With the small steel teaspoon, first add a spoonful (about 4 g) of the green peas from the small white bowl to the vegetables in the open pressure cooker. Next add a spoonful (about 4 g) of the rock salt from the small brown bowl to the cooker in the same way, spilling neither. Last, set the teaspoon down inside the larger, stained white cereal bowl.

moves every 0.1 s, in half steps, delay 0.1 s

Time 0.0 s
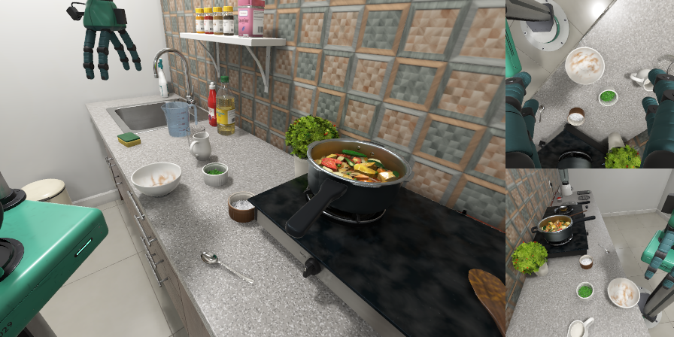C530 R415526420500600500514500599126t518426647i518574647m482574647r482426647e402467346

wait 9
R500500497500502500500t500501500i500499500m500499500r500501500
R499504486500510500500t500512500i500488500m500488500r500512500
R499508467500520500500
R500518443500536500500t500510499i500490499m500490499r500510499
R504528422500552500500t500506499i500490499m500490499r500510499
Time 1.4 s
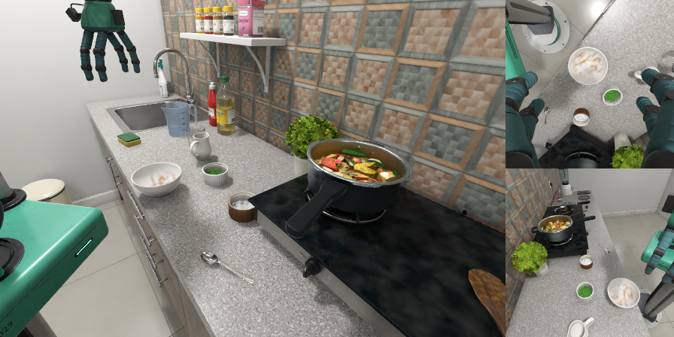C530 R415527416500600500525500597109t518437647i518562647m482562647r482438647e401465340

R508540403499566498500t500506500i500489500m500489500r500511500
R514550391499578498500t500506500i500488500m500488500r500512500
R520556385499582498500t500506500i500488498m500488498r500512498
R527560388499582498500t500507500i500488494m500488494r500512494
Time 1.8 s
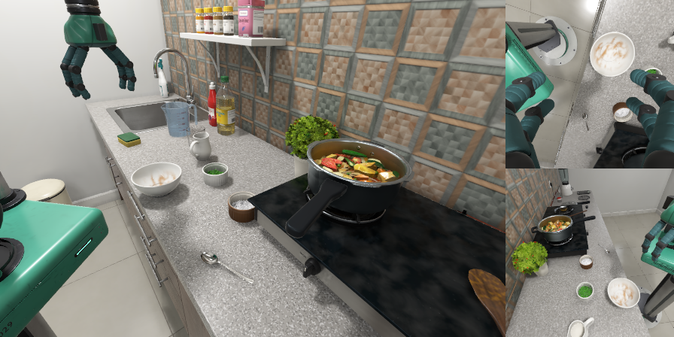C530 R417537395500600499569500573089t518445646i518550647m482550647r482450647e398461320

R534564393499582498500t500508500i500487488m500487488r500513488
R539566396497582500500t500509499i500487486m500487486r500513486
R547566400497582500500t500509495i500491490m500491490r500509490
R552566406499582498500t500509491i500497495m500497495r500503495
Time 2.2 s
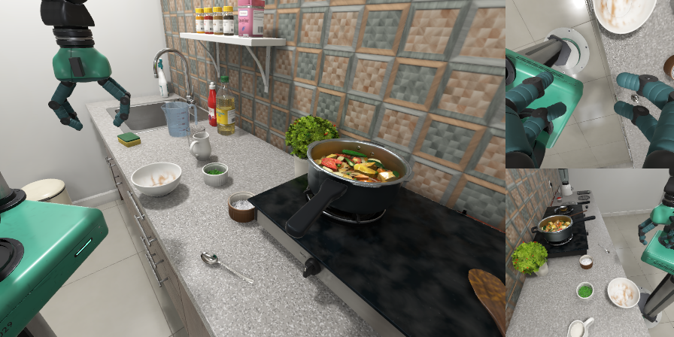C530 R423549374500600499596500527064t518454646i518534635m482534635r482466635e394460310

R559570411499582498500t500510488i500498499m500498499r500502499
R566572413497582500500t500512493i500496499m500496499r500504499
R572572421497582500500t500511501i500487496m500487496r500513496
R580574424497582500500t500499502i500501500m500501500r500499500
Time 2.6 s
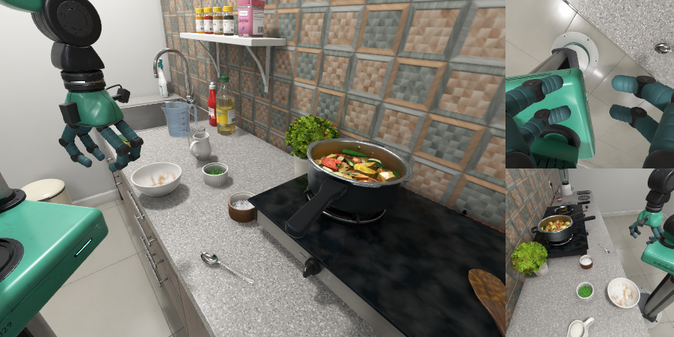C530 R435564354498600498595501467046t518467635i518529631m482529631r482471631e393460309

R585574433497580500500t500500495i500504501m500504501r500496501
R592574438497582500500
R596574447496582498500
R601574453496582498500
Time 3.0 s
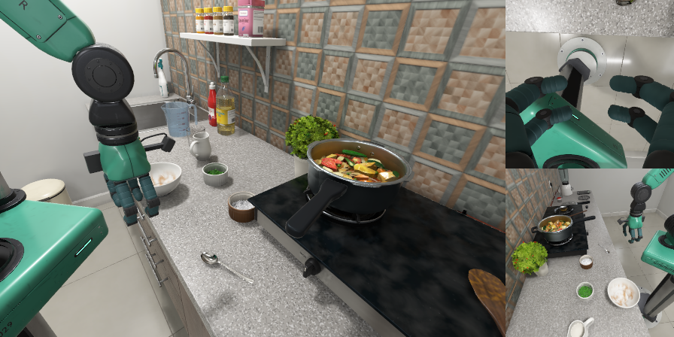C530 R454581338496600499552501415042t518471631i518529630m482529630r482471630e414462319

R606574463499582498500
R607570470499580498500
R605566477499576498500
R598560487499570498500
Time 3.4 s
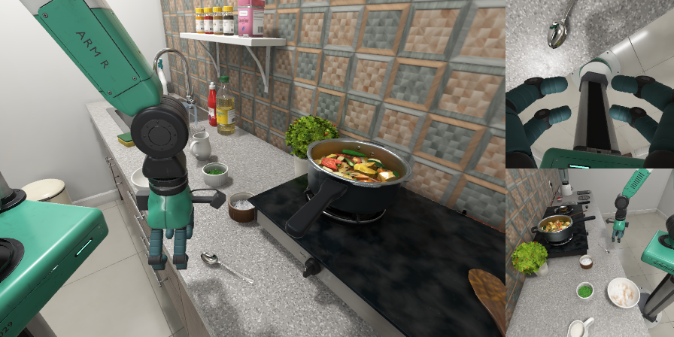C530 R473595330495600500501500400042t518471631i518529631m482529631r482471631e435469321

R581550496500556500500
R560538500500542500500
R535524502499526498500
R517512502499512498500
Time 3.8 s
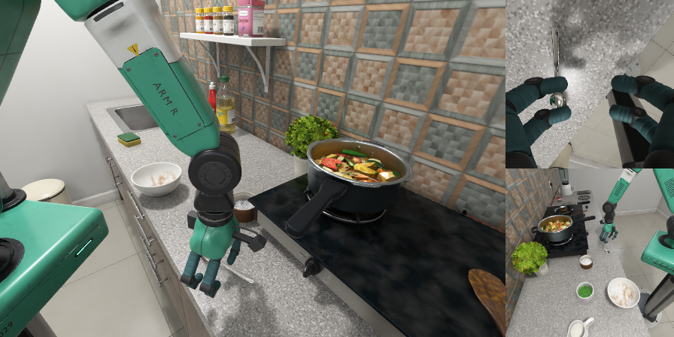C530 R490606328494600502458500409042t518471631i518529631m482529631r482471631e453480320

hold
hold
hold
R514504511500502500500t500507500i500494500m500494500r500506500
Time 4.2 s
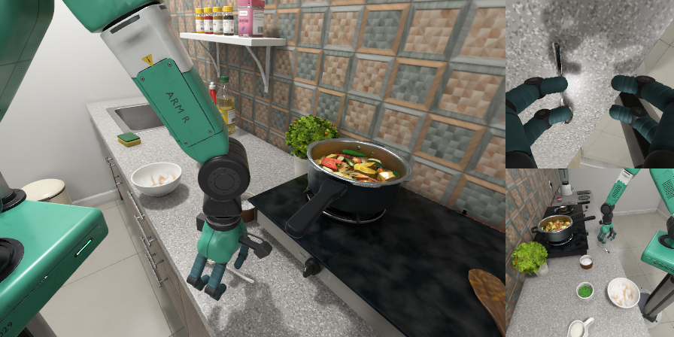C530 R491607328495600502455500411042t518471631i518529631m482529631r482471631e454481321

R530508524i500489500m500489500r500511500
R539514532500502500500
R539518532i500495500m500495500r500505500
R526528523i500497500m500497500r500503500
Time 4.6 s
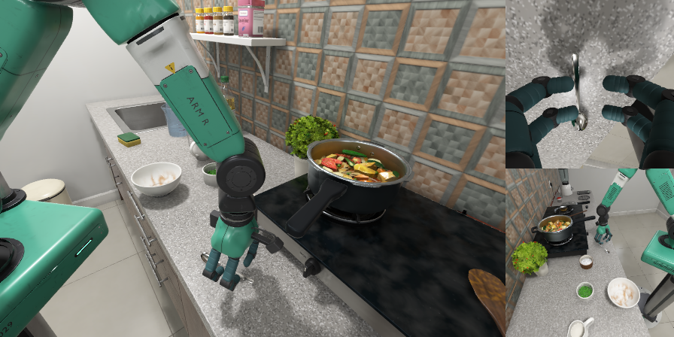C530 R498609333495600502454499411026t518477631i518520631m482520631r482480631e457484323

R513536513t500501500
R504536505t500503500
R501530502t500501499i500497499m500497499r500503499
R500524500t500505497i500491496m500491496r500509496
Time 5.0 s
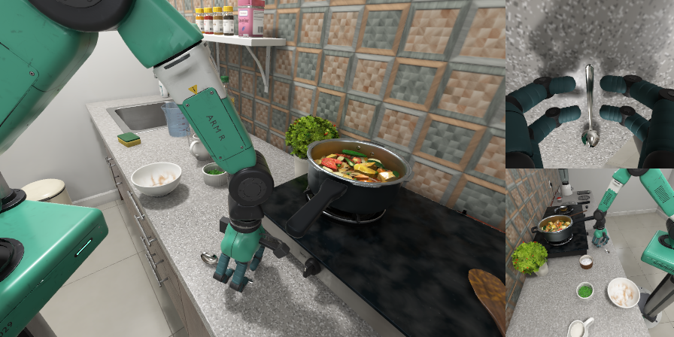C530 R501617336495600502454499411022t518480631i518518630m482518630r482482630e464490326

R498516501t500502499i500497499m500497499r500503499
R500508500t500502501i500503501m500503501r500497501
R500502500
hold
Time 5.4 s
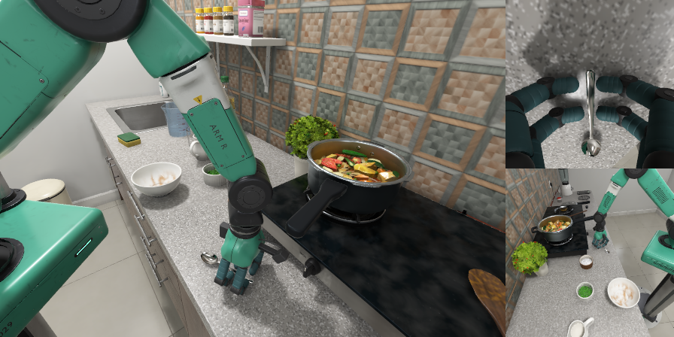C530 R501619336495600502454500411017t518483630i518515629m482516630r482485630e465491326

Rt500499501i500502501
Rt500505501i500496501m500496500r500504500
hold
Rm500495500r500505500
Rt500503500i500495500m500495500r500505500
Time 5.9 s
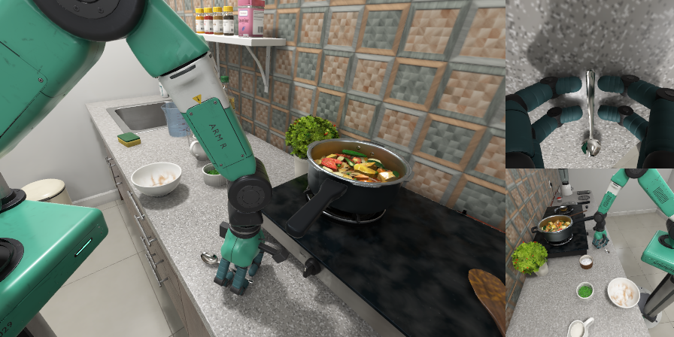C530 R501619336495600502454500411012t518486630i518515630m482515630r482485630e465491326

Ri500495500m500495500r500505500
Rt500503500i500495500m500495500r500505500
Rt500503500i500496500m500495500r500505500
Rt500501500i500500501m500501500r500499500
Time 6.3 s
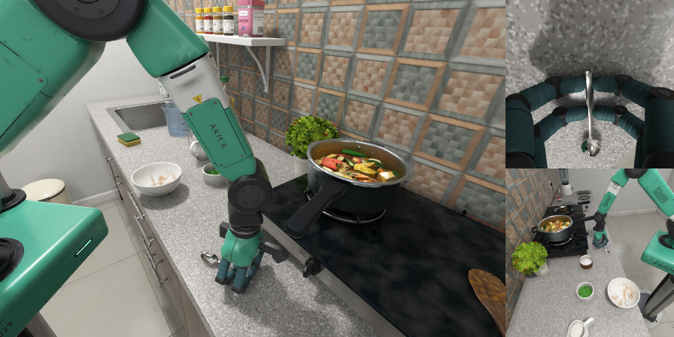C530 R501619336495600502454500411004t518490630i518510630m482510631r482490631e465491326

Rt500500499i500497498m500497498r500503498
R499502498t500502498i500494496m500494496r500506496
Rt500504497i500492495m500491495r500509495
Rm500493496r500508496
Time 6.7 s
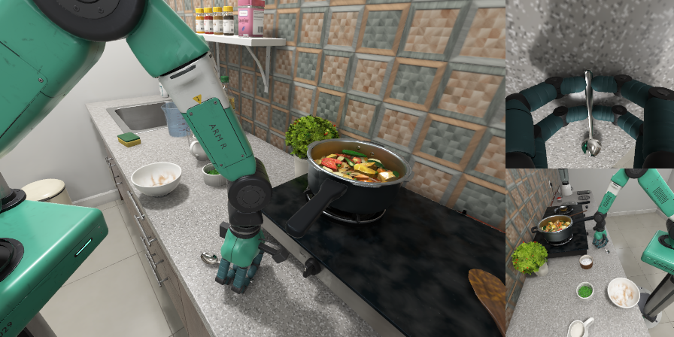C530 R500619335495600502454500411004t518489630i518509630m482509630r482491630e465491326

hold
Rt500502499i500495498m500497499r500504499
hold
hold
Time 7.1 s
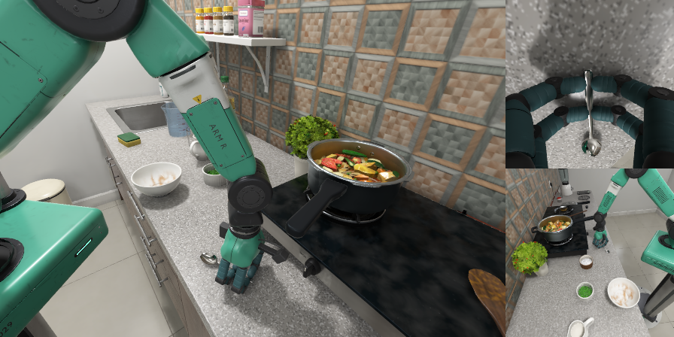C530 R500619335495600502454500411004t518489630i518509630m482509630r482491630e465491326

R500490500
R500480503500498500500
R495476517499482496500
R490478532498464494500t500503498i500495496m500496497r500504497
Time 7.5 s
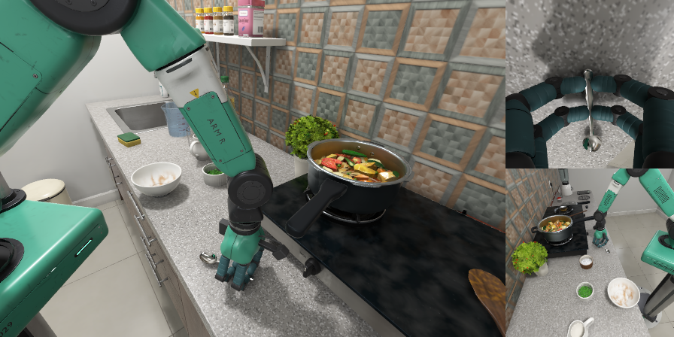C530 R500616336495600502455500411004t518489630i518509631m482509630r482492630e464490326

R481476546498450494500i500494496m500495497r500505497
R473476558498440491500t500504497i500493495m500494496
R462476567500434490500i500492495r500506496
R454476574501434492500
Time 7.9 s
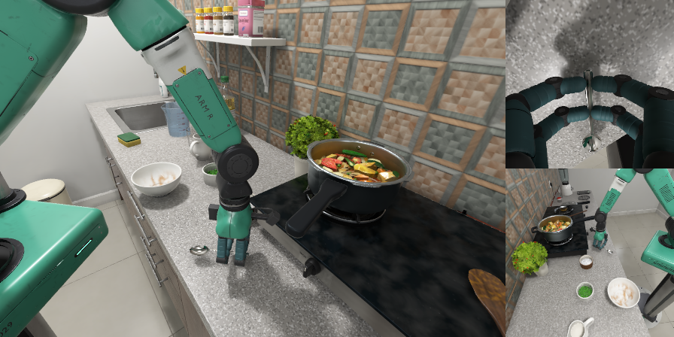C530 R496611346501600500492500400004t518489630i518509630m482509630r482492630e457486332

R452476578501436492500
R449476580504436492500
R445476581505436493500
R442478581506434492500
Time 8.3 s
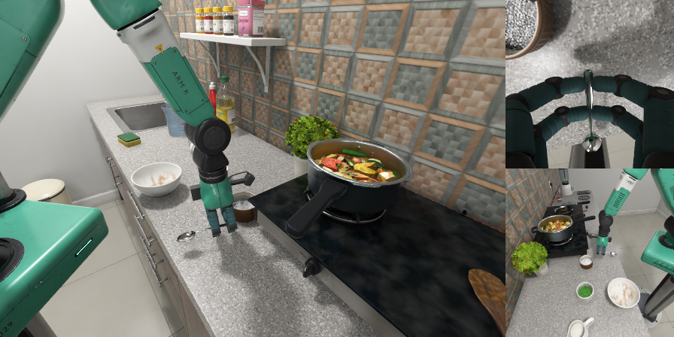C530 R485605366508600504545500411004t518489630i518509630m482509630r482492630e445479342

R438480582506434492500
R439478581508436494500
R438480576507436496500
R440482572507436496500
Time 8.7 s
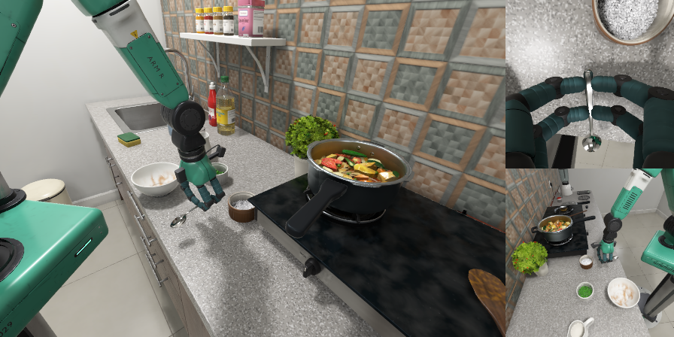C530 R472601383509599512581500442004t518489630i518509630m482509630r482492630e435476347

R441482566509436495500
R441482561510434497500
R441482551510434500500
R443484547510434502500
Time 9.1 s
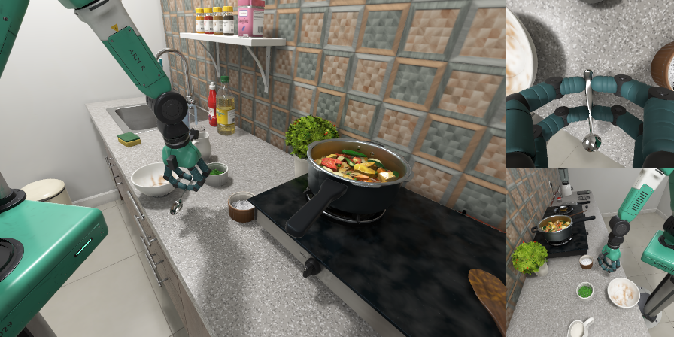C530 R459597396504598521599499486004t518489630i518509630m482509630r482492630e428474350

R448484540510436502500
R450486533510434502500
R453486525510434502500
R457486520511434504500
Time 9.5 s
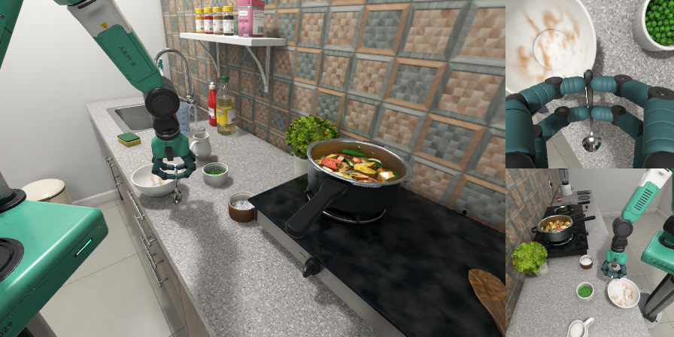C530 R449594403493596526596500528004t518489630i518509630m482509630r482492630e426474351

R463486515509434505500
R468488508508434506500
R474490503506434508500
R480490501506434508500
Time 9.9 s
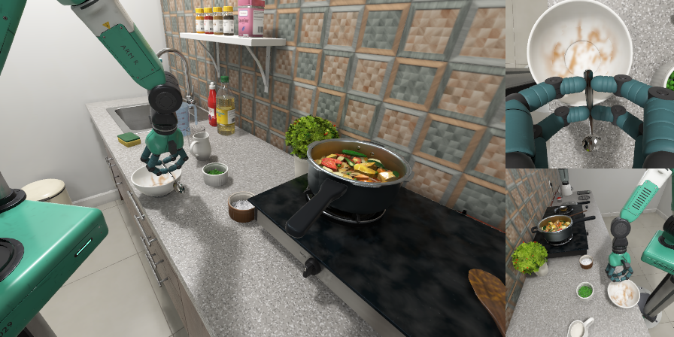C530 R440591406474594524568500574004t518489630i518509630m482509630r482492630e426475352

R487490497505436509500
R492490494505434509500
R501490492502434509500
R508492491502436509500
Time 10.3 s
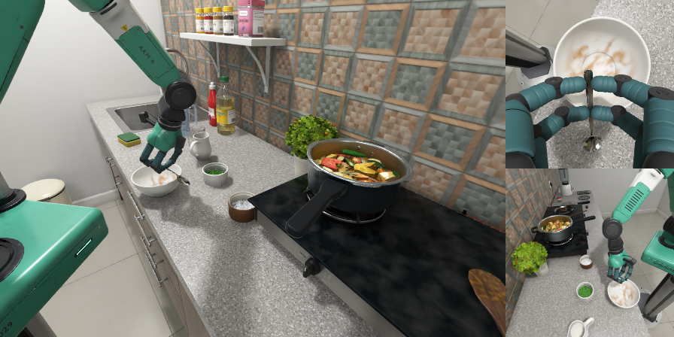C530 R438589405460591511526500597004t518489630i518509630m482509630r482492630e430478356

R516492492500436510500r500505498
R522492492499436508500
R527494496499434508500
R532494498498434510500
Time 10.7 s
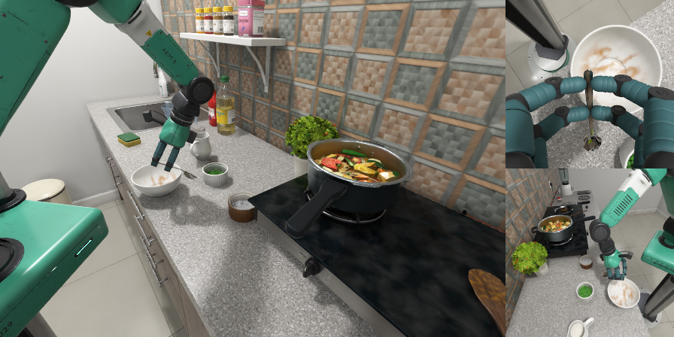C530 R442587402454588490479499598004t518489630i518509630m482509630r482492630e435484362

R540494498495434509500
R545496502494436508500
R548496508495436507500i500491494m500494497
R553496511494434505500
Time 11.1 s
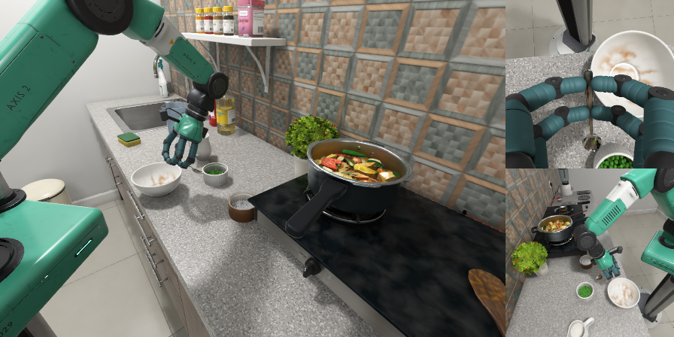C530 R452586402458584466436499577004t518489630i518509630m482509630r482491630e439494371

R557498516491434505500
R558500520491436505500
R557504523493438504500
R553506524494444502500
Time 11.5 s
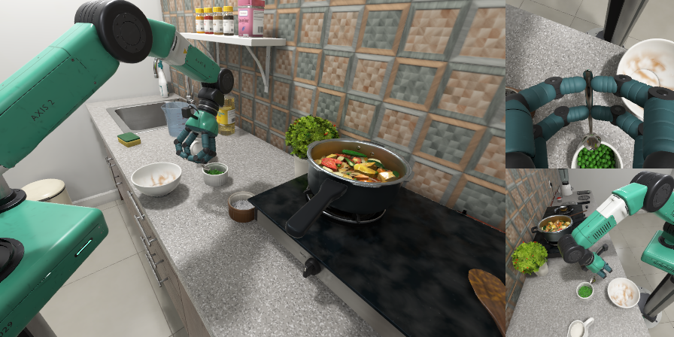C530 R465585405476581446408500540004t518489630i518509630m482508630r482491630e441506381

R539506520494456502500
R527506514494470499500
R515506506497482500500
R507504502499490498500
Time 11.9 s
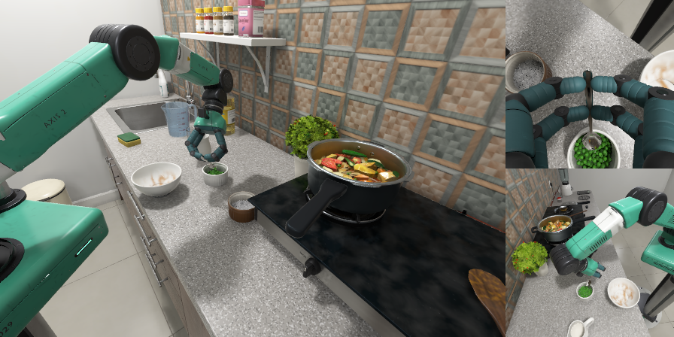C530 R471586408489578439401499516004t518489630i518509630m482508630r482491630e441513385

R504504502
R501502502
hold
hold
R498514507496502501500
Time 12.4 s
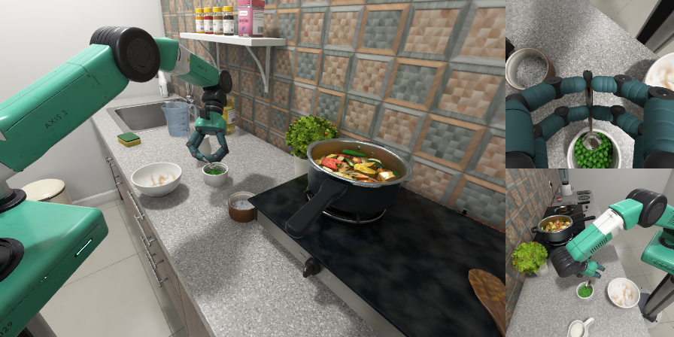C530 R472587408491578438401500514004t518489630i518509630m482508630r482491630e440513386

R497528515491504502500
R497536518490504503500
R500534516490504503500
R499532511
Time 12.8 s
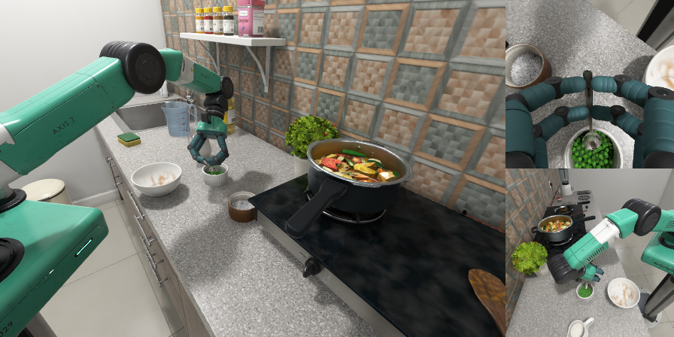C530 R471592411488574434401499517004t518489630i518509630m482508630r482491630e442525391

R500530510500500500500i500492495r500506497
R501526504514500499500
R501522502526500497500
R501518502530500496500
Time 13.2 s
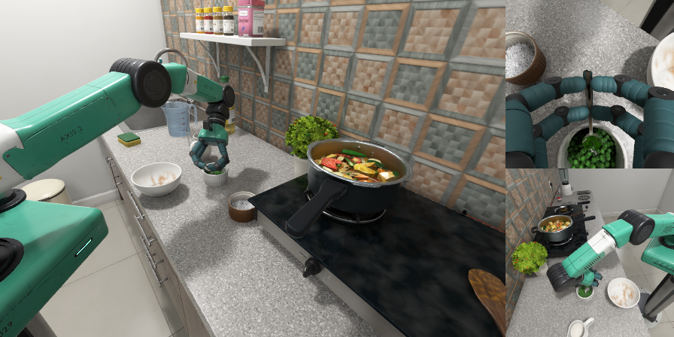C530 R472598413488576436402499517004t518489630i518509630m482508630r482491630e442527391

R501518507527500496500
R502516512523500497500
R500514513519500498500
R501512514516500497500
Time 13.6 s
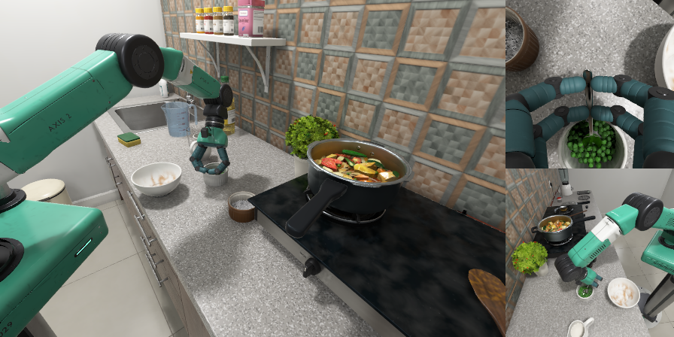C530 R472602414490587452401499517004t518489630i518509630m482508630r482491630e442515386

R502510512517500499500
R501508504524500498500
R499506493530500496500
R498506488535500495500
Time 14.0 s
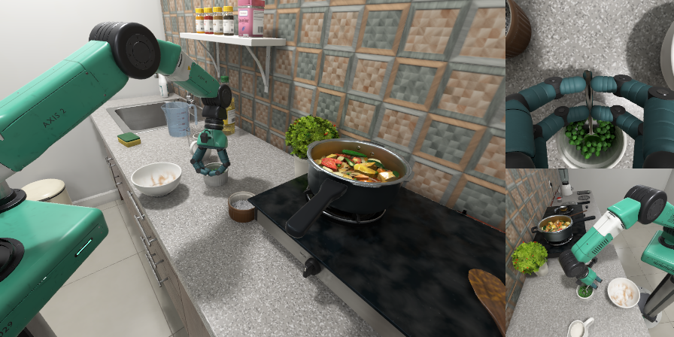C530 R472605417492594467401498517004t518489630i518509630m482508630r482491631e441506381

R498508488537500495500
R498508488537500495500
R500508490537500495500
R500510490539500497500
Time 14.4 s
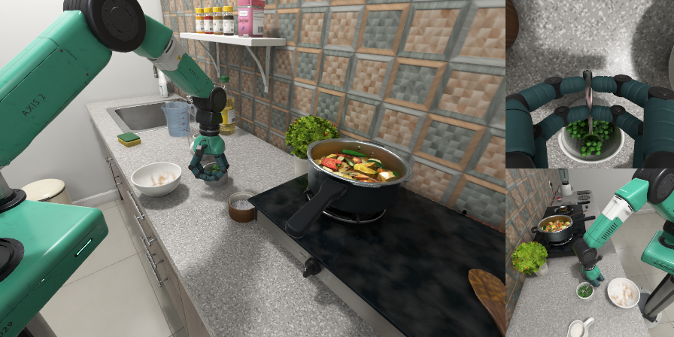C530 R472607415496600493401497516004t518489630i518509630m482508630r482491631e440495371

R500510490537500495500
R499504486533500496500
R497500484527500496500
R500492482519500498500
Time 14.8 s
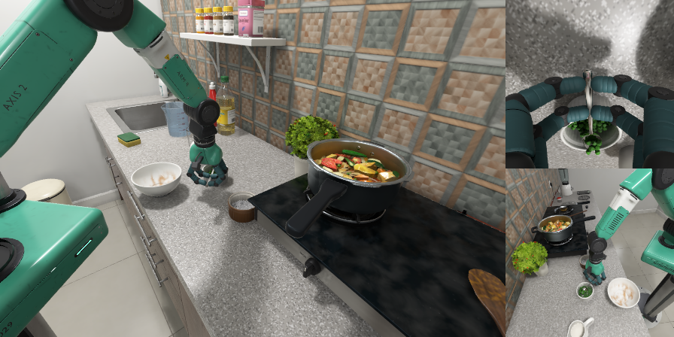C530 R471608413499598519401497515004t518489630i518509630m482508630r482491631e440488363

R499488483512500498500
R498492488
R499496496
hold
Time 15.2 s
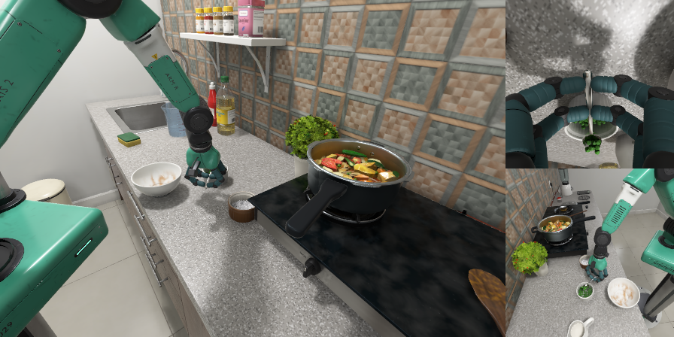C530 R471607410501597526401497515004t518489630i518509630m482508630r482491631e440486360

hold
hold
hold
hold
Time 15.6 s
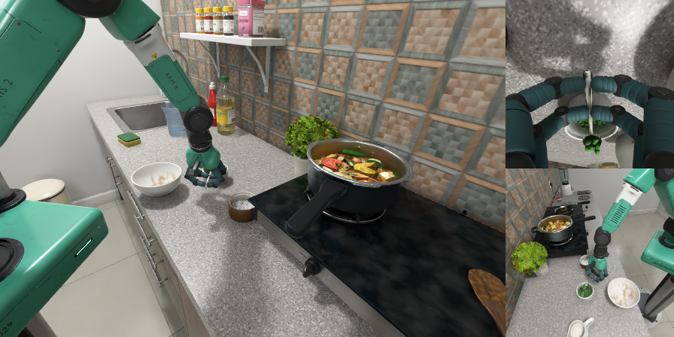C530 R471606410501597526401497515004t518489630i518509630m482508630r482491631e440486360

Ri500492496r500507496
hold
hold
hold
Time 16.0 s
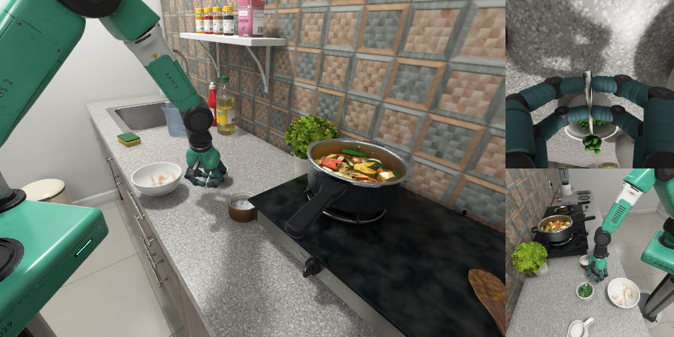C530 R471607410501597526401497515004t518489630i518509630m482508630r482491631e440486360

hold
hold
R502490499
R505476496500502500500
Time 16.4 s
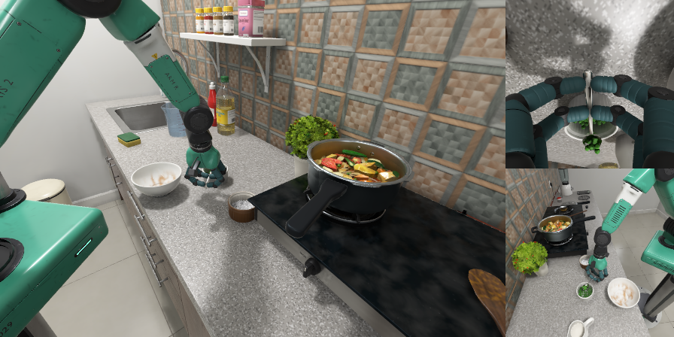C530 R471607410501597526401497515004t518489630i518509630m482508630r482491631e440486360

R512458490502504499500
R526446481502504499500
R543438470501506502500
R557434462500506500500
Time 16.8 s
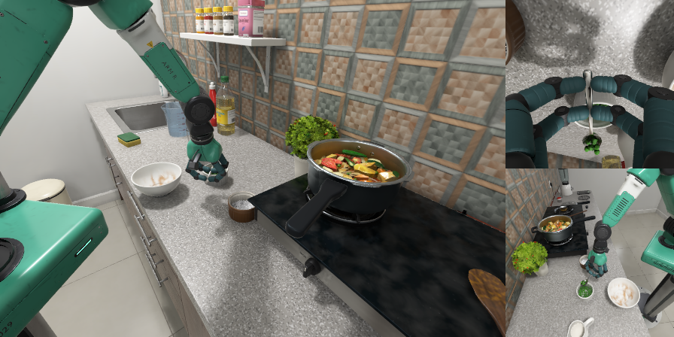C530 R475597407502596526402497518004t518489630i518509630m482508630r482491631e438481353

R566434454502508499500
R569440452502508499500
R573444451502506499500
R576446451502506499500
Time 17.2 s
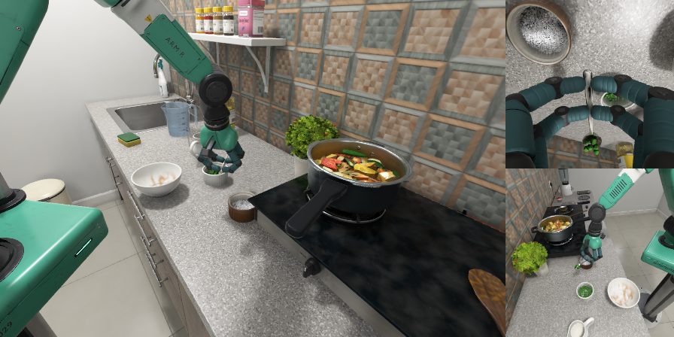C530 R489583397504596527403497523004t518489630i518509630m482508630r482491631e439477343

R576448448502508499500
R578452447502508499500
R578456447500508500500
R579458448500506500500
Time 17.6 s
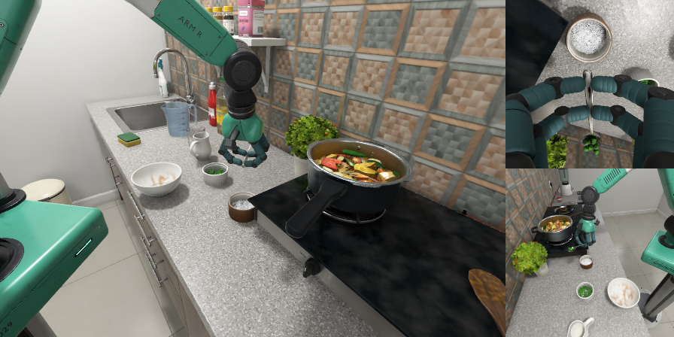C530 R505573386506596528404497528004t518489630i518509630m482508630r482491631e444477336

R579458448502506499500
R579460446500508497500
R579462446500508497500
R582464446502508499500
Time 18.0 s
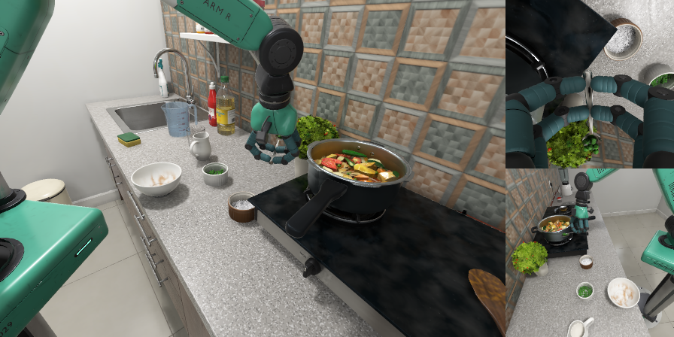C530 R520565376507596529405498532004t518489630i518509630m482508630r482491631e449479332

R582468446502508499500
R584470445502508499500
R584474445502506499500
R584480445500506497500
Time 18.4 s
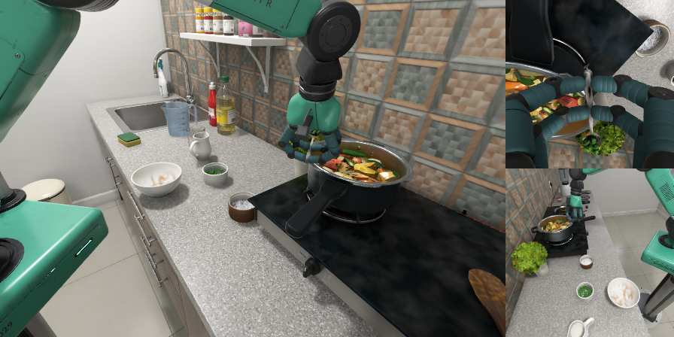C530 R537558364510595529407498538004t518489630i518509630m482508630r482491631e459486328

R571494455495508494500
R556504470487512490500
R535500489473512486500
R521492504461514480500
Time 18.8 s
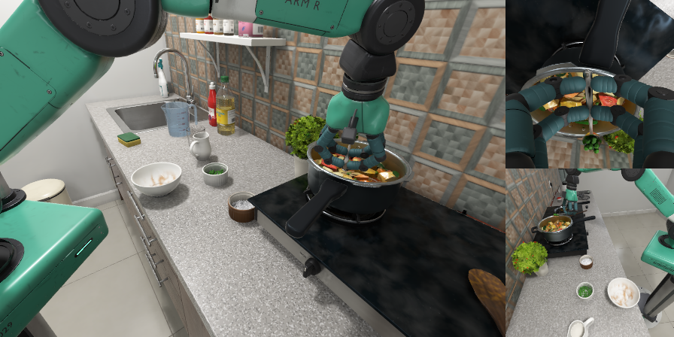C530 R552556354514596524410503543004t518489630i518509630m482508630r482491631e469495325

R513484513454512478500
R510480515451510478500
R509482514450508479500
R503484513450506479500
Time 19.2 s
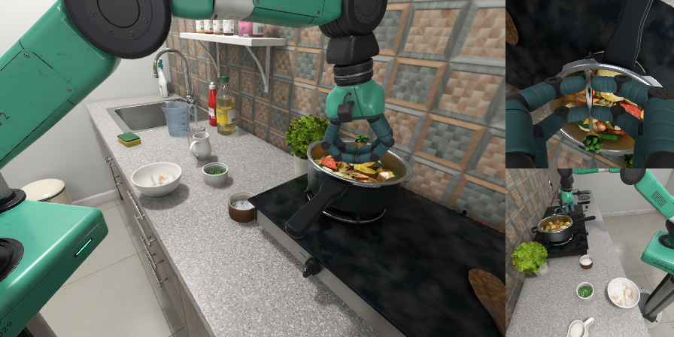C530 R556553354528596492416528545004t518489630i518509630m482508630r482491631e467496335

R499484514448502480500
R496484514448500483500
R499486514449498485500
R499488514449496488500
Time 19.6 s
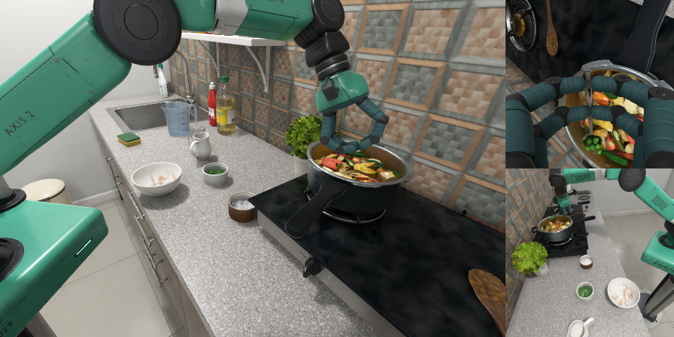C530 R557549355539582458422554532004t518489630i518509630m482508631r482491631e465500347

R500486516447492489500
R501486517447490492500
R504488517449488495500
R504492517453488497500
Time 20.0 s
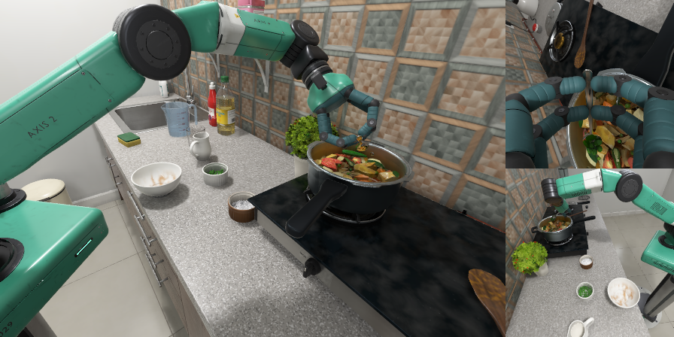C530 R557546358547558434425566504004t518489630i518509630m482508631r482491631e465507358

R504494515462488498500
R503496510472490500500
R504496505484494500500i500493497m500494496r500507495
hold
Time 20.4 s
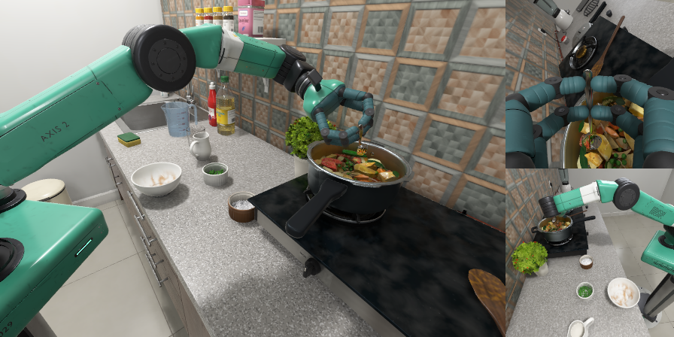C530 R559543361554536424427564478004t518489630i518509630m482508631r482491631e464512363

R500500500
hold
hold
hold
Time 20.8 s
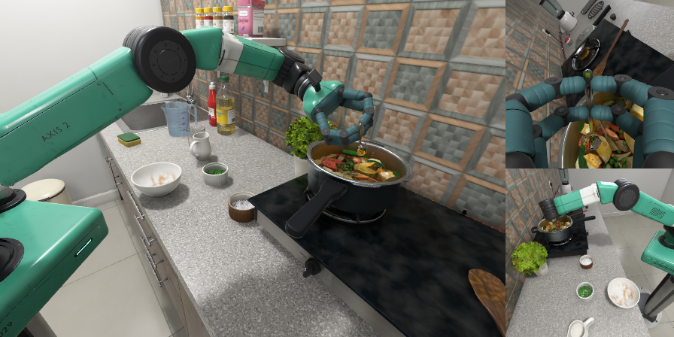C530 R559543361555536424427564477004t518489630i518509630m482508631r482491630e464512363

hold
hold
hold
hold
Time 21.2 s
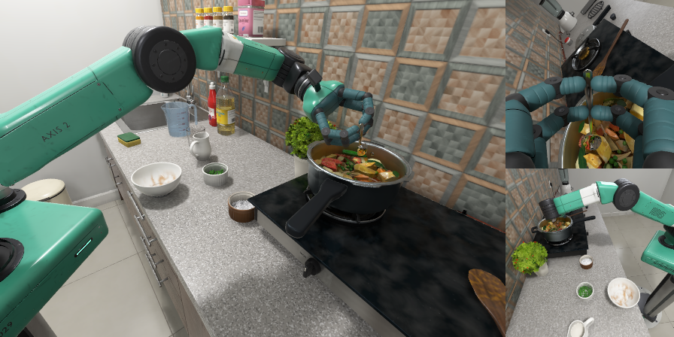C530 R559543361555536424427564477004t518489630i518509630m482508631r482491630e464512363

hold
hold
hold
hold
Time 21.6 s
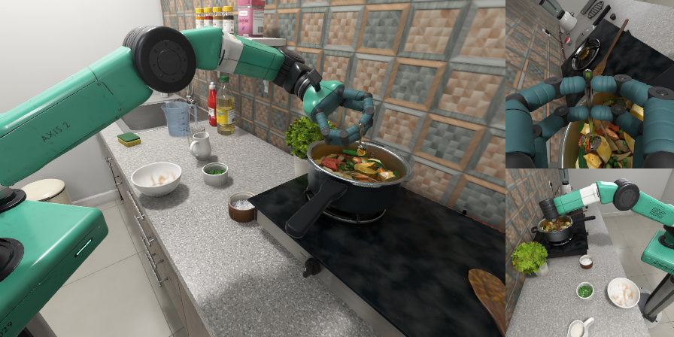C530 R559543361555536424427564477004t518489630i518509630m482508631r482491630e464512363

hold
hold
hold
hold
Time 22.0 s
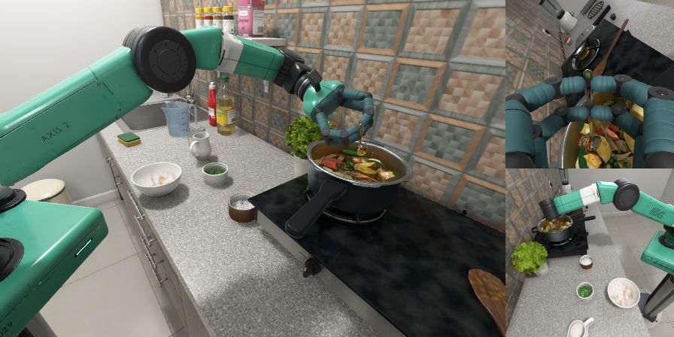C530 R559543361555536424427564477004t518489630i518509630m482508631r482491630e464512363

hold
hold
hold
hold
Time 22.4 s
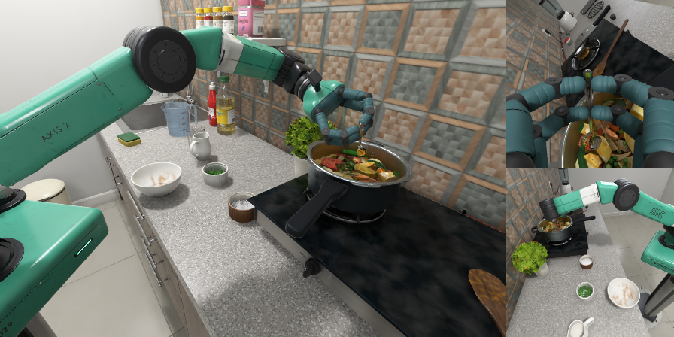C530 R559543361555536424427564477004t518489630i518509630m482508631r482491630e464512363

hold
hold
hold
hold
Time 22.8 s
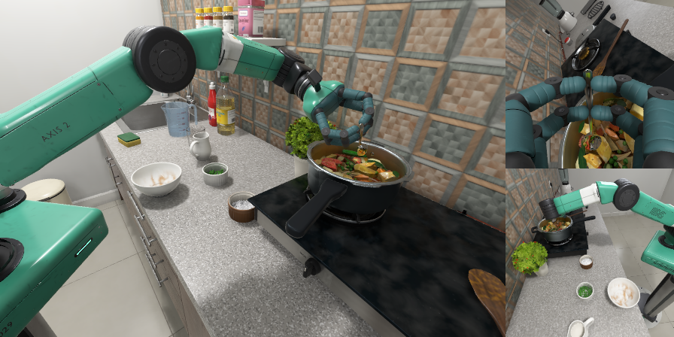C530 R559543361555536424427564477004t518489630i518509630m482508631r482491630e464512363

hold
hold
hold
hold
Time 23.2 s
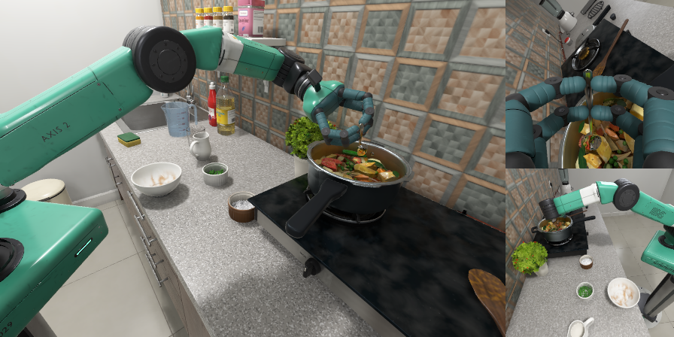C530 R559543361555536424427564477004t518489630i518509630m482508631r482491630e464512363

R490490498507508499500
R473480496516516497500
R441476494525528495500
R410482494533538493500
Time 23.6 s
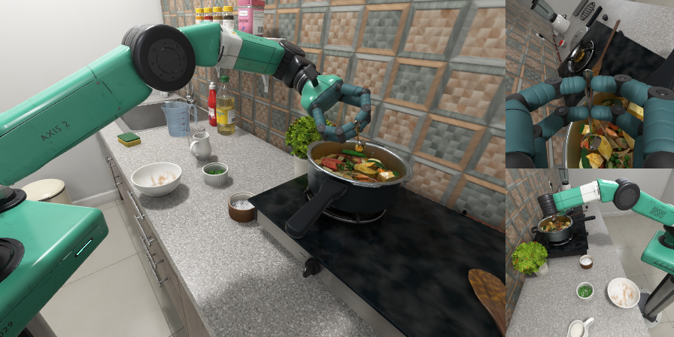C530 R555541360549541423426567488004t518489630i518509630m482508631r482491630e464512363

R391498496536542494500
R382512501536544497500
R378524509536546499500
R379532516536546499500
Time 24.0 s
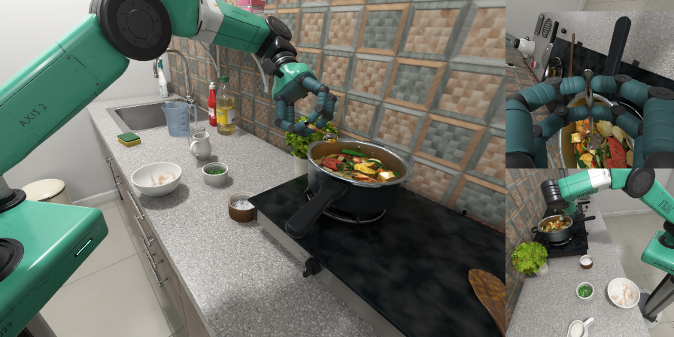C530 R528543361525561425433567532004t518489630i518509630m482508631r482491630e454497360

R383538521535546502500
R382544526533546506500
R387550533532546508500
R392554539532546510500
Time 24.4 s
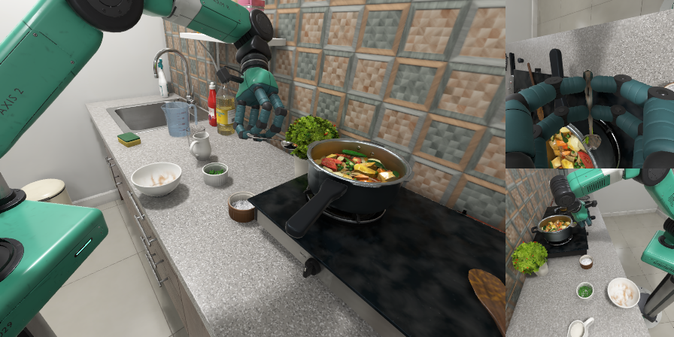C530 R506551366505576435446557562004t518489630i518509630m482508631r482491630e448490358

R402558544531546513500
R408568552531548516500
R420576557532550520500t500504499i500492496m500493495
R434580559533552525500
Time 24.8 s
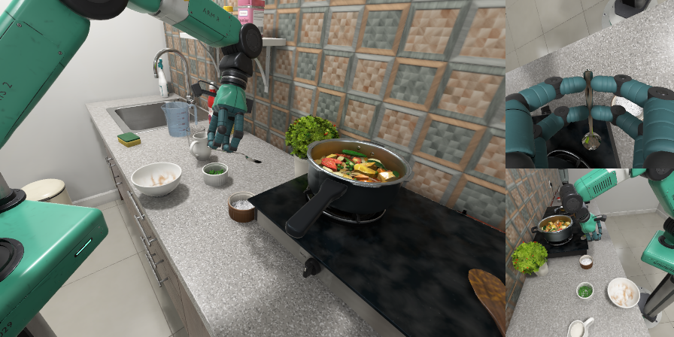C530 R483566378475588459471533590004t518489630i518509630m482508631r482491630e445487356

R456582554533552528500
R474582547531552529500
R491572536527546527500
R502560524523538522500
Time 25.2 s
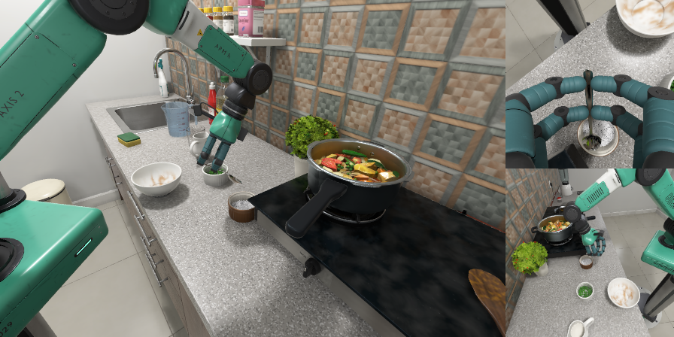C530 R475582389450586491501511599004t518489630i518509630m482508630r482491630e453493355

R507540515515526516500
R505522506509514508500
R503510503505506503500
hold
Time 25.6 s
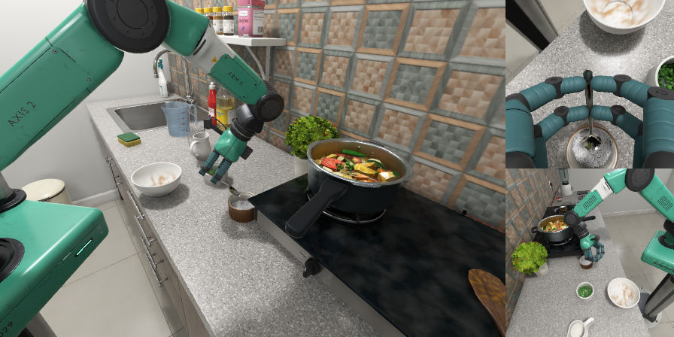C530 R476588392443582504513503599004t518489630i518509630m482508630r482491630e458496354

hold
hold
hold
hold
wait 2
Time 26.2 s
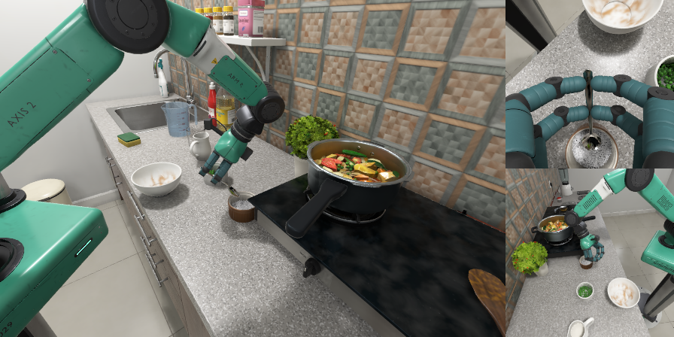C530 R476588392443582505513503599004t518489630i518509630m482508630r482491630e459497353

hold
hold
hold
hold
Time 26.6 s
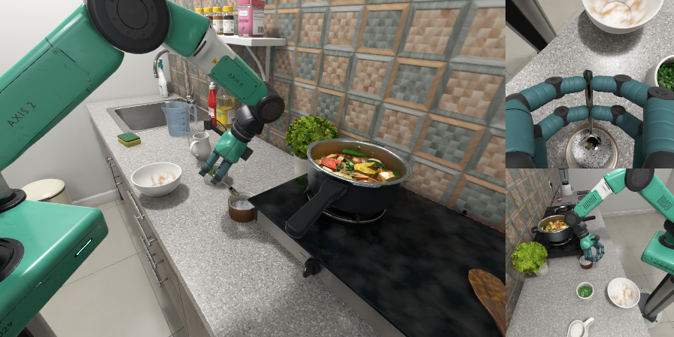C530 R476588392443582505513503599004t518489630i518509630m482508630r482491630e459497353

hold
hold
R505514506499510506500
R511526514499520511500
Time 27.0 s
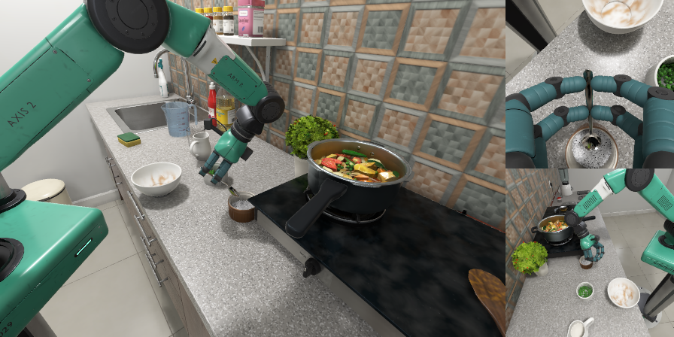C530 R476588392443582506514503599004t518489630i518509630m482508630r482491630e459497353

R517536515499524514500
R516534513500520513500
R512532506501512507500
R511528501
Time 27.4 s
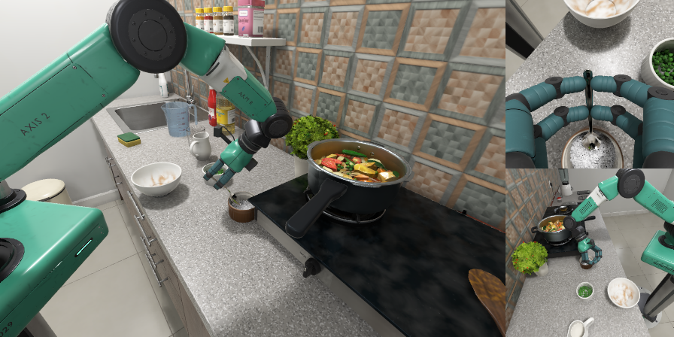C530 R479595395437576514528505596004t518489630i518509630m482508630r482491630e466505354

R509524498498502488500
R506520498495502478500
R507516496494500477500t500504497i500492495m500494497
R510514497493500482500
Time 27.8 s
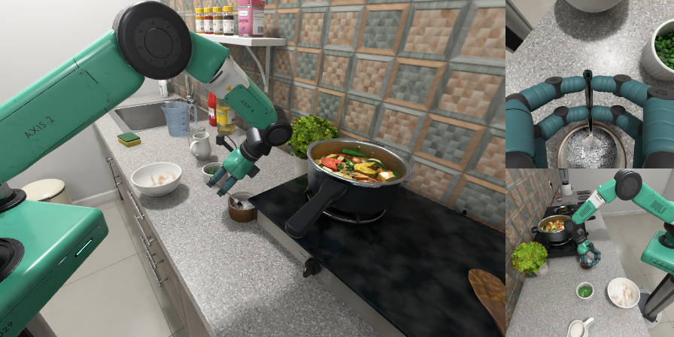C530 R481600395443581514530505595004t518489631i518509630m482508630r482491630e465504354

R515512496496500485500
R515510496497500487500
R512510496496500485500
R507510499493500482500
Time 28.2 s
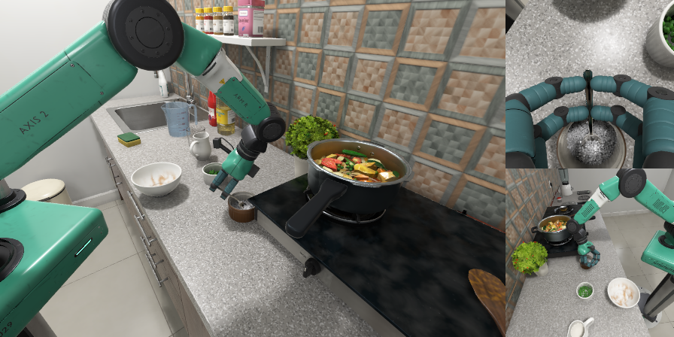C530 R484602394453587511530505595004t518489630i518509630m482508630r482491630e463502355

R498508501491500474500
R490506503489500468500
R485506504488500463500
R487508506488500463500
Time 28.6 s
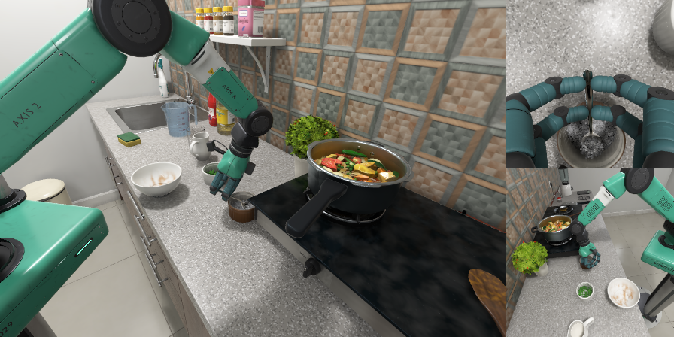C530 R484605394469595505531506595004t518489630i518509630m482508630r482491630e457497356

R488508504488500463500
R487508503488500463500
R487510503490500462500
R488512504488500463500
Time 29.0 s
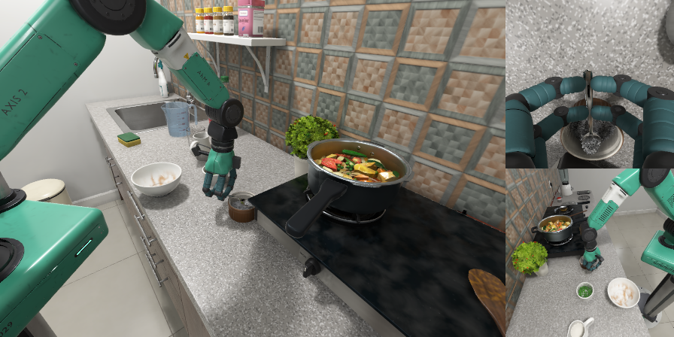C530 R482607394495600496533506594004t518489630i518509630m482508630r482491630e446491360

R485512504489500465500
R484508505489500465500
R485504504492500471500
R493504504492500478500
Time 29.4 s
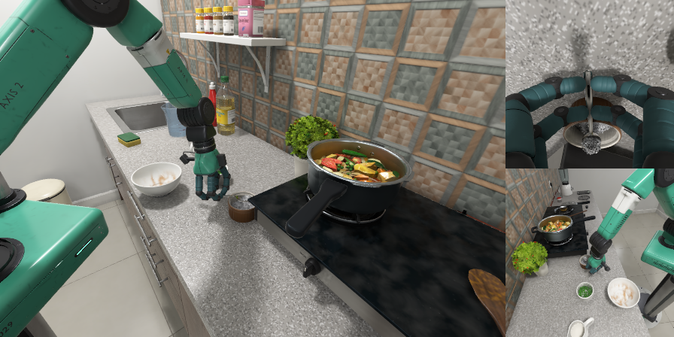C530 R480609395521597488534505594004t518489630i518509630m482508630r482491630e438489366

R498502501496500488500
hold
hold
hold
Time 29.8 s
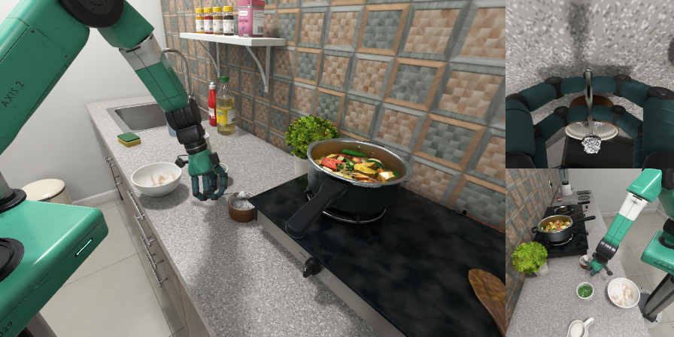C530 R480609395531594485534504594004t518489630i518509630m482508630r482491630e435489368

R500500500
hold
hold
hold
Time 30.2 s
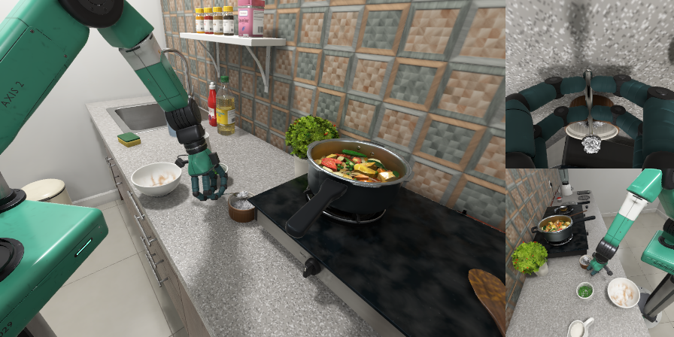C530 R480609395531594484534504594004t518489630i518509630m482508630r482491630e435489368

hold
hold
R500498500
R500488500
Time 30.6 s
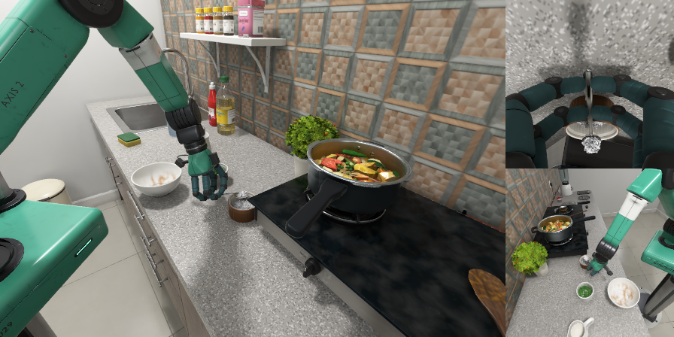C530 R480609395531594484534504594004t518489630i518509630m482508630r482491630e435489368

R500472500
R504448499502502499500
R510428500501502502500
R519410498501502502500
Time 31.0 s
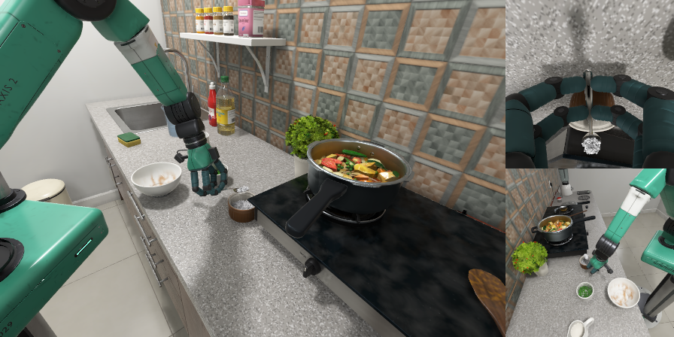C530 R480603395531594485535504594004t518489630i518509630m482508630r482491630e433486365

R530400496501502502500
R543396493
R556400490501502502500
R567412487501504502500t500505497i500492494r500507497
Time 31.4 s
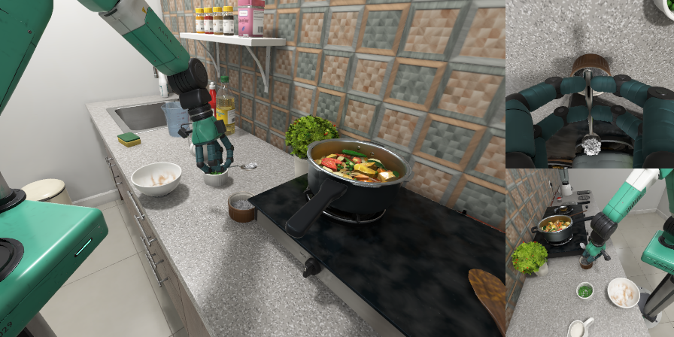C530 R486583394530594486536503593004t518489630i518509630m482508630r482491630e430478356

R577422487
R587432483500502500500
R594442483500502500500
R599452482502504499500
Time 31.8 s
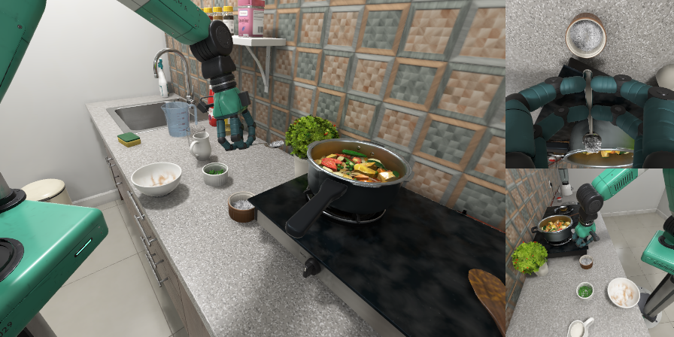C530 R502566391528595486537503593004t518489630i518509630m482508631r482491631e434477350

R603460481502504499500
R606472478
R609480478503502500500
R601494482504502502500
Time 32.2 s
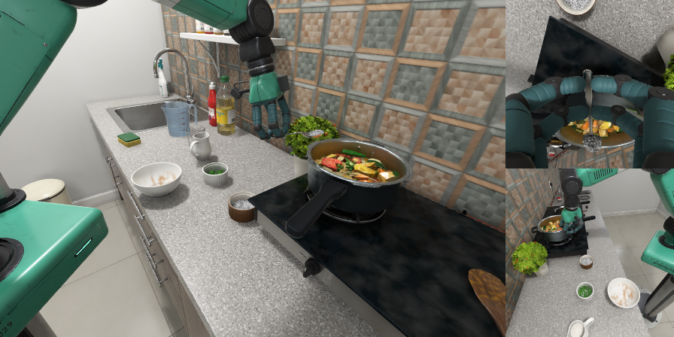C530 R523557386528595486540502592004t518489630i518509630m482508631r482491631e446484350

R590502484510500502500
R562500491523494507500
R533488496539488512500
R520480499550486516500
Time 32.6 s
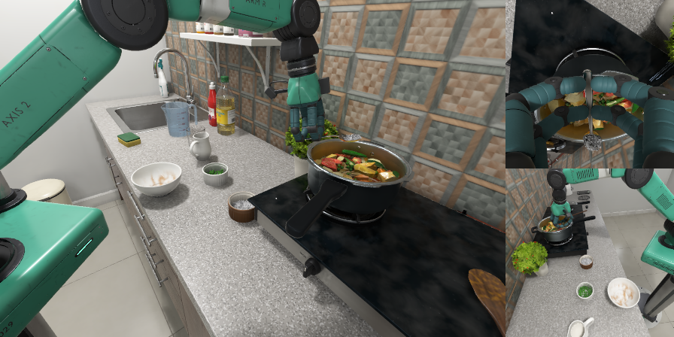C530 R542556383523597499538492592004t518489630i518509630m482508631r482491631e462496346

R518480500551488518500
R516482497550492521500
R512482496550494524500
R506484492549496525500
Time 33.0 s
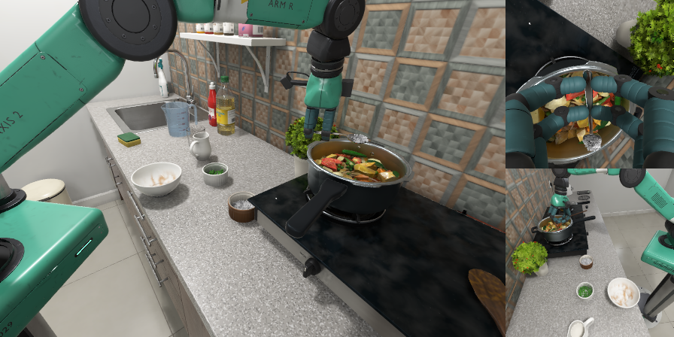C530 R545552384511595531534467588004t518489630i518509630m482508631r482491631e467498338

R506486492549498525500
R507484489548502528500i500492496r500507495
R508486488547504529500
R511486488545508530500
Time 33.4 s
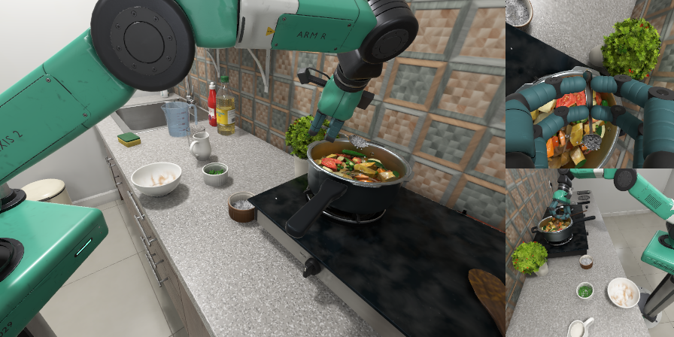C530 R546548383495578562541445573004t518489630i518509630m482508631r482491631e475505329

R512488490545510533500
R515488490541512534500
R516490492537514532500
R515492493530512527500
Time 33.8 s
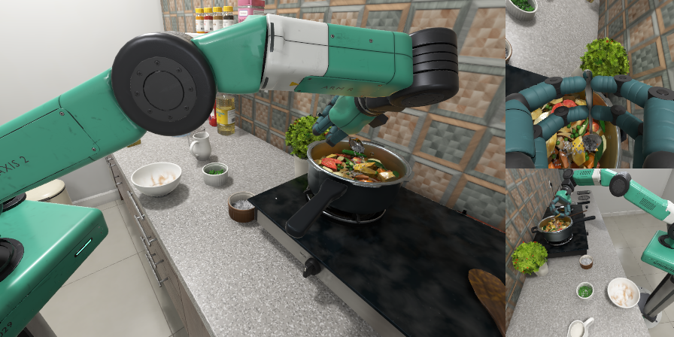C530 R548545381485552584559437550004t518489630i518509630m482508631r482491631e482515321

R509496495522510521500
R507498499512506511500
hold
hold
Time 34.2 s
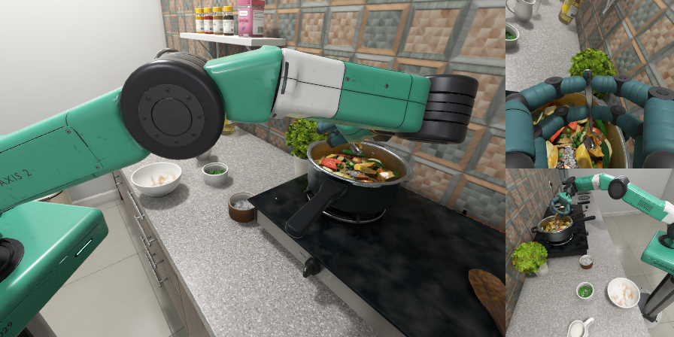C530 R551543381485535592571439535004t518489630i518509630m482508631r482491631e485519318

R500500500500500500500
hold
hold
hold
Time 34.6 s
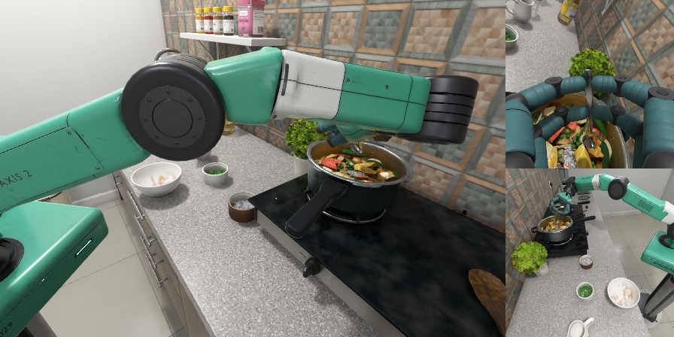C530 R551543381485535592572439535004t518489630i518509630m482508631r482491631e485519318

hold
hold
hold
hold
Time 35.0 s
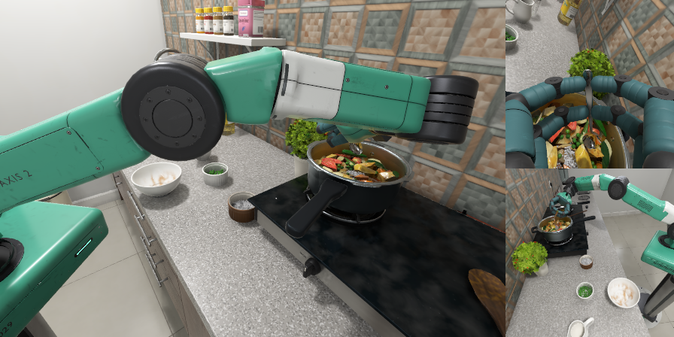C530 R551543381485535592572439535004t518489630i518509630m482508631r482491631e485519318

hold
hold
hold
hold
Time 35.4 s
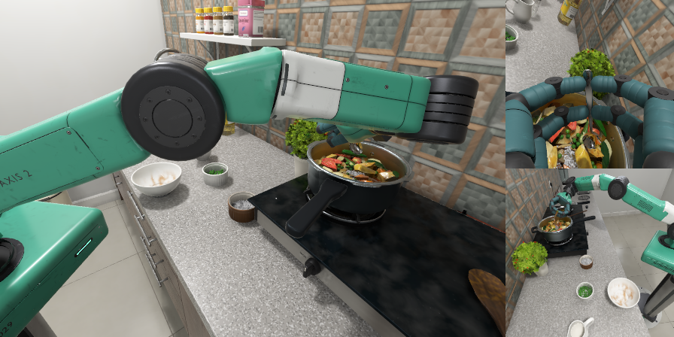C530 R551543381485535592571439535004t518489630i518509630m482508631r482491631e485519318

hold
hold
hold
hold
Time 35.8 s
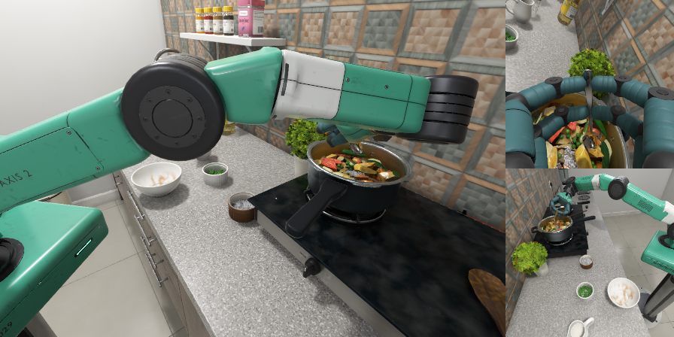C530 R551543381485535592571439535004t518489630i518509630m482508631r482491631e485519318

hold
hold
hold
hold
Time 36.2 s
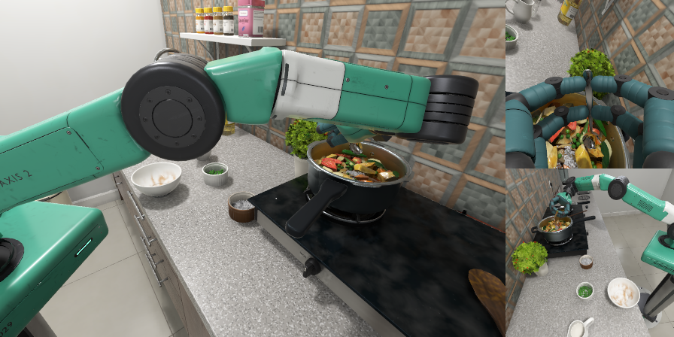C530 R551543381485535592571439535004t518489630i518509630m482508631r482491631e485519318

hold
hold
hold
hold
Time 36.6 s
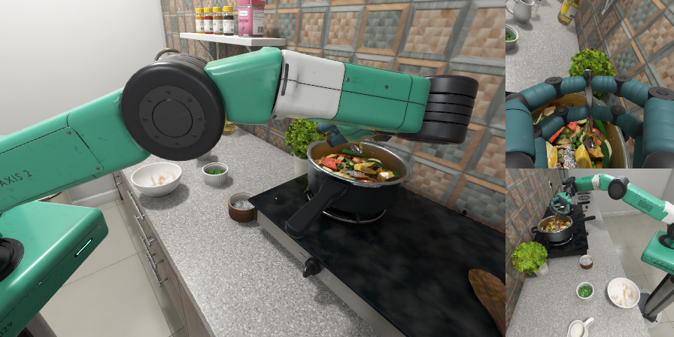C530 R551543381485535592571439535004t518489630i518509630m482508631r482491631e485519318

hold
Ri500493497r500508495
hold
hold
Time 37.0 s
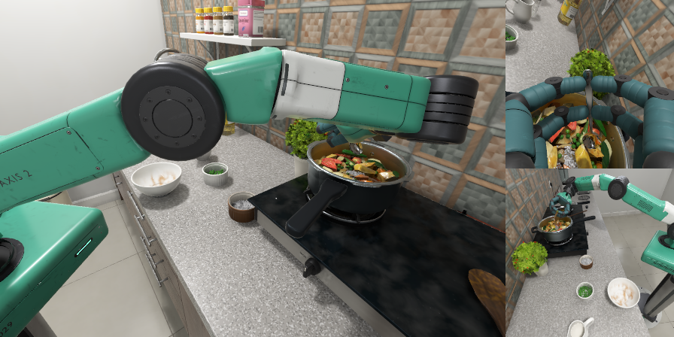C530 R551543381485535592571439535004t518489630i518509630m482508631r482491631e485519318

R490488500497498500500
R479476499494494499500
R449472500490490498500
R419478502486488496500
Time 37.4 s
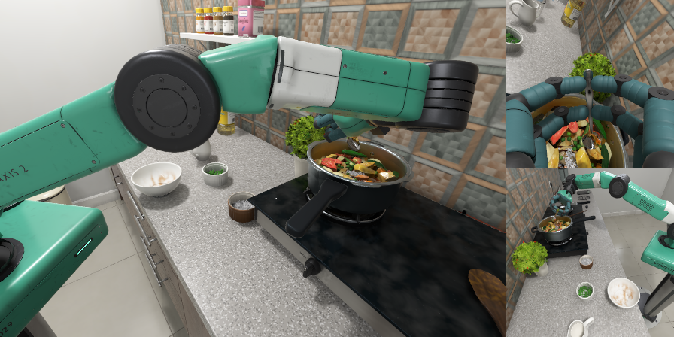C530 R548540381483538591570440538004t518489630i518509630m482508631r482491631e483517318

R389486506482484494500
R374500507479482494500
R370512511478480495500
R368518512476480496500
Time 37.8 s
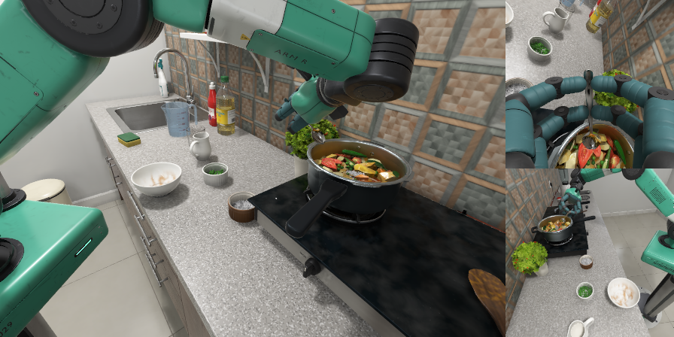C530 R524539382475549583563443553004t518490630i518509630m482508631r482491631e469494320

R368524515476480496500
R370528518478482495500
R373530521478482495500
R375532524476482496500
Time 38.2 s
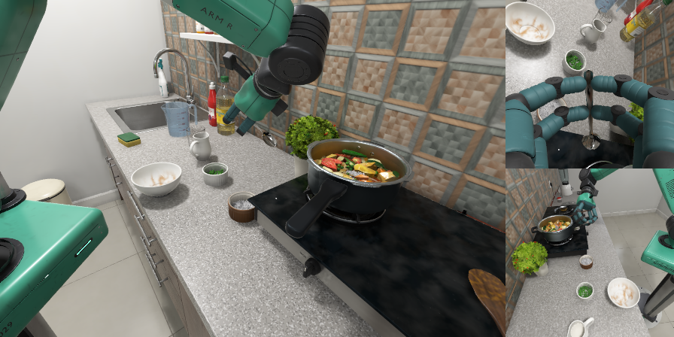C530 R492545386466564568552452571004t518490630i518509630m482508631r482491631e446476325

R379536526476482496500
R379538529476482496500
R377540533476482496500
R381542535476484496500
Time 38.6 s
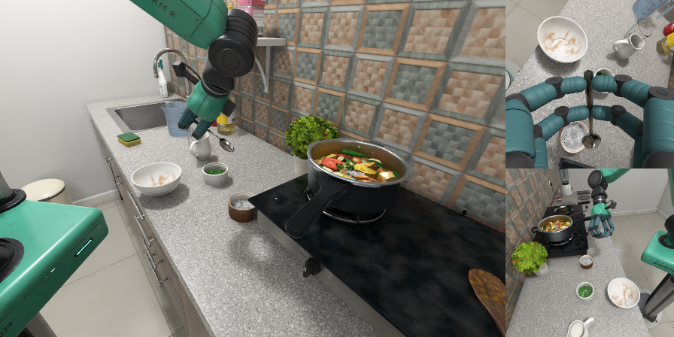C530 R469553392461574554542462583004t518490630i518509630m482509631r482491631e435471329

R381548538476484496500
R382550542476484496500
R387552545476484496500
R390554548476484496500
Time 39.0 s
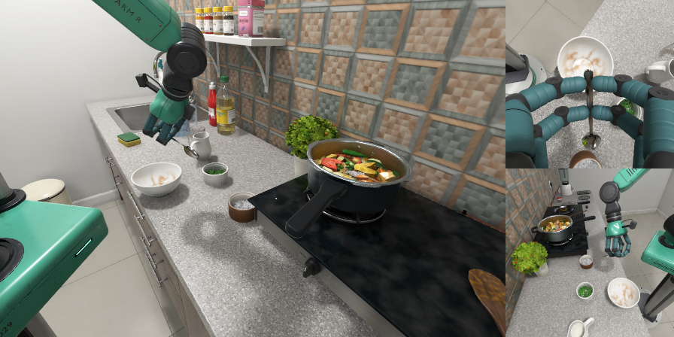C530 R444563400458583535531477592004t518490630i518509630m482509631r482491630e425468336

R395560552476486496500
R399564557476486496500
R420560550479488496500
R442554540483490498500
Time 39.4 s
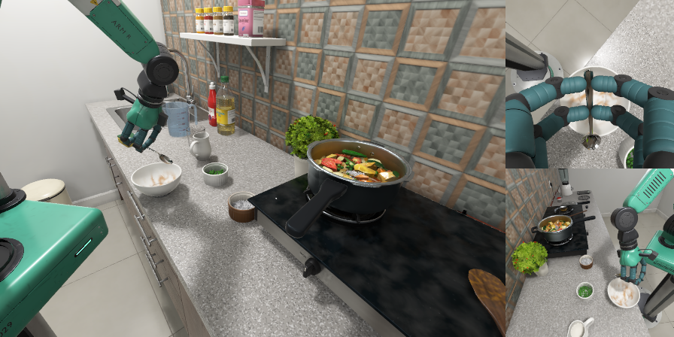C530 R422576411457589515520494598004t518490630i518509630m482509631r482491630e420471350

R465540523490494500500
R482526512494498499500
R494512505i500492495m500494496
hold
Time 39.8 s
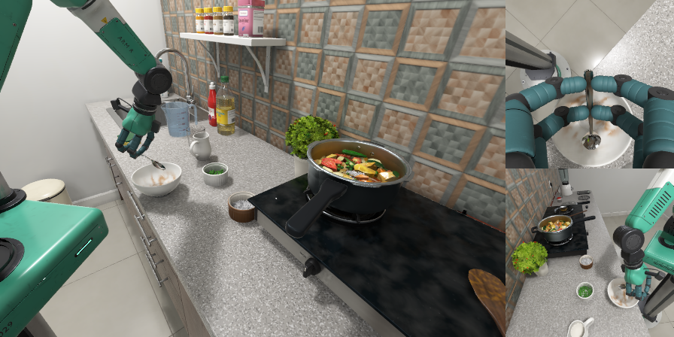C530 R415584415458590506516501599004t518490630i518509630m482509631r482491630e418477361

hold
hold
hold
hold
R504516499501498502500
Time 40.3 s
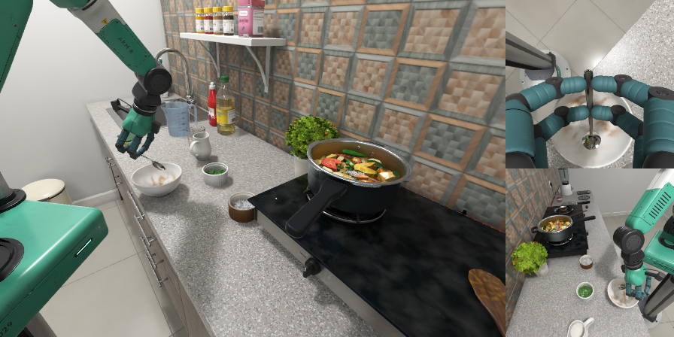C530 R416584416458590506516501599004t518490630i518509630m482509631r482491630e418477361

R510532500501498504500
R514544499501498507500
R514546499
R512540498501498504500
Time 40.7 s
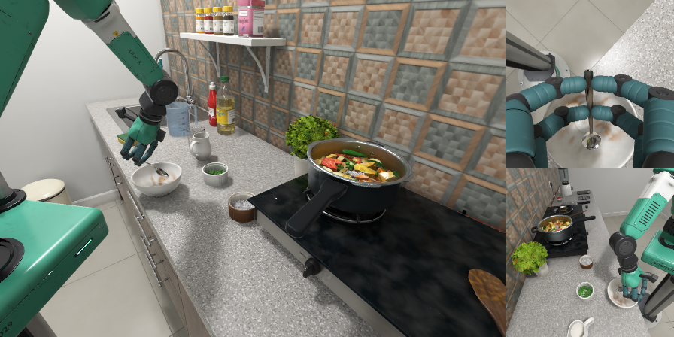C530 R418591415454589506515501599004t518490630i518509630m482509631r482491630e422480364

R509530498
R507524499
R504518499500500497500
R503516500
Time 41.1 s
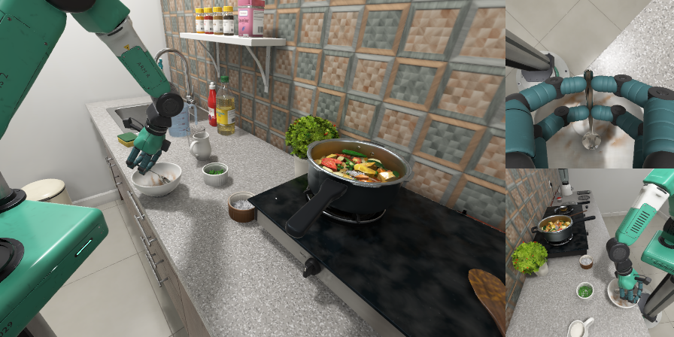C530 R419598415453588506514500599004t518490630i518509630m482509631r482491630e425484368

R502516499
hold
R500504500
hold
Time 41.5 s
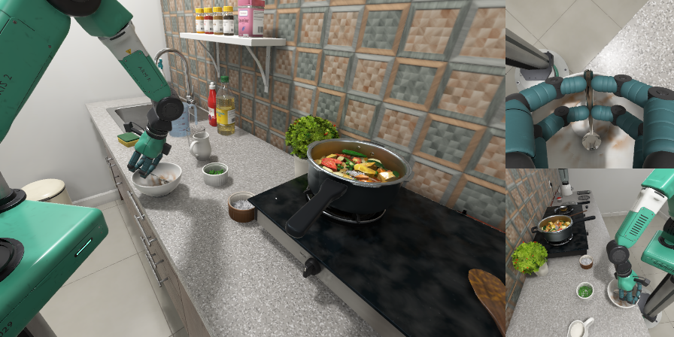C530 R420600415454589507514500599004t518490630i518509630m482509631r482491630e426485369

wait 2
Rt500502499i500495498m500496498r500504498
Rt500501500i500499500m500499500r500501500
Rt500498500i500502500m500502500r500498500
Rt500496500i500504500m500504500r500496500
Rt500492500i500509500m500510500r500490500
Rr500492500
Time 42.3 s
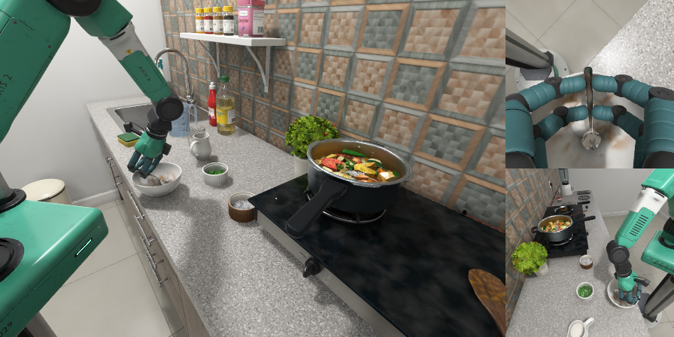C530 R420600415454589507514500599009t518487630i518512631m482511631r482489630e426486369

Rm500506500
hold
hold
hold
R502494499
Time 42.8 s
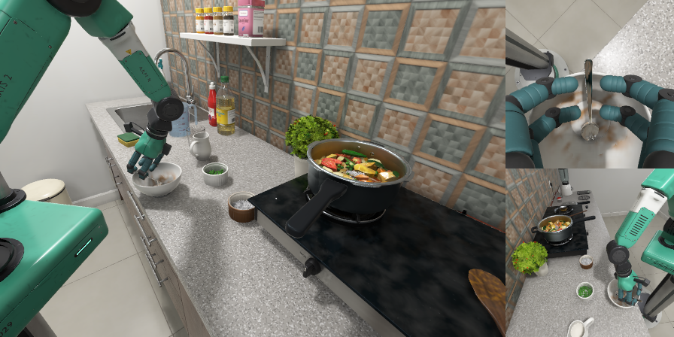C530 R420600415454589507514500599021t518481630i518518631m482518631r482482630e426486369

R504480499
R506468495500500497500
R504462486499500496500
R499456473498500491500t500489502i500510500m500510500r500489500
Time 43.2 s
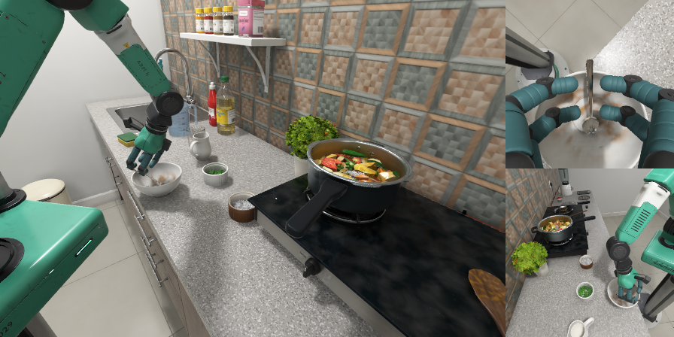C530 R421594414455589506514500599021t518481630i518518631m482518631r482482630e424482365

R492446455499500486500t500486502i500515501m500515501r500485501
R486440445499500483500
R483440441498500481500m500507501r500493501
R486450452497500484500t500498500
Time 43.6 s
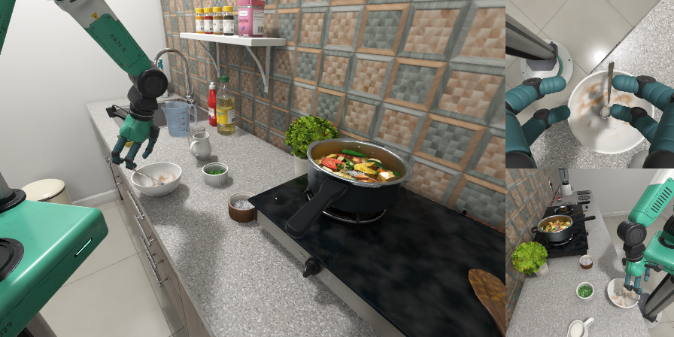C530 R419584404464593506515499599047t518468632i518532632m482532632r482468631e418474355

R491462464498500488500
R495478478496500493500
hold
hold
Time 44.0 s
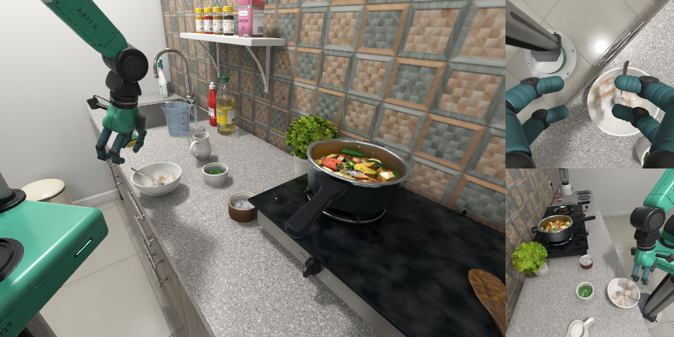C530 R417577398472596504515500599050t518467632i518533632m482533632r482467632e410467344

hold
hold
hold
hold
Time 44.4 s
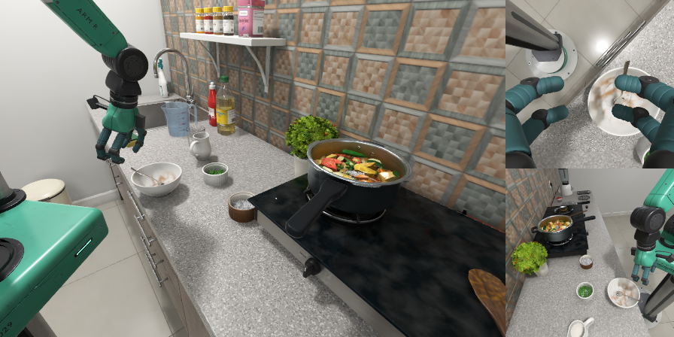C530 R417577398472596504515500599050t518467632i518533632m482533632r482467632e410467344

hold
hold
hold
hold
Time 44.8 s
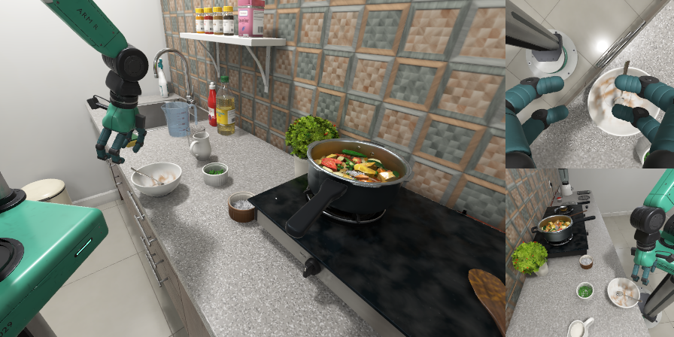C530 R417577398472596504515500599050t518467632i518533632m482533632r482467632e410467344

done
